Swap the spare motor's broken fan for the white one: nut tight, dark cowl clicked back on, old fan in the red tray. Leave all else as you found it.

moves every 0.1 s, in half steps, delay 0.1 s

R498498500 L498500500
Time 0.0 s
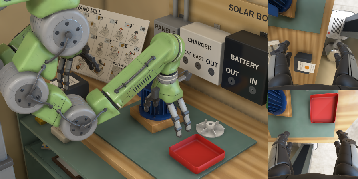C529 R520685534502599515561511422126t518426647i518574647m482574647r482426647e457657493 L447685603515599500432511428126t518574647i518426647m482426647r482574647e381652559

R501494504
R506488511502498498500
R514476525503494494500
R523462541503492492500
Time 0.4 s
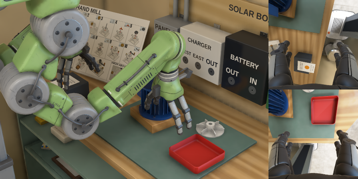C529 R521683536503599516562511423126t518426647i518574647m482574647r482426647e458657493 L447685603515599500432511428126t518574647i518426647m482426647r482574647e381652559

R530448556506490491500
R531440565508488487500
R525440574508488487500
R513442582508488487500
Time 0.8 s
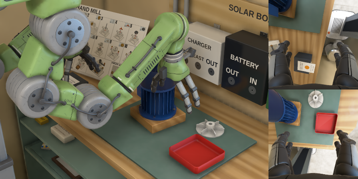C529 R528672549509597521569509428126t518426647i518574647m482574647r482426647e466653499 L447685603515599500432511428126t518574647i518426647m482426647r482574647e381652559

R498448585508488487500
R486454587509488485500
R477462589506488487500
R471472592506488489500
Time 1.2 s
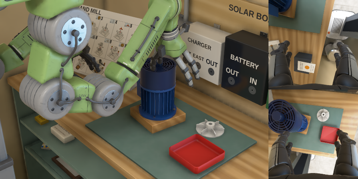C529 R527662568516595527576505435126t518426647i518574647m482574647r482426647e473649508 L447685603515599500432511428126t518574647i518426647m482426647r482574647e381652559

R469484592506490489500
R467494591506492491500
R466502585505494493500
R467508577505494493500
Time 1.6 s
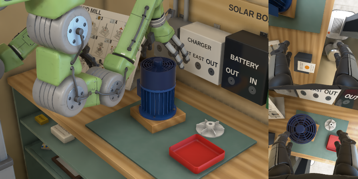C529 R521659589521593531581502441126t518426647i518574647m482574647r482426647e474650520 L447685603515599500432511428126t518574647i518426647m482426647r482574647e381652559

R473508558503496494500 L498498498
R483504536503498496500
R491502515502498498500
R497500504
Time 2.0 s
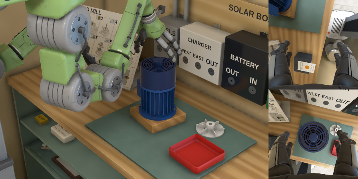C529 R516660601523592533582500443126t518426647i518574647m482574647r482426647e473651527 L447685603515599500432511428126t518574647i518426647m482426647r482574647e380652559

hold
hold
hold
hold
Re485462471
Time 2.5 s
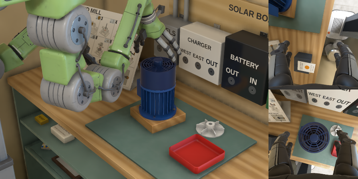C529 R516660601523592533582500443126t518426647i518574647m482574647r482426647e473651527 L447685603515599500432511428126t518574647i518426647m482426647r482574647e381652559

hold
R496498497
R497498495
hold
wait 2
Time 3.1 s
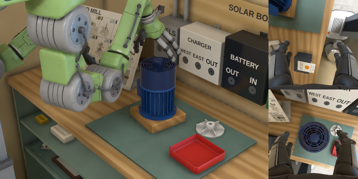C529 R516660601523591533583500443126t518426647i518574647m482574647r482426647e473651527 L447685603515599500432511428126t518574647i518426647m482426647r482574647e381652559

R500508498
R502522498
R503536496502500500500
R503548496
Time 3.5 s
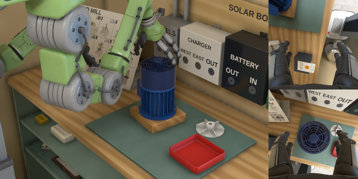C529 R516664601523591533582500443126t518426647i518574647m482574647r482426647e473653527 L447685603515599500432511428126t518574647i518426647m482426647r482574647e381652559

R500552498
R498546498
R498538498
R498526498
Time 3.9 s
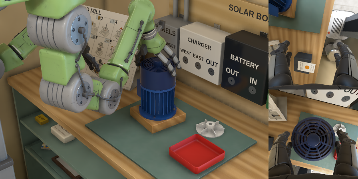C529 R517675601523591534582500443126t518426647i518574647m482574647r482426647e471659523 L447685603515599500432511428126t518574647i518426647m482426647r482574647e381652559

R498514498
hold
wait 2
Rt500505500i500495500m500495500r500505500
Rt500511500i500489500m500489500r500511500
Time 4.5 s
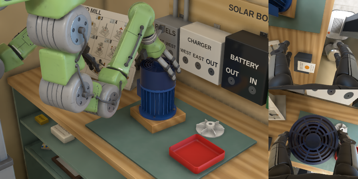C529 R517677601523591534582500443126t518426647i518574647m482574647r482426647e471660522 L447685603515599500432511428126t518574647i518426647m482426647r482574647e381652559

Rt500511500i500489500m500489500r500511500
Rt500502500i500502499m500490499r500510499
Rt500516504i500473504m500473504r500526504
Rt500536503i500443499m500444499r500555499
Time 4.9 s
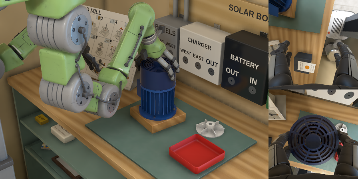C529 R517678601523591534582501443120t518432646i518569646m482567645r482434646e471660522 L447685603515599500432510428126t518574647i518426647m482426647r482574647e381652559

Rt500554498i500421486m500422487r500576487
Rr500576486
R500494498r500576486
R500488498i500423486
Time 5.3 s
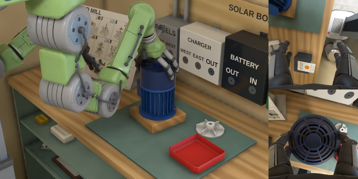C529 R516678601522592533583500443114t520436647i518566647m482566647r482436647e471660522 L447685603515599500432511428126t518574647i518426647m482426647r482574647e380652559

R502480498m500422485
R502472498
R500468498
R500474498
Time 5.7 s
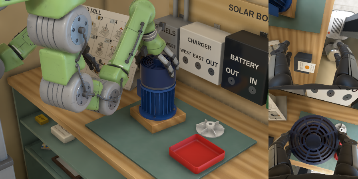C529 R517674601522592534582501443114t520436647i518566647m482566647r482436647e471659523 L447685603515599500432511428126t518574647i518426647m482426647r482574647e380652559

R500484498500500498500
hold
R496496497
R496496497
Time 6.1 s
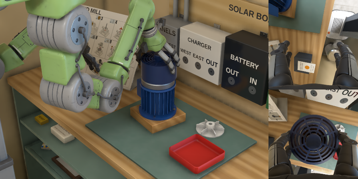C529 R517672601523591534582500443114t521436647i518566647m482566647r482436647e472658524 L447685603515599500431510428126t518574647i518426647m482426647r482574647e381652559

hold
R498492498 Lt500494500i500506500m500506500r500494500
R498480498i501423486m501421484r501575485 Lt500489500i500511500m500511500r500489500
R498460498500500502500i501423486m501421484r501575485 Lt500489500i500512500m500512500r500488500
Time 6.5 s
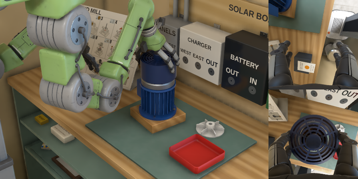C529 R517670601523591534582500443114t521436647i518566647m482566647r482436647e472657524 L447685603515599500432511428125t518570647i518430647m482430647r482570647e380652559

R498438498497500504500t497550497i501423486m501421484r501575485 Lt500491500i500511500m500511500r500489500
R492428486i501423486m501421484r501575485 L502498498502506500500t500493500i500511500m500511500r500489500
R482434464498500502500i502423486m502421484r502575485 L508494499502518500500t500495500i500511500m500511500r500489500
R473454438i502423486m502421484r502575485 L520490502506538501500t500495500i500511500m500511500r500489500
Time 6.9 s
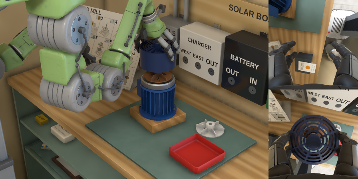C529 R516658599522592533582501443114t520436647i518566647m482566647r482436647e474650527 L448685603515599500429511431098t518558647i518444647m482444647r482556647e381652559

R465478414i502423486m502421484r502575485 L532484502510562500500t500494500i500511500m500511500r500489500
R461502403i502423486m502421484r502575485 L544480504512582500500t500492500i500511500m500511500r500489500e539494530
R461518403i502423486m502421484r502575485 L554476506514598501500t500491500i500511500m500511500r500489500e552496536
R467538415498500502500i502423486m502421484r502575485 L559474509516606501500t500491500i500512500m500512500r500488500e554488536
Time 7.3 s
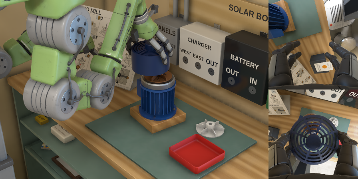C529 R508654581522592533582501443114t520436647i518566647m482566647r482436647e467649514 L456682604514599500404513476077t518550647i518457647m482457647r482543647e386650564

R472562430i502423486m502421484r502575485e479518461 L559474511516606503500t500491500i500512500m500512500r500488500e555482533
R478580445i502423486m502421484r502575485e449524415 L557476509514608503500t500492500i500512500m500512500r500488500e557486531
R481592458i502423486m502420484r502575485e441512410 L557476509512608500500t500490500i500513500m500513500r500487500e556486529
R484594466i502423486m502420484r502575485e468504451 L557474509512608500500t500488500i500513500m500513500r500487500e554482526
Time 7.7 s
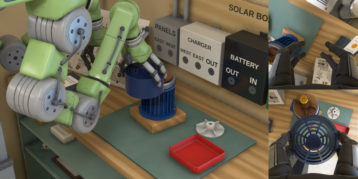C529 R503668567521592532583501444114t520436647i518566647m482566647r482436647e458656497 L469676607512599500417510555052t518539647i518471647m482471647r482529647e399646572

R485596469i502422486m502420484r502575485e481512472 L555476508514608501500t500488500i500506500m500506500r500494500e554480524
R487596471i503423486m503420484r503575485e483512472 L557474509512608500500t500487500i500505500m500505500r500495500e555476522
R487596471i503423486m503420484r503575485e481510472 L557474509512610500500t500493499i500502499m500502499r500498499e555472522
R487594473i503422486m503420484r503575485 L557474509512610500500t500489496i500519493m500519493r500481493
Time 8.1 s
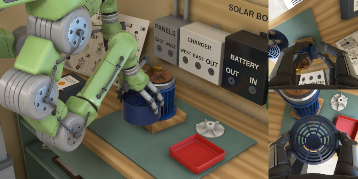C529 R501690561520593531582501443114t520436647i518566647m482566647r482437647e449660484 L482671609510600499484502599027t518524647i518481647m482481647r482519647e411641577

R488592477i503422486m503420484r503575485e477510469 L557474509510608500500t500497500i500502500m500502500r500498500e552468518
R492582486i503422486m503420484r503575485e487502481 L555474508510608500500t500495499i500506498m500506498r500494498e554472518
R495572493i503422486m503420484r503575485 L557474511510608500500t500483493i500519490m500519490r500481490e552466518
R496554497i503422486m503420484r503575485 L557476511510608500500t500501500i500496501m500496501r500504501
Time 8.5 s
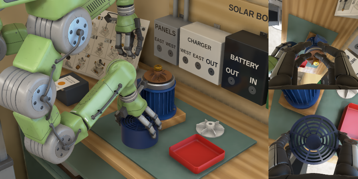C529 R499709557520593531582501443114t520436647i518566647m482566647r482437647e443663476 L495666611508600499562496579012t518517645i518489644m482489644r482511644e423634582

R498534500i503422486m503420484r503574486 L557476509510610500500t500504503i500490504m500490504r500510504
R498516500i503422486m503420484r503574486 L555478502508610499500
R498504498i503422486m503420484r503575486 L550482493508608501500
Rt497549498i503422486m503420484r503575486 L548486480508608501500
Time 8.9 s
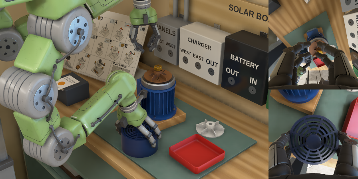C529 R499716558521592532582501443114t520436647i518566647m482566647r482436647e442664474 L508661613506600500600494507017t518517647i518484646m482484646r482516646e434623585

Ri504422486m503420484r504574486 L545492468506608501500e540478493
Ri504422486m504420484r504574486 L540498461504608501500i500499500e538494491
Ri504422486m504420484r504575486e500502500 L536506460504608503500e535502488
Ri504422486m504420484r504575486e500498500 L527516464504604503500e528506489
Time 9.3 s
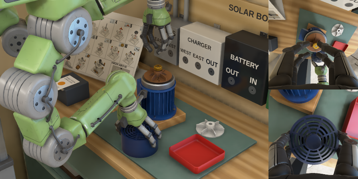C529 R499716557521593532582501443114t520436647i518566647m482566647r482436647e442664474 L518660606503600500573498432018t518517647i518483647m482483647r482517647e443617584

Ri504422486m504420484r504574486e500496500 L517526477502596502500e518510491
Ri504422486m504420484r504574486 L506526489502576502500
Ri504422486m504420484r504575486 L501520496500550500500
Ri504422486m504420484r504574486 L498512498500526500500
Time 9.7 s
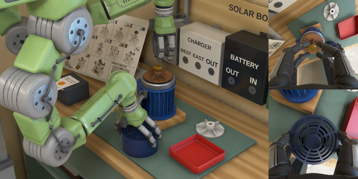C529 R499716557521593532582501443114t520436647i518566647m482566647r482436647e442664474 L521665601500600500517500402019t518517647i518483647m482483647r482517647e448618582

Ri504422486m504420484r504574486 L496506501500510500500
Ri504422486m504419484r504574486
Ri504422486m504420484r504575486 L498498500
Ri504422486m504419484r504574486
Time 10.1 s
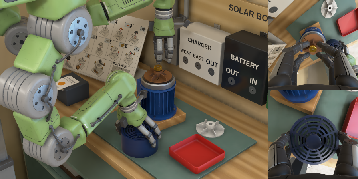C529 R499716557521593532582501443114t520436647i518566647m482566647r482436647e442664474 L521667601500600500509500400019t518517647i518483647m482483647r482517647e448618582

Ri504422486m504419484r505574486
Ri505422486m504419484r505574486
Ri505422486m504419484r505574486
Ri505422486m505419484r505574486
Rt497549498i505422486m505419484r505574486 L494498499
Ri505422486m505419484r505574486
Ri505422486m505419484r505574486
Ri505422485m505419483r505574485
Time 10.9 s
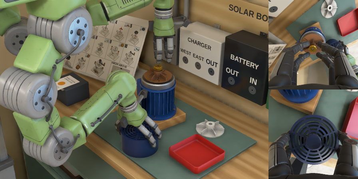C529 R499716557521593532582501443114t520436647i518566647m482566647r482436647e442664474 L521667601500600500510500400019t518517647i518483647m482483647r482517647e447619582

Ri505422485m505419483r505574485
R498500500t498537501i503439496m503436495r503558495 L498498500500498500500
Rt499513502i502479504m502478504r502520503 L498502502500488500500
R498498500t500499500i500500501m500501500r500500501 L497508506500478500500
Rt500499500i500501500m500501500r500499500 L499514508500474500500
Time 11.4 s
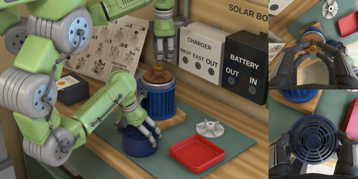C529 R499716557521593532582501443115t520436647i518567647m482567647r482435647e442664474 L521667602500600500516500401019t518517647i518483647m482483647r482517647e448619582

R498496500t500499500i500501500m500502500r500499500 L499516506500476500500
R498488500t500499500i500501500m500502500r500499500 L497514504500484500500
R498478500t499495501i500504501m500504501r500495501 L496512501
R498460500t499492500i500505501m500505500r500493500 L498510500
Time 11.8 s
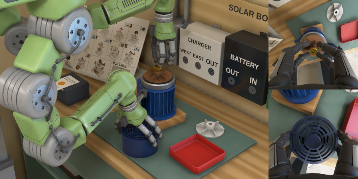C529 R499715557521592532582501443122t520432647i518570646m482570646r482433647e442664474 L521671603499600500530500405019t518517647i518483647m482483647r482517647e448622583

R496442499t499495500i500503500m500503500 L498512500
R498434500 L496514499
R498436502t499500500 L496518499
R500454502e510498512 Lr500502501
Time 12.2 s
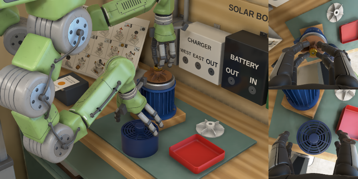C529 R499702557521592532582501443126t519426647i518574647m482574647r482426647e443661475 L521672603500600500530500405019t518517647i518483647m482483647r482516646e448623583

R500472502e508506510
R500486502e505506507
L496516501r500503502
hold
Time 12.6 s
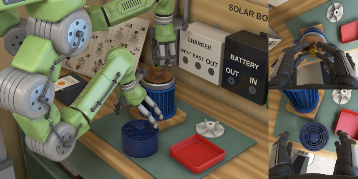C529 R499697557521592532582501443126t518426647i518574647m482574647r482426647e444662477 L521672603500600500530500405019t518517647i518483647m482482646r482516645e448623583

Lr500503503
hold
Lr500504503
R500500502
R501500504 Lm500500501r500505503
hold
Lr500505504
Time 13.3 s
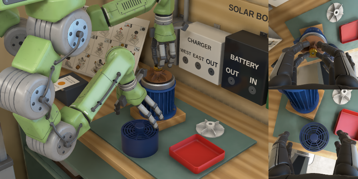C529 R499697558521592532582501443126t518426647i518574647m482574647r482426647e444662477 L521672603500600500530500405019t518517647i518483647m482482646r482516646e448623583

Lr500506504
hold
Lm500520492r500480491
Lm500522491r500478490
Lm500521491
L496518501m500519492
hold
Lr500479491
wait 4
L495518503500490500500
L495518505500478500500
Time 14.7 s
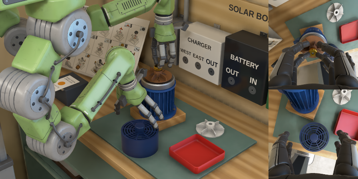C529 R499697558521592532582501443126t518426647i518574647m482574647r482426647e444662477 L521672602500600500530500405019t518517647i518483647m482484646r482515646e448623583

L495518505500474500500
L493518505500474500500
L493518505500472500500
L493518505502474500500
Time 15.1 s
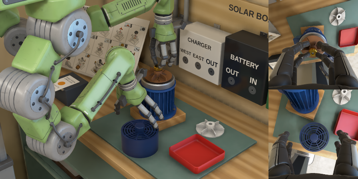C529 R499697558521592532582501443126t518426647i518574647m482574647r482426647e444662477 L521672603500600500545500411019t518517647i518483647m482484646r482515646e448624583

L493518505502484500500
L495518503
hold
L495518503500498500500
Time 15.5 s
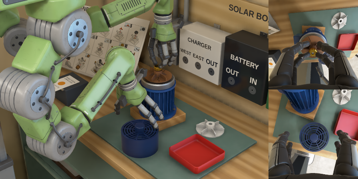C529 R499697558521592532582501443126t518426647i518574647m482574647r482426647e444662477 L521672604500600500556500417019t518517647i518483647m482483646r482515646e448625584

hold
L495518503500494500500
L493518505502472502500
L490518508502444502500
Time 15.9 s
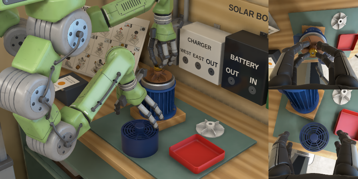C529 R499697558521592532582501443126t518426647i518574647m482574647r482426647e444662477 L521672604500600499557499418019t518517647i518483647m482483646r482515646e448625584

L484518509500416500500
L480518510500396500500
R498500502 L479518506502386500500
L477516502502384502500
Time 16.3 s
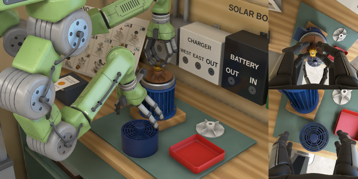C529 R499697558521592532582501443126t518426647i518574647m482574647r482426647e444662477 L519672605500600499593499463019t518517647i518483647m482483646r482515646e447629584

L478516498502386502500e483522495
L479514494502384502500e481512492
L479514490500384502500e485512493
Re500508500 L482512488500384502500e483508491
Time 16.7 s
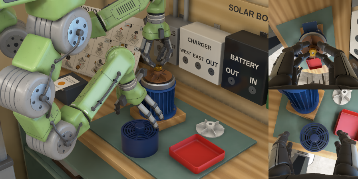C529 R499697558521592532582501443126t518426647i518574647m482574647r482426647e444661477 L515672605501600500588499547019t518517647i518483647m482483646r482515646e444632584

L486512485502386502500e490504490
L489510482501386504500e494502491
L493510480499386504500e496502491
Re500500500 L497510481500384502500e498500491
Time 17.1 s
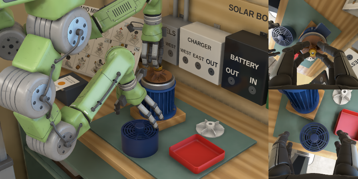C529 R499697558521592532582501443126t518426647i518574647m482574647r482426647e444662477 L513672603501600500522500598019t518517647i518483647m482483646r482515646e442633582

L501510482500384502500e503502492
L505510483498386502500e505504495
L509510485498386502500e509502496
L512510488498386502500e513500496
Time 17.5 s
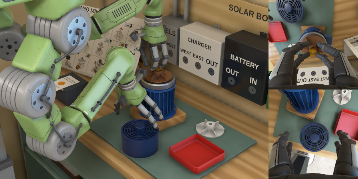C529 R499697558521592532582501443126t518426647i518574647m482574647r482426647e444662477 L513672599501600500440500580019t518517647i518483647m482483646r482515646e442633580

L516510493498386502500e514502499
Re500502500 L515510497498386502500e516506501
Re500498500 L516510501500384502500e518508503
Re500496500 L515510505500384500500e518508503
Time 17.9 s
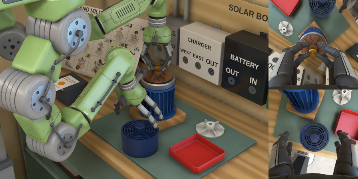C529 R499697558521592532582501443126t518426647i518574647m482574647r482426647e444662477 L516672597500600500400500506019t518517647i518483647m482483646r482515646e445632580

L515510509498386500500
L512510512498394500500
L504510509498432500500
hold
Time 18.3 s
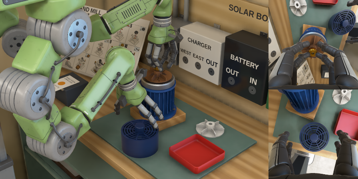C529 R499697558521592532582501443126t518426647i518574647m482574647r482426647e444662477 L520672598500600500429500430019t518517647i518482647m482484646r482515646e449633581

hold
L498510502
hold
L498508502m500515495r500484494
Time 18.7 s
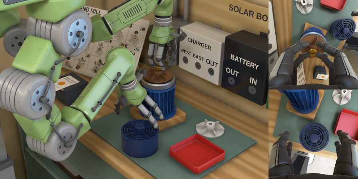C529 R499697558521592532582501443126t518426647i518574647m482574647r482426647e444662477 L520672598500600500437500423019t518517647i518483647m482484646r482515646e450634581

L498502502500502500500m500505498r500494498
L498494502500506500500t500501500m500499500r500501500
L496494499500518498500t500502500i500498500m500498500
L494494497500536498500t500503500i500497500m500497500r500502500
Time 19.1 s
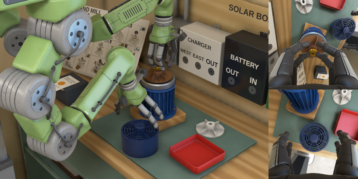C529 R499697558521592532582501443126t518426647i518574647m482574647r482426647e444662477 L520672598499600500435499424019t518518647i518483647m482484646r482516646e450633581

L487496494500568500500t500503500i500496500m500496500r500502500
L483498491500596500500t500506500i500494500m500494500r500505500
Re504500503 L481500492500608500500t500510500i500490500m500488501r500512500e478480496
Re502502502 L480500496500612500500m500491501e478476496
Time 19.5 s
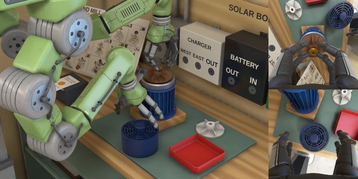C529 R499697558521592532582501443126t518426647i518574647m482574647r482426647e444662477 L519671597500600501407500463027t518522647i518479647m482480646r482519646e447632580

L481498503500612500500
L480500507500612500500m500497500
L482500509500610500500
L486500510500610502500
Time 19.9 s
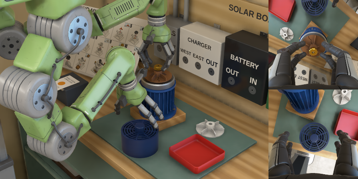C529 R499697558521592532582501443126t518426647i518574647m482574647r482426647e444662477 L515671597501600500411500546044t518530647i518470647m482471647r482529646e442628580

L490498512500612502500
L491498515500612500500
L493498515500610500500e499496508
L497498518500610500500e504502509
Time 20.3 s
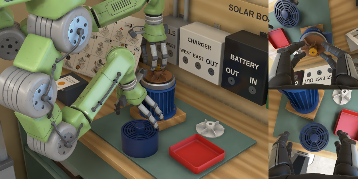C529 R499697558521592532582501443126t518426647i518574647m482574647r482426647e444662477 L513671600500600500475500597044t518530647i518470647m482470647r482529646e440623581

L501498516500612500500e506498509
L505498515500612500500e509496508
L508500512500610500500e511498506
L510500510500612500500e511498506
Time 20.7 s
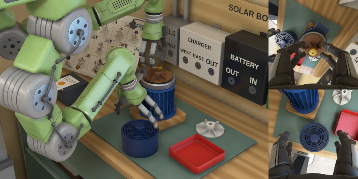C529 R499697558521592532582501443126t518426647i518574647m482574647r482426647e444663477 L513671604500600500556501583044t518530647i518470647m482470647r482529646e441623582

Re498492500 L513498508500612498500e515502507
L513500505500612498500e517502505
L512504500500612498500e514502503
L513506496500610498500e512500500
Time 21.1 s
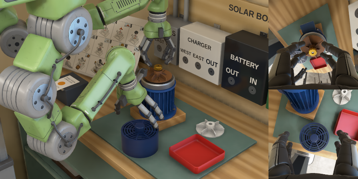C529 R499697558521592532582501443126t518426647i518574647m482574647r482426647e444662477 L517671606500600500599501512044t518530647i518470647m482470647r482529646e444623584

L514508492500610500500e513498498
L512508490500610500500e511502498
Re502502502 L510508488500612498500e509508496
L506506487500604498500e505504495
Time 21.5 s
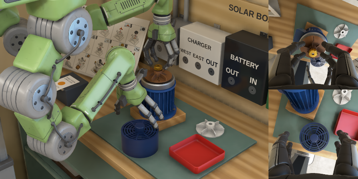C529 R499697558521592532582501443126t518426647i518574647m482574647r482426647e444662477 L520673605499600500575501434044t518530647i518470647m482470647r482529646e447623583

L501502492500564500500e503500496
L498500498500522500500e500500500
hold
hold
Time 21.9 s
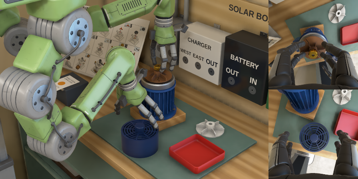C529 R499697558521592532582501443126t518426647i518574647m482574647r482426647e444662477 L521674603500600500534500406044t518530647i518470647m482470647r482529646e448623583

Lm500514501r500488502
Lm500515500r500486501
Lm500516499r500485500
Lm500518497r500482497
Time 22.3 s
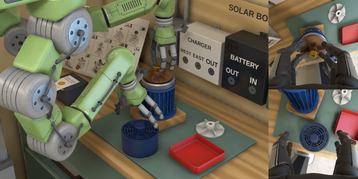C529 R499697558521592532582501443126t518426647i518574647m482574647r482426647e444662477 L521674603500600500534500406044t518530647i518470647m482479647r482522648e448623583

Lm500519496r500480495
Lm500518495
Lm500518494
Lr500481493
hold
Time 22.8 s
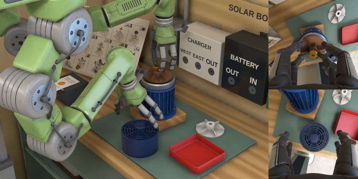C529 R499697558521592532582501443126t518426647i518574647m482574647r482426647e444662477 L521674603500600500534500406044t518530647i518470647m482481649r482520649e448623583

hold
L493500507500452500500
L490500512500402500500
L486500512500384500500
L482500509500384498500
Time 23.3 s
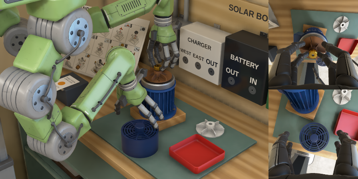C529 R499697558521592532582501443126t518426647i518574647m482574647r482426647e444662477 L520674605499600500573500432044t518530647i518470647m482480649r482519649e448625583

L480500507500382500500
L479500502500382500500
L480500496500384500500
L481500494500384500500e489516496
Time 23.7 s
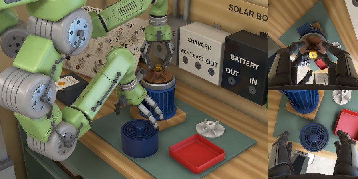C529 R499697558521592532582501443126t518426647i518574647m482574647r482426647e444662477 L516674606500600500599500514044t518530647i518470647m482480649r482519649e446631584

L483500491500382500500e491506494
L486500487500382502500e491502492
Re500500500 L489500484500384502500e491498492
L493500482500384500500e494500491
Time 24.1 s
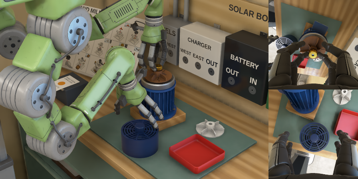C529 R499697558521592532582501443126t518426647i518574647m482574647r482426647e444661477 L513674604500600500551500586044t518530647i518470647m482480649r482519649e443634583

L497500481500384500500e498502491
L501500482500382500500e501500492
L505500483500382500500e505498493
L509500483500382500500e509498494
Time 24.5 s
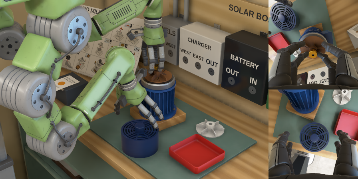C529 R499697558521592532582501443126t518426647i518574647m482574647r482426647e444661477 L513674599500600500455500589044t518530647i518470647m482480649r482519649e442634581

L512500488500384500500e511500496
L514500490500384500500e515498497
L515500495500384500500e514494499
Re500498500 L517500497500384500500e518500501
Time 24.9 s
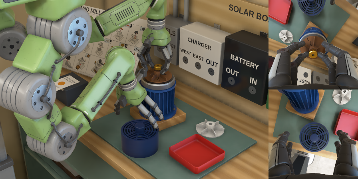C529 R499697558521592532582501443126t518426647i518574647m482574647r482426647e444662477 L515674597500600500405500532044t518530647i518470647m482481649r482519649e443634580

L518500501500382500500e518500503
L515498505500390500500
L507498505500434498500
L502500502500478498500
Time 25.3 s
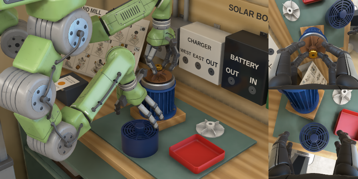C529 R499697558521592532582501443126t518426647i518574647m482574647r482426647e444662477 L519674597499600500412500453044t518530647i518470647m482481649r482520649e447634580

hold
hold
Lm500513496r500485495
L496500501500506500500m500505499r500495499
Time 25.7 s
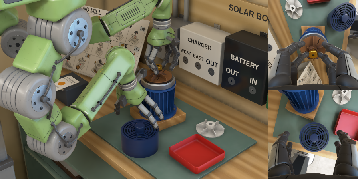C529 R499697558521592532582501443126t518426647i518574647m482574647r482426647e444662477 L519674597500600500414500449044t518530647i518470647m482481649r482520649e448634581

L494500499500520500500m500499500r500501500
L492500499500536500500t500502500i500498500m500499500r500501500
L486500497500566500500t500503500i500497500m500498500r500502500
L482498499498594500500t500504500i500496500m500498500r500502500
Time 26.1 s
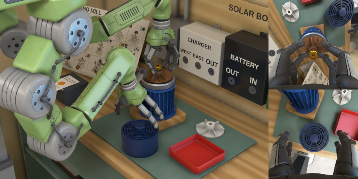C529 R499697558521592532582501443126t518426647i518574647m482574647r482426647e444662477 L518674597500600501405500469046t518531647i518469647m482479649r482522649e447634580

L482498501498606500500t500504500i500496500m500495499r500504499
L481498503500610500500t500501500i500498500m500493498r500507498
Re500502502 L483498505500608500500t500498500i500501500m500491498r500508498e482476499
L484498509500608500500t500496500i500503500m500494499r500505499
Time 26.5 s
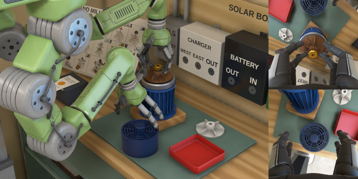C529 R499697558521592532582501443126t518426647i518574647m482574647r482426647e444662477 L515674597500600500412500547053t518535647i518466647m482474648r482527648e443631580

L488498512500610500500t500496500i500504500m500497499r500502499
L489500514500610500500
L493498515500608500500
L495500515500608500500
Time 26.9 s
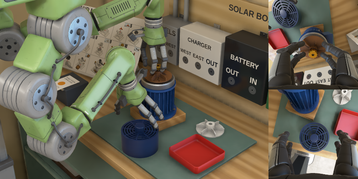C529 R499697558521592532582501443126t518426647i518574647m482574647r482426647e444662477 L513674600500600500475500597045t518530647i518469647m482470647r482530647e440627580

L499498516500608500500e503494507
L503498517500610500500m500501500e507502507
L508498514500608500500e511500508
Re498492500 L510498512500608498500e513500506
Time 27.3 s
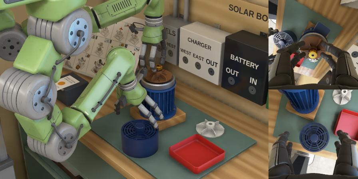C529 R499697558521592532582501443126t518426647i518574647m482574647r482426647e444663477 L513674604500600499554501584045t518530647i518470647m482470647r482530647e440625582

L511498508500610498500e511500504
L511498506500610498500e513496505
L512500502502610500500e514496503
L514498501502608500500e514498503
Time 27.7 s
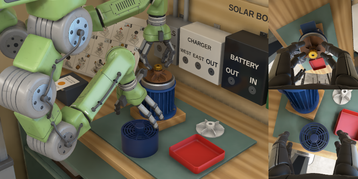C529 R499697558521592532582501443126t518426647i518574647m482574647r482426647e444662477 L516674606500600500599500516045t518530647i518470647m482470647r482530647e443624583

Re502502502 L515498497500608500500e516504501
L514498492498608500500e510498500
L510498490498608498500e507496497
L508498487500602498500e505500495
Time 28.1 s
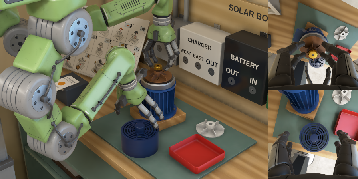C529 R499697558521592532582501443126t518426647i518574647m482574647r482426647e444662477 L520674605499600500579500438045t518530647i518470647m482470647r482530647e447623584

Re502500502 L503500492500564500500e507504497
L498498498500522500500
hold
hold
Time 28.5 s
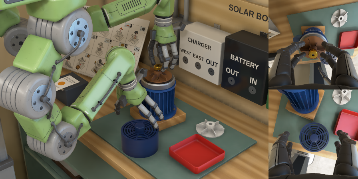C529 R499697558521592532582501443126t518426647i518574647m482574647r482426647e444662477 L521674604499600500549500413045t518530647i518470647m482470647r482530647e448623583

Lm500509500r500491500
Lm500515500r500484500
Lm500515500r500484500
Lm500516498r500484498
Lm500518497r500482496
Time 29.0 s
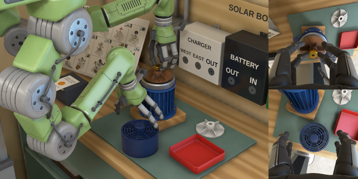C529 R499697558521592532582501443126t518426647i518574647m482574647r482426647e444662477 L521674604500600500550500413045t518530647i518470647m482480647r482520648e448624583

Lm500519495r500481495
hold
hold
L498502500
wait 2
L493502505500450500500
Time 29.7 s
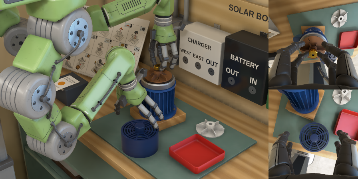C529 R499697558521592532582501443126t518426647i518574647m482574647r482426647e444662477 L521674604500600500550500413045t518530647i518470647m482481649r482519649e448623583

L488502512500402500500
L484502511500384500500
L480502507500382500500
L479502502502380500500
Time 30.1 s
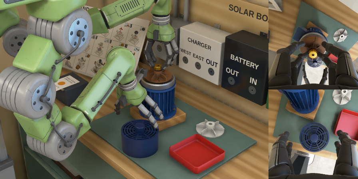C529 R499697558521592532582501443126t518426647i518574647m482574647r482426647e444662477 L519674606500600499594500465045t518530647i518470647m482480649r482519649e447627584

L480502500502382500500
L481502494500382500500
L481502490500382500500e489512496
Re500502500 L484502489500380502500e487500494
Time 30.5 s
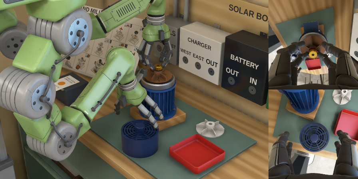C529 R499697558521592532582501443126t518426647i518574647m482574647r482426647e444662477 L515674605500600500586500550045t518530647i518470647m482480649r482519649e444633584

L486502485500380502500e491498492
L491502484500384500500e493502493
Re500500500 L495502483500382500500e494498491
L499500482500382500500e499498492
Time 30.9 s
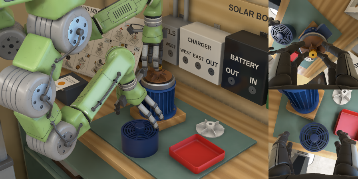C529 R499697558521592532582501443126t518426647i518574647m482574647r482426647e444661477 L513674602501600500515500599045t518530647i518470647m482480649r482519649e442633582

L501502482500382502500e505502493
L507502485500382502500e507500495
L511502486500382500500e509498496
L512502488500382500500e509498496
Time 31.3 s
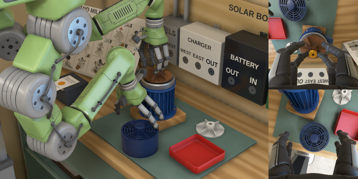C529 R499697558521592532582501443126t518426647i518574647m482574647r482426647e444662477 L514673598500600500432500574045t518530647i518470647m482480649r482519649e442633580

L514502492500382500500e513500498
Re500502500 L515502497500384500500e516502501
Re500498500 L516500501500384500500e520504504
L515500505500382500500
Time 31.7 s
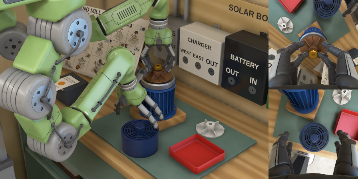C529 R499697558521592532582501443126t518426647i518574647m482574647r482426647e444662477 L517673597500600500400500494045t518530647i518470647m482481649r482519649e445633580

L513502506500390498500e515506505
Re500496500 L507502505500430498500e508504503
hold
hold
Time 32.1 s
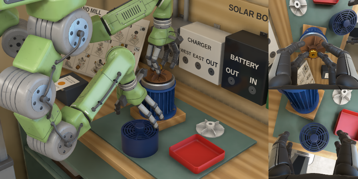C529 R499697558521593532582501443126t518426647i518574647m482574647r482426647e444662477 L520673598500600501423500436045t518530647i518470647m482481649r482520649e448634581

L498502502500500500500
hold
Rt500503500i500497500m500497500r500503500 Lm500514496r500486496
Rt500509500i500492500m500491500r500509500 L496504499500502500500m500505499r500495499
Rt500512500i500488500m500488500r500511500 L496506499498506500500t500501500i500499500m500499500r500501500
Rt500510499i500489499m500489499r500510499 L494506499498518500500t500502500i500498500m500499500
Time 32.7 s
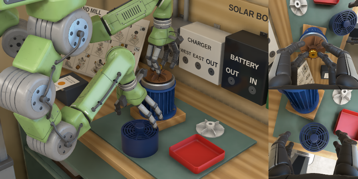C529 R499697558521592532582501443120t518432647i518568647m482568647r482432647e444662477 L520674598500600500423500436045t518530647i518470647m482480649r482520650e448634581

Rt500508499i500489499m500489499r500510499 L492504499500536500500t500503500i500497500m500498500r500502500
Rt500506500i500488500m500489500r500510500 L489500496500568498500t500503500i500497500r500502500
Rt500505500i500487500m500487500r500511500 L483498495500598498500t500504500i500495500m500495499r500505499
Rt500506500i500487500m500487500r500512500 L480498496500610500500t500502500i500498500m500493498r500507498
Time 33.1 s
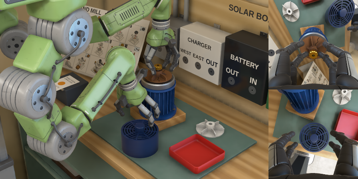C529 R499697558521592532582501443095t518443647i518553646m482554646r482445647e444662477 L518675597500600500404500470050t518533647i518467647m482478649r482523650e447634580

Rt500507500i500488500m500488500r500511500 L480498500500612500500t500499500i500501500m500491498r500509498
Rt500508500i500488500m500488500r500511500 L481500505500612500500t500496500i500503500m500494498r500505498
Rt500509500i500488500m500488500r500512500e502502502 L482500509500610500500t500495500i500504500m500497499e484474501
Rt500509500i500490500m500489500r500512500 L486498512500612500500i500504500r500500499
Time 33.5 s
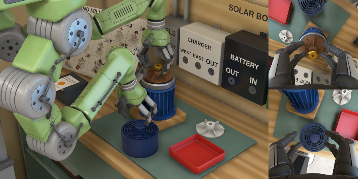C529 R499697558521592532582501443071t518451647i518538646m482539646r482458647e444662477 L515675598501600500415501552049t518532647i518467647m482470647r482531647e442631580

Rt500509500i500495500m500495500r500506500 L488498512500612500500
Rt500510500i500496500m500496500r500505500 L491500515502610500500
Rt500511500i500498500r500504500 L493498515502612500500
Rt500510498i500483496m500483496r500518496 L497498516500612500500e504492509
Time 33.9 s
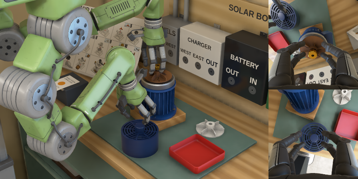C529 R499697558521592532582501443052t518463647i518531646m482531647r482467647e444662477 L513675601500600500483500599044t518530647i518470647m482470647r482530647e439626580

Rt500501500i500499500m500499500r500502500 L501498516500612500500e508500510
Rt500503500i500497500m500498500r500503500 L505500515500612500500e513500508
Rt500500501i500508502m500508502r500493501e502498502 L508498514500612500500e513500508
Re500496500 L510498510500612500500e515502507
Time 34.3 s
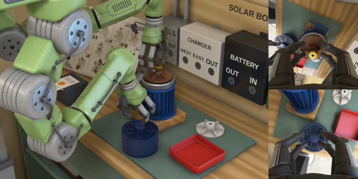C529 R499697558521592532582501443040t518469646i518525646m482526646r482474646e444663477 L514675604500600499563501578044t518530647i518470647m482470647r482530647e440625582

L513498508500612498500e513496505
L513498505500612498500e511494504
Re500498500 L514498501500612498500e516500503
L513500496500610500500e514500501
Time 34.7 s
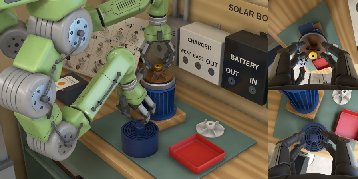C529 R499697558521592532582501443044t518470647i518530647m482530647r482470646e444662477 L517674606500600499600500503044t518530647i518470647m482470647r482530647e444624584

L513498494500610500500e513496498
L512498490500612498500e513500498
Re502502502 L510500488500612498500e509504496
L507498485500612498500e505498495
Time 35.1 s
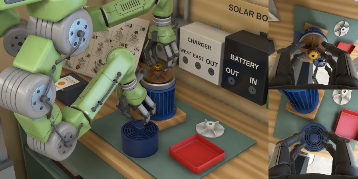C529 R499697558521592532582501443044t518470647i518530647m482530647r482470646e444662477 L520675604500600500568500427044t518530647i518470647m482470647r482530647e447624584

L503498484500604500500e501494494
L499498492500564500500e501498496
L498500498500522500500e500500500
hold
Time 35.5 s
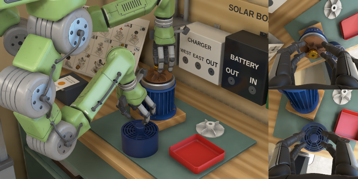C529 R499697558521592532582501443044t518470647i518530647m482530647r482470646e444661477 L521674602500600500515500401044t518530647i518470647m482470647r482530647e448623582

L498498500
hold
hold
R496498497
hold
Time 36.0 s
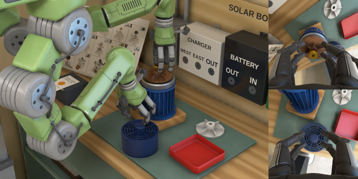C529 R499697558521592532582501443044t518470647i518530647m482530647r482470646e444661477 L522674602500600500515500401044t518530647i518470647m482470647r482530647e448623582

hold
hold
Lm500515501r500486501
Lm500516500r500484500
Lm500517499r500484499
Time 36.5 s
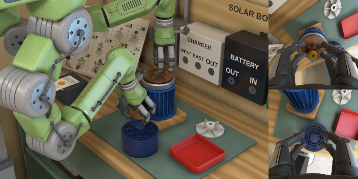C529 R499697558521592532582501443044t518470647i518530647m482530647r482470646e444661477 L521674602500600500515500401044t518530647i518470647m482476648r482525648e448623582

R496498499 Lm500518496r500482497
Lm500520494r500480495
hold
Lm500520493
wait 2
L495500507500454500500
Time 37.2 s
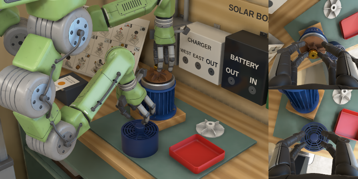C529 R499697557521592532582501443044t518470647i518530647m482530647r482470646e444661477 L521674602500600500515500401044t518530647i518470647m482481649r482520649e448623582

L492500513500408500500
L489500514500394500500
L486500512500394500500
L484500509502392500500
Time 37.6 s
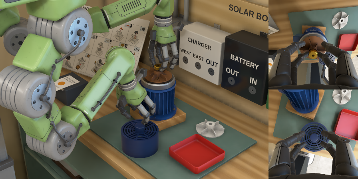C529 R499697558521592532582501443044t518470647i518530647m482530647r482470646e444661477 L520674604499600500564500423044t518530647i518470647m482481649r482520649e448626584

L482500507502392500500
L481500503500392500500
L482500501500392500500
L482500497500392500500
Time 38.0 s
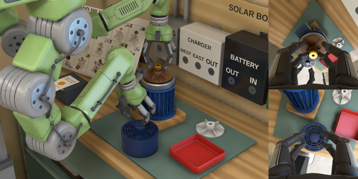C529 R499697557521592532582501443044t518470647i518530647m482530647r482470646e444661477 L517674606500600500600500494044t518530647i518470647m482481649r482520649e446631584

Re502502502 L483500493502392500500e489506496
L483500491500392502500e489496494
Re500502500 L486498487500392500500e489494494
L490498486500390500500e493498493
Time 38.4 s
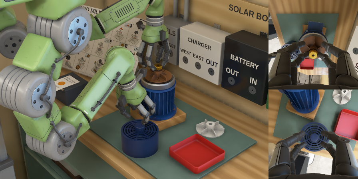C529 R499697558521592532582501443044t518470647i518530647m482530647r482470646e444661477 L514674605500600500572500569044t518530647i518470647m482481649r482520649e443634583

Re502504502 L493496484500392500500e495496493
L497494483500392500500e499494494
L499494484500392500500e503496494
Re500502500 L503494484500392500500e503494494
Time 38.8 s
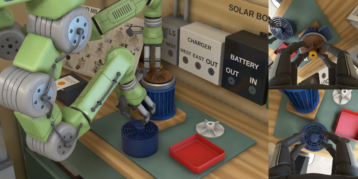C529 R499697558521592532582501443044t518470647i518530647m482530647r482470646e444662477 L512674601500600500498500600044t518530647i518470647m482481649r482520649e441633581

L507494485500392500500e509494496
L508494487500392500500e511496498
L510494490500392498500e511498498
L511492494500392498500e510496500
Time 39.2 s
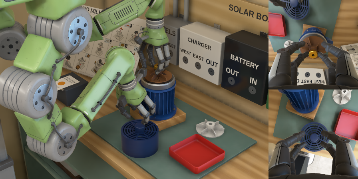C529 R499697558521592532582501443044t518470647i518530647m482530647r482470646e444662477 L514674598499600500426499567044t518530647i518470647m482481649r482520649e442633580

L513496496500392500500e512494500
L514492499500392500500e516494503
Re500494500 L512492500500398498500e516498503
L506492501500438498500e508500501
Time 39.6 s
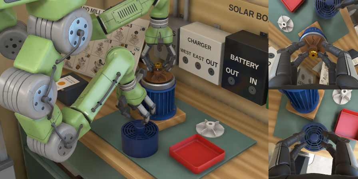C529 R499697557521592532582501443044t518470647i518530647m482530647r482470646e444663477 L517672597499600500400499491044t518530647i518470647m482481649r482520649e446631580

L500496500500478498500e504500503
hold
hold
L498486500
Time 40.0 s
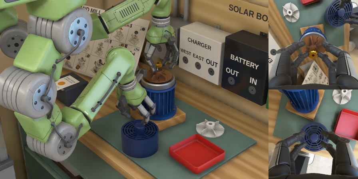C529 R499697557521592532582501443044t518470647i518530647m482530647r482470646e444662477 L519672597500600500407500463044t518530647i518470647m482481649r482520649e447631580

L496472501
Re502502502 L488456510500500498500e491460502
R498498502 L477450524503500496500
R501488508 L459460547507500493500
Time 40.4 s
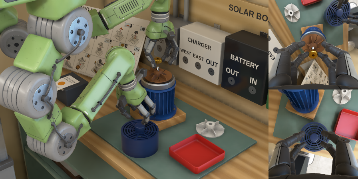C529 R499697558521592532582501443044t518470647i518530647m482530647r482470646e444662477 L518667598501600501407501463044t518530647i518470647m482481649r482520649e446627580

R505476517 L441482568510500490500
R510454532500498500500 L434490579512500488500
R516434546500496498500 L434494581512500490500
R522422557500494498500 L436496580512500490500
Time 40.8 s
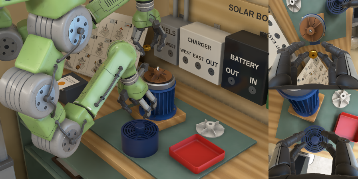C529 R500691561520592532583501444044t518470647i518530647m482530647r482470646e448662482 L507661611508599508407511464044t518530647i518470647m482481649r482520649e435629583

R527420564500494498500 L436498580512500488500
R530424571502494498500 L437498578512500488500
R532434577502494498500 L435500575512500490500
R535448586502494498500 L435502575512500490500
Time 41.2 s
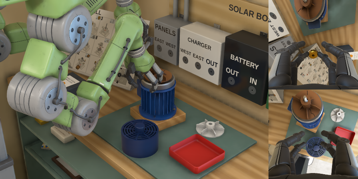C529 R506675576520592534585501448044t518470647i518530647m482530647r482470646e458656498 L494660629518597516409522465044t518530647i518470647m482481649r482520649e423636586

R537460588502494498500 L438504574512500490500
R535476586502494498500 L443504569512500490500
R532490579502496498500 L450502560512500492500
R524498557 L464500542507500495500
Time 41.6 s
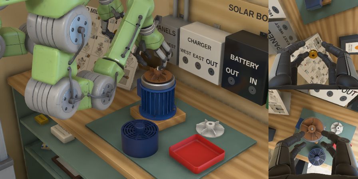C529 R514666595519592535587500452044t518470647i518530647m482530647r482470646e469649517 L480661646526594524411533468044t518530647i518470647m482481649r482520649e414642587

R516500534502498498500 L478500522505498497500
R506502513 L490498508
R502500500
hold
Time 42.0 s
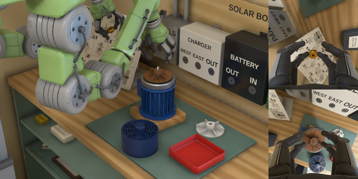C529 R518666605519592535588500453044t518470647i518530647m482530647r482470646e473647524 L475662653528592528412537469044t518530647i518470647m482481649r482520649e411645588

L499498496
hold
hold
hold
hold
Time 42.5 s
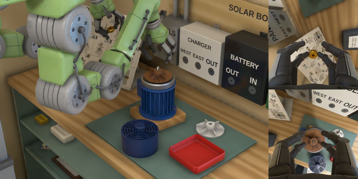C529 R518666605519591536588500453044t518470647i518530647m482530647r482470646e473647524 L475662653528592528412536469044t518530647i518470647m482481649r482520649e411644588

L501498496
R499498496
L501498496
hold
hold
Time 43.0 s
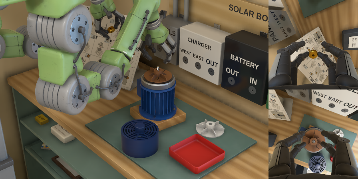C529 R518666604519591536588500453044t518470647i518530647m482530647r482470646e473647524 L475662653528592528412536469044t518530647i518470647m482481649r482520649e412644588

hold
R501510496
R501524496
R499536496
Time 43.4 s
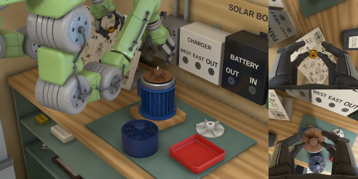C529 R519668604519591536588500453044t518470647i518530647m482530647r482470646e473647523 L475662653528592528412536469044t518530647i518470647m482481649r482520649e412644588

R499540496
R498536498
R498524498
R498512498
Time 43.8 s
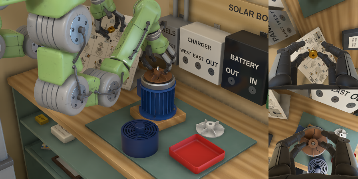C529 R519676604519591536588500453044t518470647i518530647m482530647r482470646e472651521 L475662653528592528412536469044t518530647i518470647m482481649r482520649e412644588

hold
hold
hold
Rm500486501r500513501
Rm500484500r500515500
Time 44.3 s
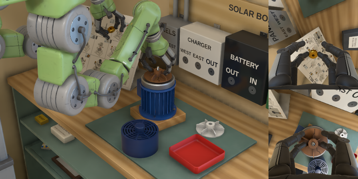C529 R518677604519591536588500453044t518470647i518530647m482530647r482471646e471652521 L475662653528592528412536469044t518530647i518470647m482481649r482520649e412644588

Rm500484499r500515500
Rm500482496r500517497
Rm500480494r500518496
hold
Rr500518495
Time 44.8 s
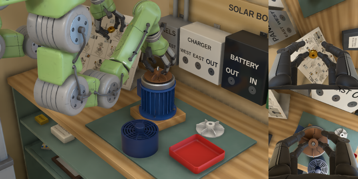C529 R518677604519591536588500453044t518470647i518530647m482520649r482479649e471652521 L475661653528592528412536469044t518530647i518470647m482481649r482520649e412644588

hold
hold
R500490498
R500474498
R498452500
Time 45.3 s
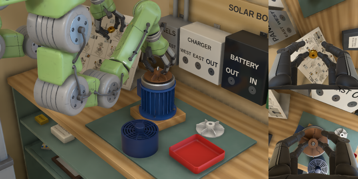C529 R518676604519591536588500453044t518470647i518530647m482519649r482479649e471652521 L475662653528592528412536469044t518530647i518470647m482481649r482520649e412644588

R501436496
R508428477500506500500
R519430455498512500500
R531450431498516502500
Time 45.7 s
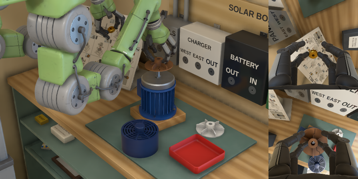C529 R520664602520591536587500451044t518470647i518530647m482519649r482479649e473646523 L475662653528592528412536469044t518530647i518470647m482481649r482520649e412644588

R541476412498522502500
R544512406498526502500
R540542414498526502500
R535566423498526500500 Le500494498
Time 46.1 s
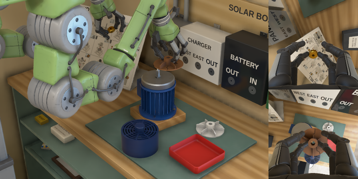C529 R528658585524592531579501439044t518470647i518530647m482519649r482479649e473645516 L475661653528592528412536469044t518530647i518470647m482481649r482520649e412644588

R531576432498524500500e481542458
R528580434498524500500e477534459
R528578436498524500500
R528578436500524498500
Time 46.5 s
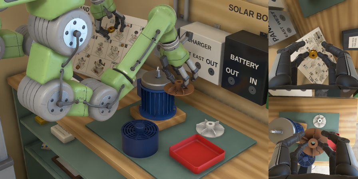C529 R536674570529592526566500425044t518470647i518530647m482519649r482479649e469653506 L476661653528592528412536469044t518530647i518470647m482481649r482520649e411644588

R528578436500522498500
R528580434500522498500
R530576436500524498500
R527574440500522498500
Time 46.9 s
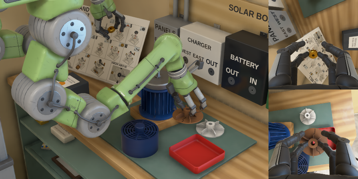C529 R543692556533592521552500415044t518470647i518530647m482519649r482479649e464661499 L476661653528592528412536469044t518530647i518470647m482481649r482520649e412644588

R522566447500520498500
R515546462500514498500
R509526475500508498500
R503512486
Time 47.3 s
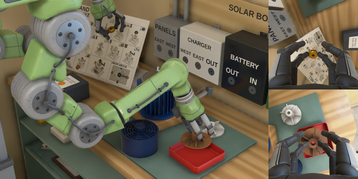C529 R548706545537592516539501408044t518470647i518530647m482519649r482479649e461665495 L476661653528592528412536469044t518530647i518470647m482481649r482520649e412644588

R499504494498502498500
R498498500
hold
hold
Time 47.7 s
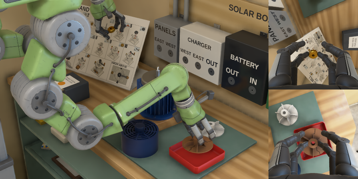C529 R549708543538591515537500407044t518470647i518530647m482519649r482479649e460666495 L476661653528592528412536469044t518530647i518470647m482481649r482520649e412644588

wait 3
R498498500
hold
hold
R498512498506500503500
R498526498508500503500
R498542498506500503500
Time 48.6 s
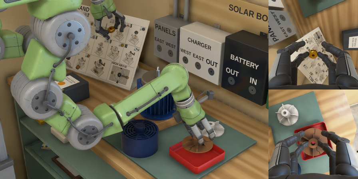C529 R549709543537591516537501407044t518470647i518530647m482519649r482479649e460666495 L476661653528592528412536469044t518530647i518470647m482481649r482520649e412644588

R498550498
R498542498
R500524498
R498512500
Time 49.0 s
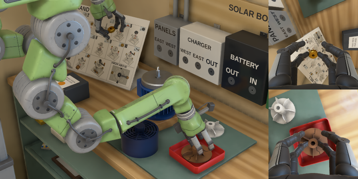C529 R549719543536592518537504407044t518470647i518530647m482519649r482479649e459668494 L476661653528592528412536469044t518530647i518470647m482481649r482520649e412644588

hold
hold
R498498498
Rm500486496r500514496
R500494498m500495499r500505499
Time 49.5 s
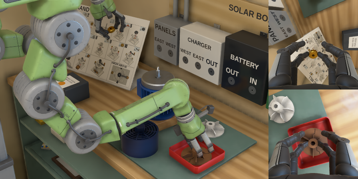C529 R549720543536591518537504407044t518470647i518530647m482519649r482479649e459669494 L476661653528592528412536469044t518530647i518470647m482481649r482520649e412644588

R498488500m500501500r500499500
R498478500t500498500i500502500r500499500
R500468502500498500500t500497500i500503500m500502499r500498499
R509454520500494500500t500496500i500504500m500502499r500498499
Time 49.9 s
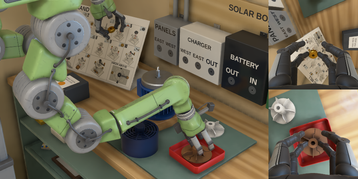C529 R549717543536591519537504407046t518469647i518531647m482521649r482477650e459668494 L476661653528592528412536469044t518530647i518470647m482481649r482520649e412644588

R518450544498488502500t500497500m500503499r500497499
R530466571495482503500t500499500i500501500m500505499r500496499
R540488591493476505500t500502500i500499500m500508499r500493498
R545498600493474505500t500503500i500497500m500507499
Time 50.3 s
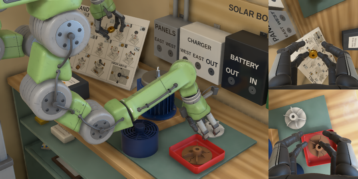C529 R554709555533592520547502412052t518466646i518534647m482525648r482474648e468665500 L475661652528592528412536469044t518530647i518470647m482481649r482520649e412644588

R541500599495474503500t500504500i500497500r500496499
R536500592497474504500i500497500r500499499
R532502581498476502500
R524502557500484500500
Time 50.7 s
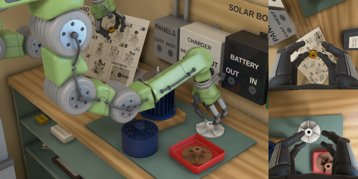C529 R563710576525594521563500423045t518470647i518531647m482530647r482469647e484659514 L476662653528592528412536469044t518530647i518470647m482481649r482520649e411644588

R514500533500490500500m500499500
R506500513
R501498504
R498500500
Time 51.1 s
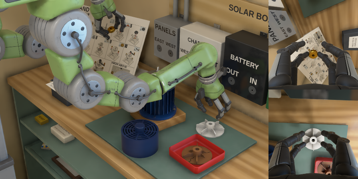C529 R566710584524595522568500427044t518470647i518530647m482530647r482470646e491655521 L476661653528592528412536469044t518530647i518470647m482481649r482520649e411644588

hold
hold
hold
R498512498
R498526498
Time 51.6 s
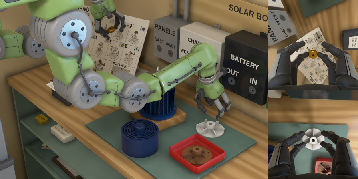C529 R566711584524595522568500427044t518470647i518530647m482530647r482470646e491655521 L476661653528592528412536469044t518530647i518470647m482481649r482520649e411644588

R498536498
R498542498
R498536498
R498526498
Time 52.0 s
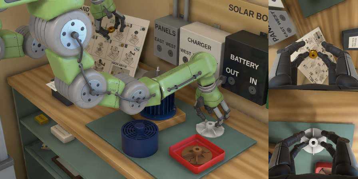C529 R566719583523595522568500427044t518470647i518530647m482530647r482470646e491656521 L476661653528592528412536469044t518530647i518470647m482481649r482520649e411644588

R496514499
hold
R498498498
hold
hold
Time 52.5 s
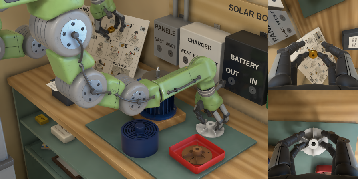C529 R565722583524595522568500427044t518470647i518530647m482530647r482470646e491657521 L476661653528592528412536469044t518530647i518470647m482481649r482520649e411644588

hold
Rm500486500r500513501
Rm500484499r500515500
Rm500484499r500515500
Rm500483497r500517497
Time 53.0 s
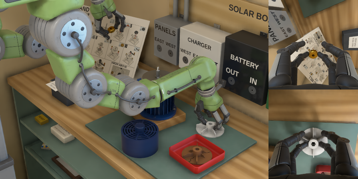C529 R566722583524595522568500427044t518470647i518530647m482521647r482478647e491657521 L476661653528592528412536469044t518530647i518470647m482481649r482520649e411644588

Rm500482496r500518496
hold
Rr500518495
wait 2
R498488500
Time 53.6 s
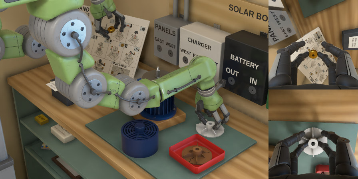C529 R566722583524595522568500427044t518470647i518530647m482519649r482479649e491657521 L475661653528592528412536469044t518530647i518470647m482481649r482520649e411644588

R498470500
R496442499
R486420499502498500500
R465408502500494500500
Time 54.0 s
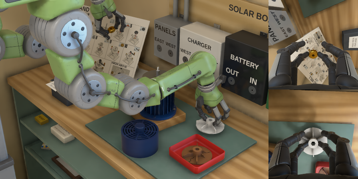C529 R565716583524595522568500427044t518470647i518530647m482520649r482479649e490656521 L476662653528592528412536469044t518530647i518470647m482481649r482520649e411644588

R447408502500492500500
R436408504500490502500
R436408504500488502500
R436408504498488502500
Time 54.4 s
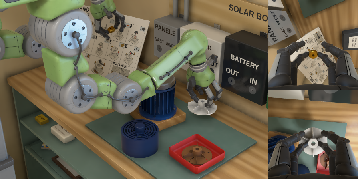C529 R555696584522594524572501431044t518470647i518530647m482520649r482479649e485654519 L475661653528592528412536469044t518530647i518470647m482481649r482520649e411644588

R436410504498488502500
R438410505500488502500
R436408504500488502500
R436410506500488502500
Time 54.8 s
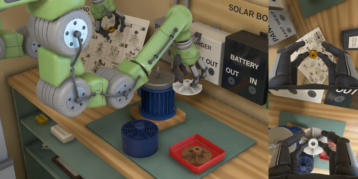C529 R542676585520594526578500438044t518470647i518530647m482520649r482479649e480649518 L476662653528592528412536469044t518530647i518470647m482481649r482520649e411644588

R436416515500488502500
R445438545500488500500
R454468573500486500500
R456502575500486502500
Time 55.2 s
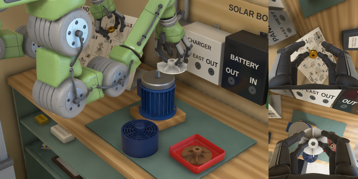C529 R528660590518594528583500445044t518470647i518530647m482520649r482479649e477641521 L475661652528592528412536469044t518530647i518470647m482481649r482520649e411644588

R458530561500488500500
R467534535500492500500
R477524512502494500500
R488512500
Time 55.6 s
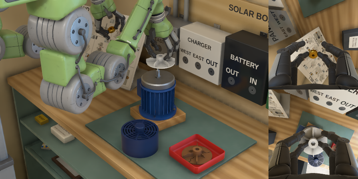C529 R520664604515595528588500452044t518470647i518530647m482520649r482479649e476641528 L476662653528592528412536469044t518530647i518470647m482481649r482520649e411644588

hold
hold
R500500498
hold
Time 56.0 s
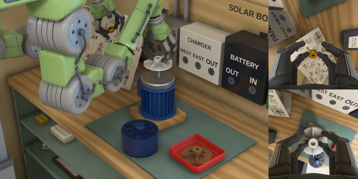C529 R518665604515595529589501453044t518470647i518530647m482520649r482479649e475643527 L475661653528592528412537469044t518530647i518470647m482481649r482520649e411644588

hold
hold
hold
hold
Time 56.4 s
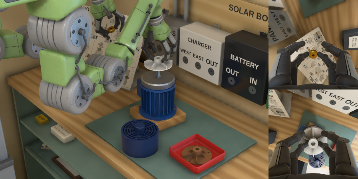C529 R519665604515595529588501453044t518470647i518530647m482520649r482479649e475643527 L475662653528592528412536469044t518530647i518470647m482481649r482520649e411644588

R499498496
hold
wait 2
R498506498
R500514500500502500500
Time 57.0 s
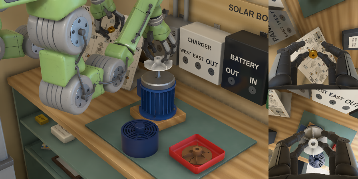C529 R519665604515595529588501453044t518470647i518530647m482520649r482479649e475643527 L475662653528592528412536469044t518530647i518470647m482481649r482520649e411644588

R500520500
R498520498
R498522498
R498522498
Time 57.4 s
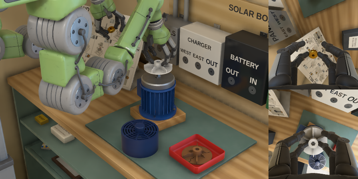C529 R519670604515595529588501453044t518470647i518530647m482520649r482479649e475645527 L475662653528592528412536469044t518530647i518470647m482481649r482520649e411644588

R499522496
R499522496
R500520498
R500516498
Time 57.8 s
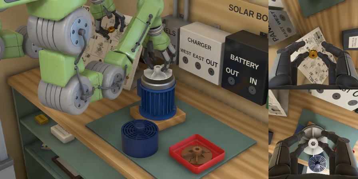C529 R519675604515595529588501453044t518470647i518530647m482520649r482479649e474648526 L475661653528592528412536469044t518530647i518470647m482481649r482520649e411644588

R498508498
hold
hold
R498496498m500487496r500513496
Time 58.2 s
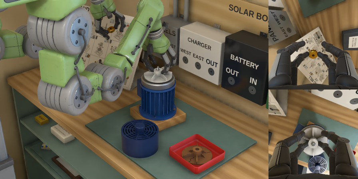C529 R519677604515595529588500453044t518470647i518530647m482520649r482479649e474649525 L475661653528592528412536469044t518530647i518470647m482481649r482520649e411644588

R498492498m500495499r500505499
R500482498t500499500i500501500m500501500r500499500
R498470498t500498500i500502500m500501500r500499500
R497452493t500497500i500503500m500502500r500498500
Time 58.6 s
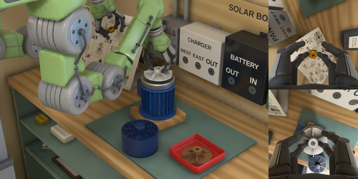C529 R519674604515595529588501453045t518470647i518530647m482521650r482478650e474648525 L476662653528592528412536469044t518530647i518470647m482481649r482520649e411644588

R493438484t500497500i500503500m500502499r500498499 L499498496
R482450454500502498500t500497500i500504500m500504499r500496499 L506498487
R469476425502504498500t500499500i500501500m500506498r500494498 L515498474
R462496408502504498500t500501500i500499500m500509498r500492498 L531498455497500504500
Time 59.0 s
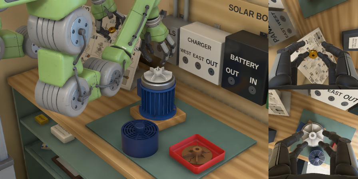C529 R516664598516594529588500452052t518466647i518534647m482524649r482475649e473644524 L477662651528592528412536469044t518530647i518470647m482481649r482520649e412644588

R461514405502506498500t500503500i500497500m500506498r500495498 L547498435495500505500
R465536414502506498500t500504500i500496500 L557498423495500505500e527482485
R468554423502504498500 L562502418493500507500
R472570434500504498500r500501500 L564506420490500510500
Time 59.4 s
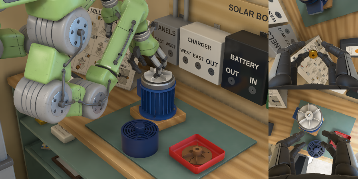C529 R508669579519593532586500448046t518469647i518531647m482530646r482469647e463651506 L487662637524594525411532467044t518530647i518470647m482481649r482520649e416642585

R476580441500506498500 L564508420488500512500
R478580445502506498500m500499500 L562508420485500514500
R475578447502504498500 L562508420485502514500
R477572451502504498500 L562508420485500514500
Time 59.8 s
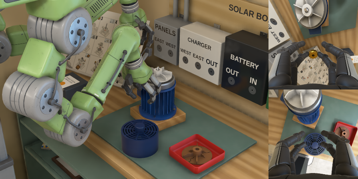C529 R503686566522592533584500445044t518470647i518530647m482530646r482470647e453660489 L502664619514598515408519465044t518530647i518470647m482481649r482520649e427637583

R480564456 L559508421485500514500
R486546467502502500500 L554508427485500514500
R490528480 L549508436486500512500e554468492
R493512493 L535504456489500506500
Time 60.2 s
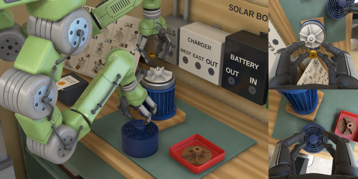C529 R500698557523591534582501443044t518470647i518530647m482530646r482470647e444664477 L514666602503600505407504463044t518530647i518470647m482481649r482520649e441630581

L519502473493500503500
L506500489
R496498499500500498500 L500498498
hold
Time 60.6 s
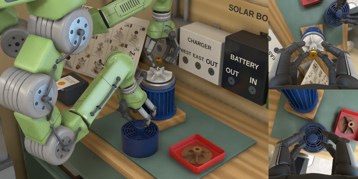C529 R500699557523591534583500444044t518470647i518530647m482530646r482470647e443663475 L519667597500600501407500463044t518530647i518470647m482481649r482520649e447627580

hold
hold
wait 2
R498500502 L496498501
R497500504
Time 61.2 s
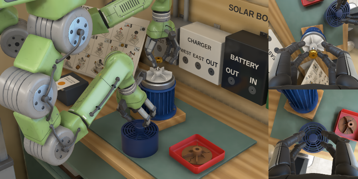C529 R500699557523591534583500443044t518470647i518530647m482530646r482470647e443663475 L519667597500600501407500463044t518530647i518470647m482481649r482520649e447627580

L496498501
hold
hold
hold
Rt500494500i500506500m500506500r500494500 L496506499
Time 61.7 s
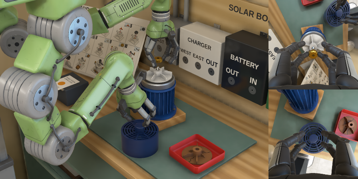C529 R500699557523591534583500443044t518470647i518530647m482530646r482470647e443664475 L519667597500600501407500463044t518530647i518470647m482481649r482520649e447627580

Rt500489500i500511500m500511500r500489500 L496512499
Rt500484500i500516500m500516500r500484500 L498516500
Rt500483500i500518500m500518500r500482500 L498516500
Rt500482500i500519500m500519500r500481500 L496516499
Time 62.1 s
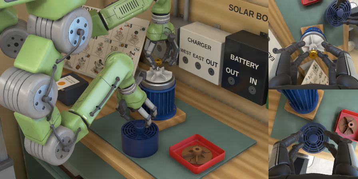C529 R500699557523591534583500443064t518460647i518539647m482539647r482461647e443664475 L519670597500600501407500463044t518530647i518470647m482481649r482520649e446629580

Rt500482500i500519500m500519500r500481500 L496516499
Rt500483500i500518500m500518500r500481500 L498514500
Rt500484500i500517500m500517500r500483500 L498512500
Ri500511499
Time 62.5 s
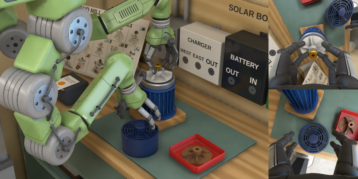C529 R500699557523591534582500443110t518437647i518563647m482562647r482437647e443664475 L519674597500600501407500463044t518530647i518470647m482481649r482520649e446632580

Rt500494500
Rr500499500
hold
L496502499500504500500
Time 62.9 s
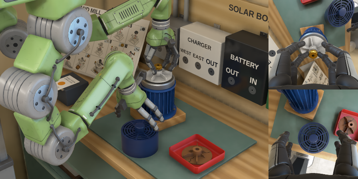C529 R500699557523591534582500443126t518426647i518573647m482574647r482426647e443664475 L519674597500600501407500463044t518530647i518470647m482481649r482520649e446632580

L492502499500524500500
L488502498498548500500
L484502499498576502500
L482502501500600502500
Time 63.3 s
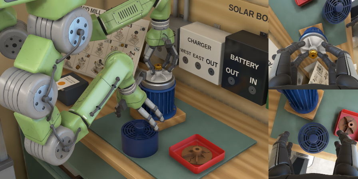C529 R500699557523591534583500443126t518425647i518574646m482574647r482426647e443664475 L518674597500600500402500481044t518530647i518470647m482481649r482520649e445631580

Re500502500 L481502505500610500500e480480500
L480502509498612500500
L482502511500612500500
L485502514500610500500
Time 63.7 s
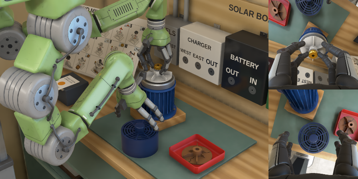C529 R499699557523591534583500444126t518425647i518574646m482574647r482426647e443664475 L514674598500600500417500556044t518530647i518470647m482481649r482519649e441628580

L489502514500610502500
L493502517500610502500e499496506
L497502518500610500500e502506509
L499502516500610500500e505502507
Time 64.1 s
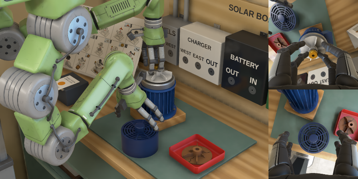C529 R499699557523591534583500443126t518425647i518574646m482574647r482426647e443664476 L512674601500600500487500599044t518530647i518470647m482481649r482520649e439625581

L503502515500610500500e507496507
L505502515500612500500e509498508
L508502512502612500500e511498506
L513502508502610500500e515498505
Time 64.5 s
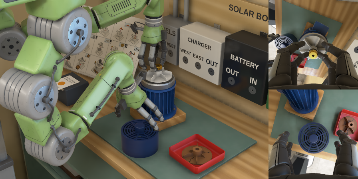C529 R499699557523591534583500443126t518425647i518574646m482574647r482426647e443665476 L513674604500600500565500576044t518530647i518470647m482481649r482520649e440625582

Re500494500 L513502506500610500500e517502505
L514502503500610500500e517500505
L514502499500610500500e516498501
L513502494500612500500e514500501
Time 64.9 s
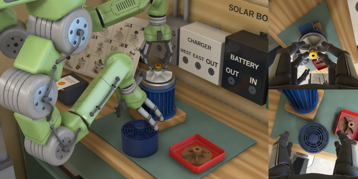C529 R499699557523591534583500443126t518425647i518574646m482574647r482426647e443664475 L517674606500600500600500503044t518530647i518470647m482481649r482520649e444624584

L512502492500610500500e511500498
L510502490500610500500e509498496
L507502485500612498500e507502495
L505502485500610498500e503500492
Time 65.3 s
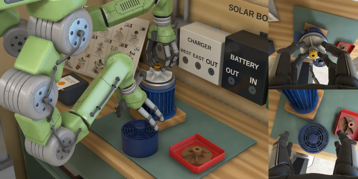C529 R500699557523591534582500443126t518425647i518574646m482574647r482426647e443664475 L520674605500600499568500427044t518530647i518470647m482481649r482520649e447623584

L501502484502610500500e501502492
L497502483502604500500e499500492
L496502489500564500500e499500496
hold
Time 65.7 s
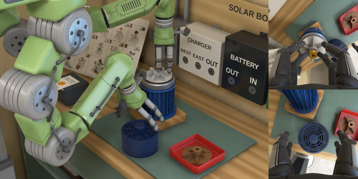C529 R500699557523591534582500443126t518425647i518574646m482574647r482426647e443664475 L521674601500600500493500400044t518530647i518470647m482481649r482520649e447623582

L496502499
L496502499500500500500
hold
hold
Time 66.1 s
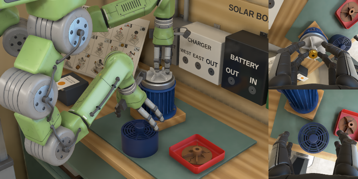C529 R500699557523591534583500443126t518425647i518574646m482574647r482426647e443664475 L521674601500600500483500401044t518530647i518470647m482481649r482520649e447623582

L496500499500496500500m500515495r500485496
L496498501500492500500m500505499r500495499
L497498504500480500500t500501500i500499500m500499500r500501500
L497498506500464500500t500502500i500498500m500499500r500501500
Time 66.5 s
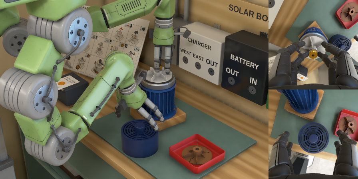C529 R500699557523591534583500443126t518425647i518574646m482574647r482426647e443664475 L521674601500600500485500401044t518530647i518470647m482480649r482520650e447623582

L494498509500432500500t500503500i500497500m500499500r500502500
L494498513500402498500t500503500i500497500m500498499r500502499
L491498515500390498500t500504500i500495500m500495499r500505499
L489498514500390500500t500502500i500498500m500492498r500507498
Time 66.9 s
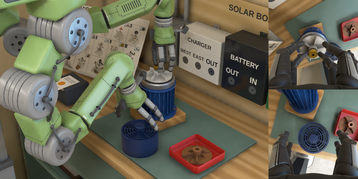C529 R500699557523591534583500443126t518425647i518574646m482574647r482426647e443664475 L521674603500600500533500406049t518533647i518468647m482478649r482522650e448626583

L485498514500390500500t500499500i500501500m500491498r500509498
L484498509500388500500t500496500i500503500m500495499r500505498
L483498505500388500500i500504500
L482500501500390500500
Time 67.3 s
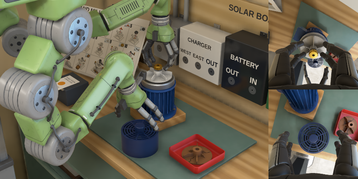C529 R500699557523591534583500443126t518425647i518574646m482574647r482426647e443664475 L518674606500600500593500463050t518533647i518467647m482470647r482530647e447631584

L480500496500390500500e490514498
Re500500500 L481500494500390500500e487500495
L483498493500390500500e489498496
Re502504502 L484498489500388502500e489496494
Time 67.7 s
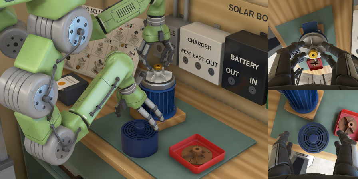C529 R500699557523591534583500443126t518425647i518574646m482574647r482426647e443664475 L515674605501600500589499545045t518531647i518469647m482470647r482530647e444634583

L488498486500388502500e493496495
Re502504502 L491500484500388500500e493498493
L495500483500390500500e497500493
L497498483500388500500e501500494
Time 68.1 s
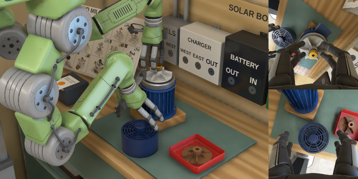C529 R500699557523591534583500443126t518425647i518574646m482574647r482426647e443664475 L512674602500600500526500597045t518531647i518469647m482469647r482530647e441634582

L501498484500388500500e503498494
L505498485500390500500e507498495
L507498485500390500500e511500496
Re502492502 L508500487500388500500e511502498
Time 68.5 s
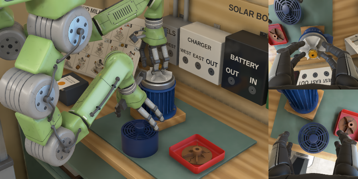C529 R500699557523591534582500443126t518425647i518574646m482574647r482426647e443665476 L513674599500600500445500583045t518531647i518469647m482469647r482530647e442634580

L512498492500388500500e512498500
L515498495500390498500e512496500
L515500497500390498500e514498503
Re500494502 L512498500500396500500e516502503
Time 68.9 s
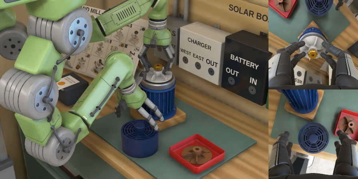C529 R500699557523591534582500443126t518425647i518574646m482574647r482426647e443665476 L516674597500600500401500514045t518531647i518469647m482469647r482530647e444633580

L506498501500434500500
hold
hold
hold
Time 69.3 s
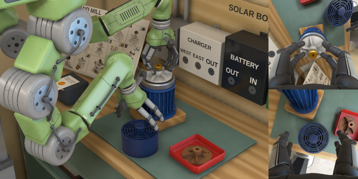C529 R500699557523591534583500443126t518425647i518574646m482574647r482426647e443664475 L518674597499600500407499464045t518531647i518469647m482469647r482530647e447634580

L498498500
Lm500509500r500491500
Lm500516500r500485500
Lm500516499r500484500
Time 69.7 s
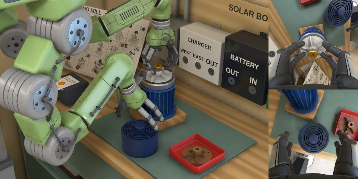C529 R499699557523591534583500443126t518425647i518574646m482574647r482426647e443664475 L518674597499600500406500465045t518531647i518469647m482471647r482529647e447634580

Lm500517498r500484499
Lm500519496r500483497
Lm500519495r500481495
hold
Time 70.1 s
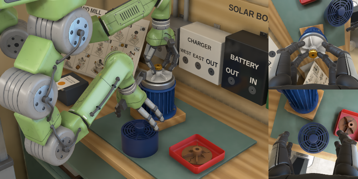C529 R500699557523591534582500443126t518425647i518574646m482574647r482426647e443664475 L519674597500600500406500465045t518531647i518469647m482480649r482519649e447634580

hold
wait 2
L490502498498548500500
L482502499498598500500
L479502502500616500500
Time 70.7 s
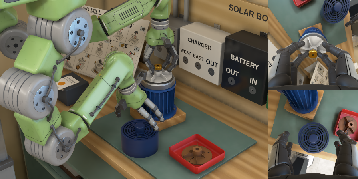C529 R500699557523591534583500444126t518425647i518574646m482574647r482426647e443664475 L517674597500600500401500489045t518531647i518469647m482480649r482519649e446633580

L479502504500618500500
L480502509500618500500
Re500502500 L484502511500620500500e483474503
L487502514500618500500
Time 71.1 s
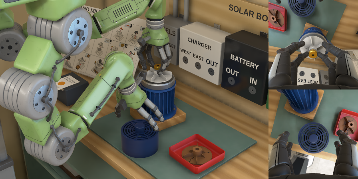C529 R499699557523591534583500443126t518425647i518574646m482574647r482426647e443664475 L514674598500600500429500570045t518531647i518469647m482480649r482519649e441630580

L489502516500618502500
L493502517500618502500
L499502518500618500500e501494508
L501502516500618500500e506502509
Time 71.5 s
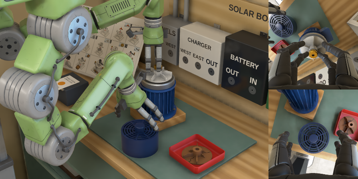C529 R500699557523591534582500443126t518425647i518574646m482574647r482426647e443664475 L512674602500600500510500599045t518531647i518469647m482481649r482520649e439625581

L505500515500616500500e509500508
L508502514500618500500e513498508
R498500500e500494500 L510502510502618500500e517502507
L513502506502618500500e517500505
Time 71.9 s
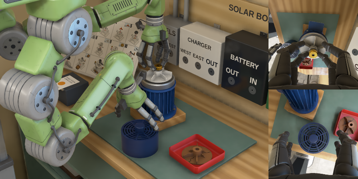C529 R500699557523591534582500443126t518425647i518574646m482574647r482426647e443665476 L514674605500600500584500555045t518531647i518469647m482481649r482520649e441624583

L514502503500618500500e517498505
L514502499500618500500e516498503
L513502494500618500500e514500501
L512502490500616500500e511498498
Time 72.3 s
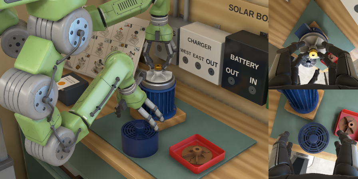C529 R500699557523591534583500443126t518425647i518574646m482574647r482426647e443664475 L518674606500600500595500470045t518531647i518469647m482481649r482520649e445624584

L510502488500616500500e509500496
Re502500502 L507502485500618500500e509506496
L505502485500610498500e503502494
L500502490500568498500e501498496
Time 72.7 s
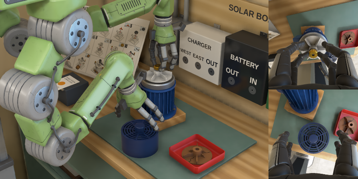C529 R500699557523591534582500443126t518425647i518574646m482574647r482426647e443665476 L521674603500600500537500407045t518531647i518469647m482481649r482520649e447624583

L497502495500524500500e500500498
hold
hold
L496502501500496500500m500514496r500486496
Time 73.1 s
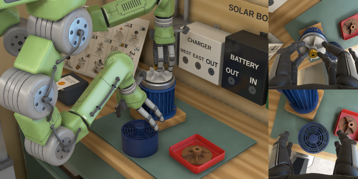C529 R500699557523591534583500443126t518425647i518574646m482574647r482426647e443664475 L521674602500600500517500402045t518531647i518469647m482481649r482520649e448623582

L496502501500492500500m500505499r500495499
L495502503500482500500t500501500i500499500m500499500r500501500
L495502505500464500500t500502500i500498500m500499500
L492502509500432500500t500503500i500497500m500498500r500502500
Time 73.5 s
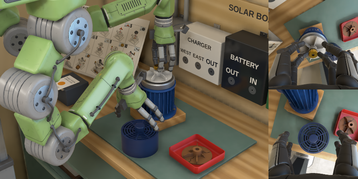C529 R500699557523591534582500443126t518425647i518574646m482574647r482426647e443664475 L521674603500600500527500404046t518531647i518469647m482479650r482521650e448623583

L490498512500404498500t500503500i500497500m500498499r500502499
L487498514502392498500t500504500i500496500m500496499r500505499
L486498512502390500500t500501500i500498500m500493498r500507498
L482498507500390500500t500498500i500501500m500491498r500509498
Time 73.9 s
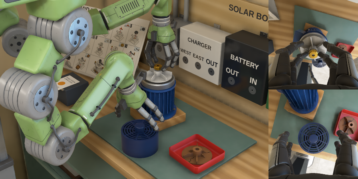C529 R500699557523591534583500443126t518425647i518574646m482574647r482426647e443664475 L519675605500600500584500445053t518535647i518466647m482476649r482524649e447628584

L481498503500390500500t500496500i500503500m500494499r500506499
L482500499500392500500t500496500i500504500m500497499r500503499
L482500497500392500500i500504500
L483498495500390500500r500499500e492508499
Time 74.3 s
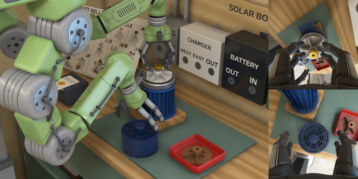C529 R500699557523591534583500443126t518425647i518574646m482574647r482426647e443664475 L516674606501600500597499525047t518531647i518468647m482469647r482531647e445633584

Re500496500 L483498491500390502500r500499500e489494496
Re500502500 L486498485500392500500m500501500e489492494
Re502506502 L489500484500392500500e491496492
Re502506502 L493498484500392500500e495496493
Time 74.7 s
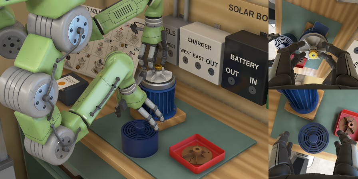C529 R500699557523591534583500443126t518425647i518574646m482574647r482426647e443664475 L513674603500600501547499589045t518531647i518470647m482470647r482530647e442634582

L495500485500390500500e501500494
L499500484498390500500e503502494
L503498484498390500500e505500495
L505498485500390500500e509498496
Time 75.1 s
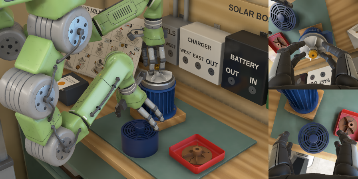C529 R500699557523591534582500443126t518425647i518574646m482574647r482426647e443665476 L513674600500600500466500594045t518531647i518470647m482470647r482530647e441634581

L507500485500390500500e509498496
L510498490500390500500e513498498
Re500496500 L513498494500390500500e514500501
L515500497500390500500e514500501
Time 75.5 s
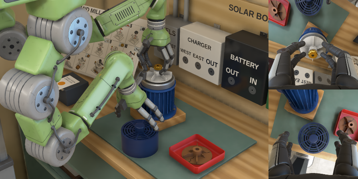C529 R500699557523591534582500443126t518425647i518574646m482574647r482426647e443665476 L515674597499600500407499537045t518531647i518470647m482470647r482530647e443634580

L514498499500400498500e512498502
L506498499500438498500
L500498500500478500500
L496498499500496500500
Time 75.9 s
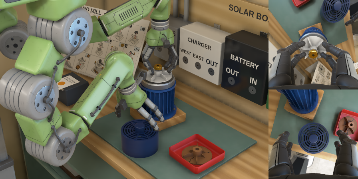C529 R500699557523591534583500443126t518425647i518574646m482574647r482426647e443665476 L518675597500600500402500480045t518531647i518470647m482470647r482530647e446634580

hold
Lm500508500r500491500
Lm500516500r500484500
Lm500516499r500484499
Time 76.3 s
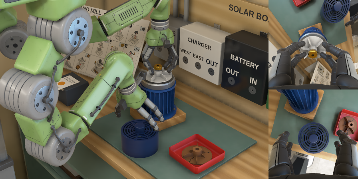C529 R500699557523591534583500443126t518425647i518574646m482574647r482426647e443665476 L518674597500600500402500479045t518531647i518470647m482474647r482526647e446634580

Lm500516498r500483498
Lm500518496r500482496
Lr500481495
Lm500518495
hold
Lm500519494r500483494
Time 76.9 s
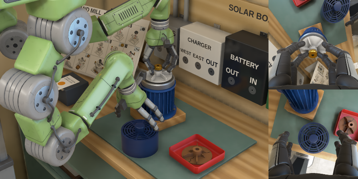C529 R500699557523591534583500443126t518425647i518574646m482574647r482426647e443665476 L518674597500600500402500479045t518531647i518470647m482480649r482519649e446633580

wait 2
L490500500500550500500
L484500501500598500500
L479502504498616500500
L480502507498618500500
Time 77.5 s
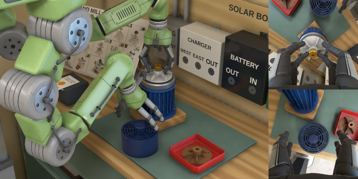C529 R500699557523591534583500443126t518425647i518574646m482574647r482426647e443665476 L516674597500600500403500526045t518531647i518470647m482480649r482519649e444632580

L484502511500616500500
Re500502500 L485502514500616500500e487472504
L489500514500616500500
L493502517500618500500
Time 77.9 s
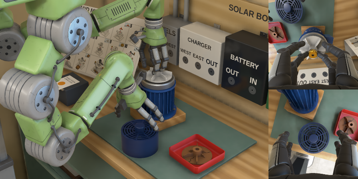C529 R500699557523591534582500443126t518425647i518574646m482574647r482426647e443665476 L513674600500600500459500591045t518531647i518470647m482480649r482519649e440628580

L497502518502618500500e505490507
Re502492502 L501500516502616500500e509498508
L503500515500616500500e511502508
L508502514500616500500e513498508
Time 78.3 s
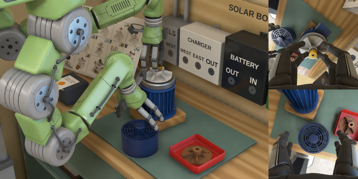C529 R499699557523591534583500443126t518425647i518574646m482574647r482426647e443665476 L513674603500600500546500589045t518531647i518470647m482480649r482519649e440625582

L510500510502616500500e513496506
L513500508502618500500e515498505
Re500494500 L513500505500618500500e517502505
L514500501500618500500e518500503
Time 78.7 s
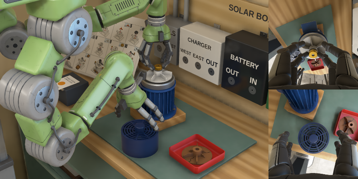C529 R500699557523591534582500443126t518425647i518574646m482574647r482426647e443665476 L516674606500600500598500521045t518531647i518470647m482481649r482520649e443624583

L515502497500618500500e514496501
L514500492500618498500e513498498
L512500490500616498500e509500496
L508500487500618498500e507500495
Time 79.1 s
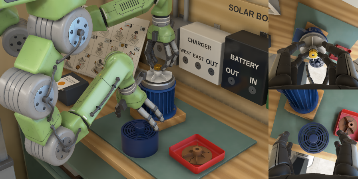C529 R500699557523591534583500443126t518425647i518574646m482574647r482426647e443664475 L520674605500600500578500437045t518531647i518470647m482481649r482520649e446623584

L505500485500618500500e505502493
L503502484500610500500e503500492
L500500490500568500500
L497500495
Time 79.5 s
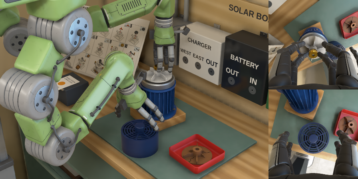C529 R500699557523591534583500443126t518425647i518574646m482574647r482426647e443664475 L521674602500600500507500400045t518531647i518470647m482481649r482520649e448623582

L496502499500504498500
hold
L498500500
hold
L498502500500498500500m500514496r500486496
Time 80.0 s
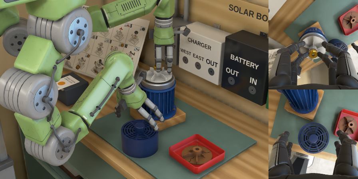C529 R500699557523591534583500443126t518425647i518574646m482574647r482426647e443664475 L521674602500600500502500400045t518531647i518470647m482481649r482520649e447623582

L498500500500496500500m500505499r500495499
L496500501500494500500t500501500i500499500m500499500r500501500
L497502504500482500500t500502500i500498500m500499500r500501500
L497500506500462500500t500503500i500497500m500498500r500502500
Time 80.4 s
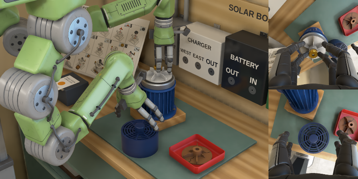C529 R500699557523591534583500443126t518425647i518574646m482574647r482426647e443664475 L521675602500600500506500400045t518531647i518470647m482479649r482521649e447623582

L494496509500430498500t500503500i500497500m500498500r500502500
L492494513500400498500t500504500i500496500m500496499r500504499
L487492514500386500500t500502500i500498500
L485490514500384500500t500499500i500501500m500495499r500505499
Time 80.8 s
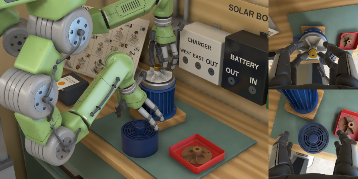C529 R500699557523591534583500443126t518425647i518574646m482574647r482426647e443664475 L520674604500600500561500421053t518535647i518466647m482477649r482524649e447626583

L482492509500384500500t500496500i500503500m500492499r500507499
L481494505500384500500t500495500i500504500m500494499r500505499
L480494500500384500500m500497499r500503499
L480492498500386500500e492508501
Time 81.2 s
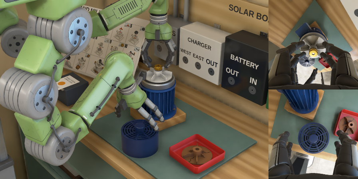C529 R500699557523591534583500443126t518425647i518574646m482574647r482426647e443664475 L517673606501600500600499498047t518531647i518469647m482470648r482530648e446631584

Re500498500 L481494494500384502500m500500499r500500499e489494496
L483494491500384502500
L486494487500384500500
L488492486500394500500
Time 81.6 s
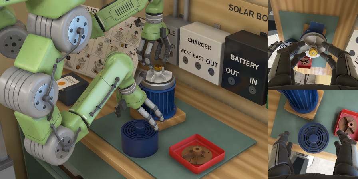C529 R499699557523591534583500443126t518425647i518574646m482574647r482426647e443664475 L513671604500600500565500576045t518530647i518470647m482470647r482530647e443632583

L492496488500434500500
L497498495500476500500
hold
hold
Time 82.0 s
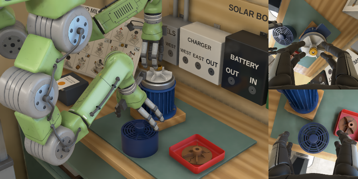C529 R500699557523591534583500443126t518425647i518574646m482574647r482426647e443664475 L513671603500600500529499596045t518530647i518470647m482470647r482530647e443635582

L496498497500476500500t500496500i500503500m500503500r500497500e502496500
Re500500500 L495498493500448500500t500490500i500509500m500508500r500492500e496490497
Re500504500 L496500487500424500500t500488500i500512500m500512500r500488500e495486495
Re502506502 L499500484500408500500t500494498i500508498m500507498r500493498e497486493
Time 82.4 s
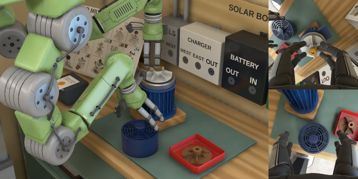C529 R500699558523591534582500443126t518425647i518574646m482574647r482426647e443664475 L512671602500600500504500600033t518524647i518475647m482474647r482526647e442634582

Re502506502 L503498484500400500500t500481492i500528489m500527489r500473489e499484494
Re502506502 L505498487500398500500t500498500i500503500m500503500r500497500e501484494
Re502506502 L506500487500398500500t500491497i500512495m500512496r500488496e503488496
Re502492502 L508498489500400498500t500508504i500489505m500491505r500509505e508500499
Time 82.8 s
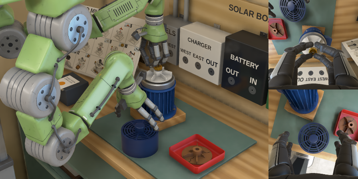C529 R500699557523591534582500443126t518425647i518574646m482574647r482426647e443665476 L513671599499600500434499575005t518512644i518491643m482490643r482510643e442631580

L509498494500406498500t500505502i500492503r500507503e512504500
Re500492500 L509498496500414500500m500492504e512502500
Re500496500 L507500495498430500500e510498502
L507498497500448498500
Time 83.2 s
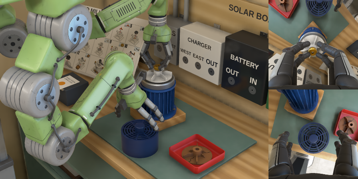C529 R500699557523591534583500443126t518425647i518574646m482574647r482426647e443664476 L516671597499600500401499517018t518517646i518483646m482484646r482517646e444630580

L502500500500468500500
L500498500500484500500
L498506500
L496512499
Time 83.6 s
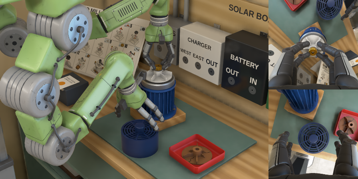C529 R500699557523591534583500443126t518425647i518574646m482574647r482426647e443664475 L517671597499600500400499495018t518517646i518483646m482483647r482517646e445631580

L496514499
L496520499
hold
L494518499498500502500m500498501
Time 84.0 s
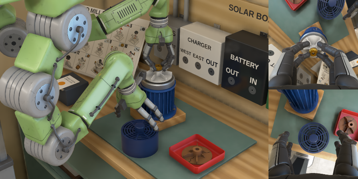C529 R499699557523591534583500443126t518425647i518574646m482574647r482426647e443664475 L517672597501600501400501496018t518517646i518483646m482484645r482518646e445632580

Lm500498502r500500501
hold
Lm500510500r500490501
Lm500521491r500479492
hold
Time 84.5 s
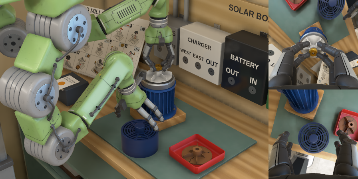C529 R499699557523591534582500443126t518425647i518574646m482574647r482426647e443664476 L517672597501600501400501495018t518517646i518483646m482484645r482518646e445632580

hold
Lm500520491
hold
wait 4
L489518502498546502500
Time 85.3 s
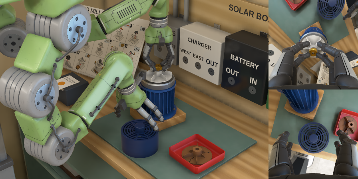C529 R499699557523591534583500443126t518425647i518574646m482574647r482426647e443664476 L517672597501600501400501495018t518517646i518483646m482484645r482516646e445632580

L481518503498592502500
L479518506497606504500
L482518509497608504500
L484518511499608504500
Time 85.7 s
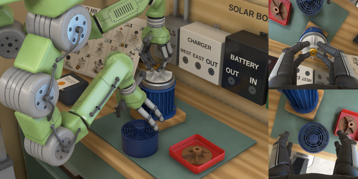C529 R499699557523591534582500443126t518425647i518574646m482574647r482426647e443664476 L515672598501600501416500555018t518517646i518483646m482484645r482516646e442631580

L485518514499610504500
L489518516497610504500
L491518517497610504500
L495518517499610504500
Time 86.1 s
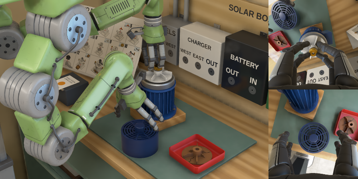C529 R499699557523591534583500443126t518425647i518574646m482574647r482426647e443664476 L513672600502600500483500599018t518517646i518483646m482485645r482516646e440627580

L499518518501608504500
L503518517501608504500e509498508
Re500500500 L505518515501608504500e511506508
L508518514501608504500e515506507
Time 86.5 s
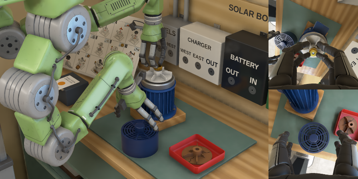C529 R499699557523591534583500443126t518425647i518574646m482574647r482426647e443664476 L513672604501600500560499580018t518517646i518483646m482485645r482516646e440624582

L510518510502610502500e515504505
L511518506502608502500e513502505
L513518505502608502500e514502503
L514518501502610502500e512502500
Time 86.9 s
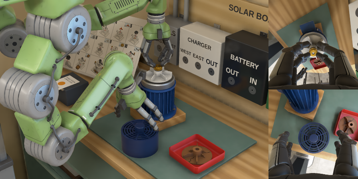C529 R499699557523591534582500443126t518425647i518574646m482574647r482426647e443664476 L516672606501600499599499512018t518517646i518483646m482484645r482516646e443623584

L513518496502606502500e511506498
Re500494500 L509518496502592500500e509510498
L507518495502576500500e505512497
L505518495502562500500e503510494
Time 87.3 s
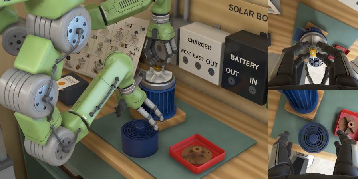C529 R499699557523591534583500443126t518425647i518574646m482574647r482426647e443664476 L519672605501600499582499443018t518517646i518483646m482484645r482516645e446622584

L503518494502552500500
L501518494502544500500
L499520496502536500500e497516495
Re500496500 L497520495500522500500e498522498
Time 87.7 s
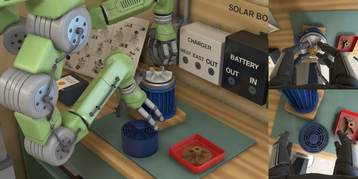C529 R499699557523591534583500443126t518425647i518574646m482574647r482426647e443664476 L521672604501600500557500418018t518517646i518483646m482484645r482516645e447622583

L494520497500510502500
hold
hold
R500510500 L492512499m500516494r500485495
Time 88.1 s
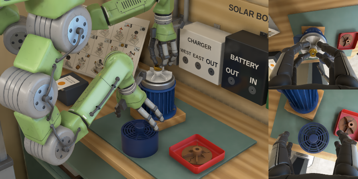C529 R499699557523591534582500443126t518425647i518574646m482574647r482426647e443664475 L521672604500600500552499415018t518517646i518483646m482484645r482516645e448622584

R500522500 L492504499m500506498r500495498
R498536500 L492486499m500499500r500501500
R496548499 L489466502502502498500t500502500i500498500m500498500
R496550499500500500500 L476450518505498495500t500503500i500497500m500496500r500503500
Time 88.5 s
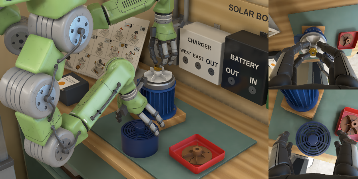C529 R500706557523591534582500443126t518425647i518574646m482574647r482426647e442665475 L521670604500600500552500414019t518517646i518483646m482484645r482516645e448622583

R496546497 L459450537507492493500t500509500i500491500m500490501r500510501
R496536499 L442464558510488490500t500513500i500487500m500485501r500515501
R498526500 L429482574510486488500t500517500i500483500m500481501r500519501
R498514502e500500500 L424494580511484486500t500518500i500482500m500480501r500519501e435544510
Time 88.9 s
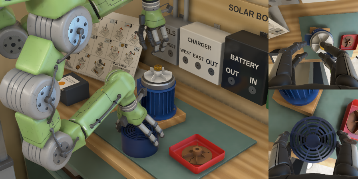C529 R500715557523591534583500444126t518425647i518574646m482574647r482426647e442666474 L511662614507600506558501418040t518528647i518473646m482473646r482527646e440621584

Re500496500 L424496580513484486500t500518500i500481500m500480500r500519500e443556510
L425498578513484486500t500518500i500481500m500480500r500519500
R498500498 L425498576511484486500t500517500i500481500m500481500r500519500
L425500576511484486500t500517500i500481500m500481500r500519500
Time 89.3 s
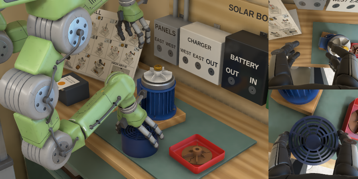C529 R500716557523591534583500444126t518425647i518574646m482574647r482426647e441666473 L495661631517597516567500426085t518551647i518450647m482448647r482550647e425631586

L427504574511484486500t500518500i500481500m500482500r500519500
L432506571509486485500t500514500i500485500m500486500r500515500
L440506562508488487500t500509500
L457502545508490491500t500503500m500498500r500503500
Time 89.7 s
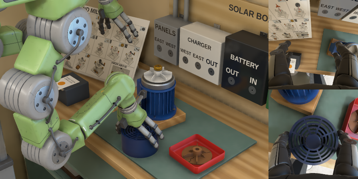C529 R500716557523591534583500444126t518425647i518574646m482574647r482426647e441666473 L480661648526593525575497434126t518572647i518427647m482426647r482573647e414638587

L473502525505494495500
L486500510
hold
hold
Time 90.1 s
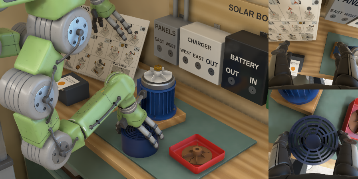C529 R500716557523591534582500443126t518425647i518574646m482574647r482426647e442666473 L475662653528592528577496436126t518574647i518426647m482426647r482574647e410641587

hold
hold
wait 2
L501498496
hold
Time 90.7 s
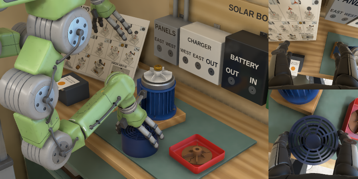C529 R500716557523591534582500443126t518425647i518574646m482574647r482426647e442666473 L475662653528592528577496436126t518574647i518426647m482426647r482574647e410641587

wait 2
Rt500506500i500494500m500494500r500505500
Rt500512500i500488500m500489500r500511500
Rt500511499i500488500m500489499r500511499
Rt500502500i500499500m500499500r500504500
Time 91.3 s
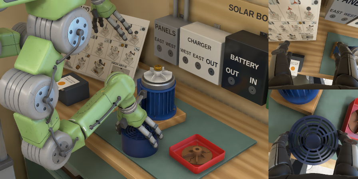C529 R500716557523591534582500443121t518431647i518568647m482568647r482432647e441666473 L475662653528592528577496436126t518574647i518426647m482426647r482574647e410641587

Rt500515505i500472505m500473505r500527505
Rt500536504i500442498m500442499r500556500
Rt500553498i500421485m500421486r500577487
Rr500577486
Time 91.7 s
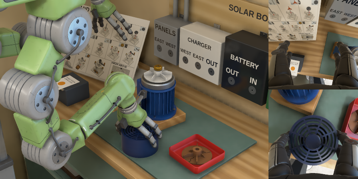C529 R500716557523591534583500443115t519434648i518565647m482566647r482434647e441666473 L475662653528592528577496436126t518574647i518426647m482426647r482574647e410641587

R498494498r500577486
R498482498i500423485m500422485
R500460500m500423486
R500434502
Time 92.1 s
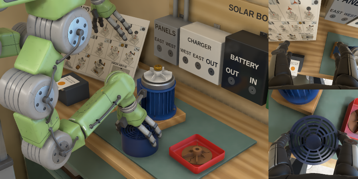C529 R500715557523591533582500443113t520436648i518565647m482566647r482436648e442665473 L476662653528592528577496436126t518574647i518426647m482426647r482574647e410641587

R501414506
R505402515
R508398522e534492547
R509396526e539484554 L498500500e507516507
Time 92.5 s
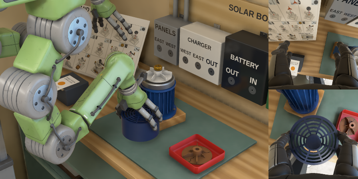C529 R500697559523591534583500444114t520436648i518565647m482566647r482436648e444663477 L475662653528592528577496436126t518574647i518426647m482426647r482574647e410641587

R507396526e537474554 Le507518507
R508396524
R511400528
R514404535
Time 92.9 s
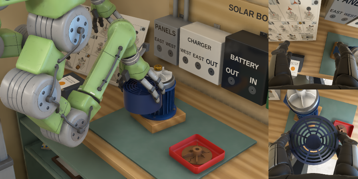C529 R502675565523591534582500443114t520436648i518565647m482566647r482436648e452658488 L476662653528592528577496436126t518574647i518426647m482426647r482574647e411643588

R517416550500502500500
R524432568
R532456579
R535480588
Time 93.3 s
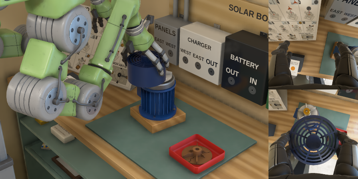C529 R507657576523592533582500443114t520436648i518565647m482566647r482436648e461647503 L475662653528592529577496436126t518574647i518426647m482426647r482574647e411643588

R533500585i501423485m501422486r501575486
R530510579
R525512564i501423485m501422486r501575486
R515508539t498550498i501423485m501422486r501575486
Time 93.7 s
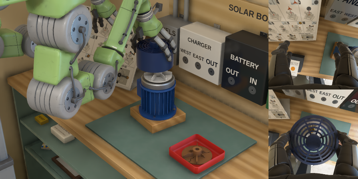C529 R514656595523592532582500443114t520436648i518565647m482566647r482436648e469643520 L475662653528592528577496436126t518574647i518426647m482426647r482574647e411643587

R507504518i501423485m501422485r501575486
R503502505i501423485m501422485r501575486
R500500500i502423485m502422486r502575486
Ri502423485m502422486r502575486
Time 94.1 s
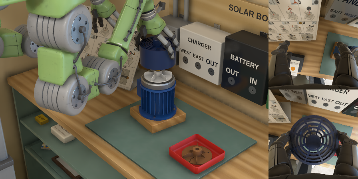C529 R516658601523592533582500443114t520436648i518565647m482566647r482436648e472643524 L475662653528592528577496436126t518574647i518426647m482426647r482574647e411643587

Ri502423485m502422486r502575486
Ri502423485m502422485r502575486
Ri502423485m502422485r502575486
Ri502423485m502422486r502575486
R499498496i502423485m502422486r502575486
R499498494i502423485m502422486r502575487
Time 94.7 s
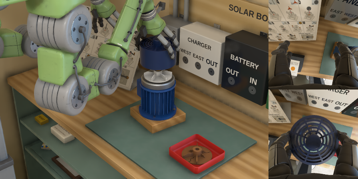C529 R516658601523591533582500443114t520436648i518565647m482566647r482436648e471643524 L475662653528592528577496436126t518574647i518426647m482426647r482574647e411643587

Ri502423485m502422485r502575486
Ri502423485m502422485r502575486
Ri502423485m502422486r502575487
Ri502423485m502422486r502575487
R498500498i502423485m502422486r502575487
R498508498i502423485m502422485r502575486
R498518498i502423485m502422485r502575486
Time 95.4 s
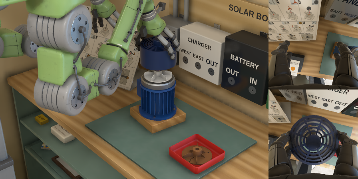C529 R517658601523591533582500443114t520436648i518565647m482566647r482436648e471643524 L475662653528592528577496436126t518574647i518426647m482426647r482574647e411643587

R498532498i502423485m502422486r502575487
R500542498i502423485m502422486r502575487
R500546498i502423485m503422486r503575487
R500542498i502423485m503422485r503575486
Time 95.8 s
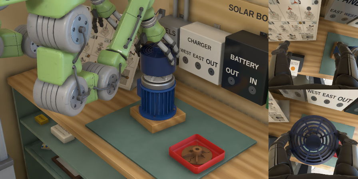C529 R516665601523592533582500443114t520436648i518565647m482566647r482436648e471647522 L475662653528592528577496436126t518574647i518426647m482426647r482574647e411643587

R498538498t498550498i503423485m503422485r503575486
R498532498i503422484m503422485r503575486
R498526498i503422485m503422486r503575487
R498520498i503423484m503421484r503575486
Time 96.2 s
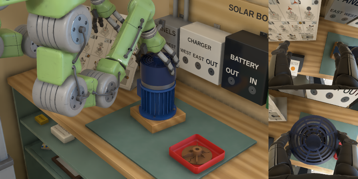C529 R517674601523591533582500443113t519436648i518565647m482566647r482435648e469652520 L475662653528592528577496436126t518574647i518426647m482426647r482574647e411643587

R498508498i503423484m503421484r503575486
Ri503423484m503421484r503575486
R498498498i503423484m503422485r503575486
Ri503423484m503422485r503575486
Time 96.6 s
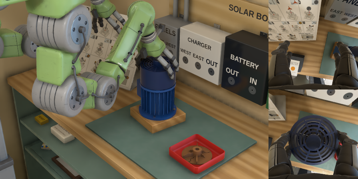C529 R516677601523592533582500443114t519436648i518565647m482566647r482436648e469653519 L475662653528592528577496436126t518574647i518426647m482426647r482574647e411643587

Ri503423484m503422485r503575486
R498508498i503422484m503422485r503575486
R499520496i503422484m503422485r503575486
R497530495i503422485m503422486r503575487
R497538493i503422485m503421485r503575487
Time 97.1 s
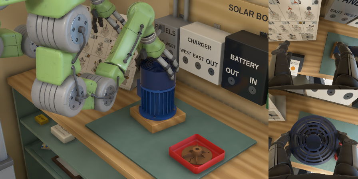C529 R517677601524591534582500443114t520436648i518565647m482566647r482436648e469654519 L475662653528592528577496436126t518574647i518426647m482426647r482574647e411643587

R497542493t499551498i500423485m500423486r500576486
R497546493
R497548493
R497546493
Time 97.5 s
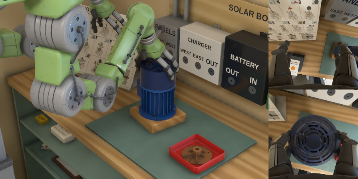C529 R516678601524591534582500443114t521436648i518565647m482566647r482436648e469654519 L475662652528592529577496436126t518574647i518426647m482426647r482574647e411643588

R497534493
R499518496
R499504496
R498492498
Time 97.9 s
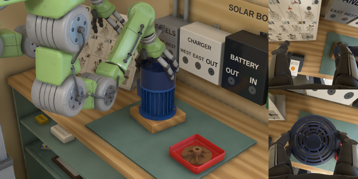C529 R517678601523592533582500443113t521436648i518565647m482566647r482436648e469653519 L475662653528592528577496436126t518574647i518426647m482426647r482574647e411643588

R498492498
hold
hold
hold
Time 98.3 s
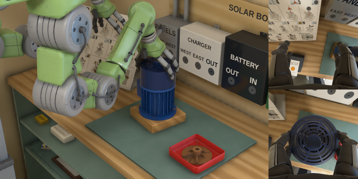C529 R517678601523592532582500443114t520436648i518565647m482566647r482436648e469653520 L475662653528592528577496436126t518574647i518426647m482426647r482574647e411643587

R499496496t499539501i500439495m500439496r500559496
R499498496t500513502i500479503m500479503r500521503
Rt500499500i500500501m500501500r500499500
R498496498t500499500i500501500m500501500
R498486498t500499501i500501501m500501501r500499501
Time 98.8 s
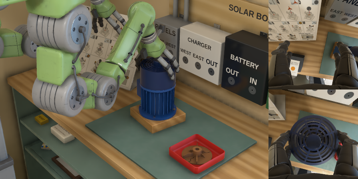C529 R517677601523592533582500443119t521433647i518568647m482568647r482433647e469653519 L475662653528592528577496436126t518574647i518426647m482426647r482574647e411643587

R499472496t500499501i500501501m500501501r500499501
R499452496t499495501i500504501m500503501r500496501
R499440496t498494500i500505500m500504500r500495500
R499434484500502500500t498496499m500503499r500496499
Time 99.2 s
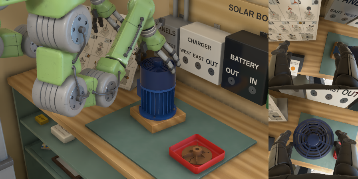C529 R517669601523591534582500443126t520429648i518572647m482571648r482429648e470651520 L475662653528592528577496436126t518574647i518426647m482426647r482574647e411643587

R501440464500506500500r500498499
R502464433498510502500t499499499m500501499
R500490411498514502500
R502504399500516500500m500501500
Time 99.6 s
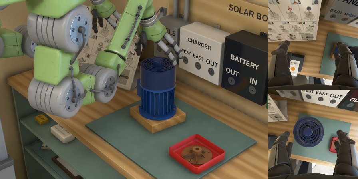C529 R517659591525592532579500438126t519426647i518574647m482573647r482427647e470646518 L475662653528592528577496436126t518574647i518426647m482426647r482574647e411643587

R502506399500516500500
R501506407498514500500
R502506421498514500500
R500506443498510502500
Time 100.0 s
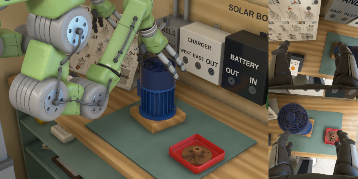C529 R518660570529591530572501430126t518426647i518574647m482574647r482427647e463649504 L475662652528592528577496436126t518574647i518426647m482426647r482574647e411643587

R501504464498506502500
R499502482
hold
hold
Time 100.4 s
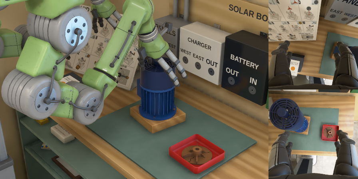C529 R518661564529591528569501427126t518426647i518574647m482574647r482427647e460650499 L475662653528592528577496436126t518574647i518426647m482426647r482574647e411643588

hold
hold
L498498498
hold
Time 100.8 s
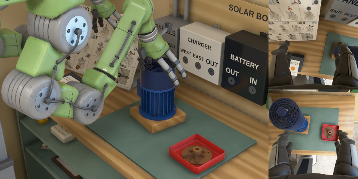C529 R518661564529592528569500427126t518426647i518574647m482574647r482427647e460650499 L475662653528592528577496436126t518574647i518426647m482426647r482574647e411643588

hold
hold
hold
hold
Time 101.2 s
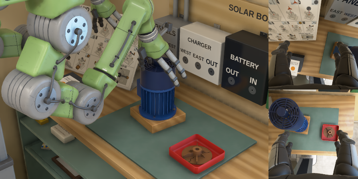C529 R518661564529592528569500427126t518426647i518574647m482574647r482427647e460650499 L475662653528592528577496436126t518574647i518426647m482426647r482574647e411643588

done
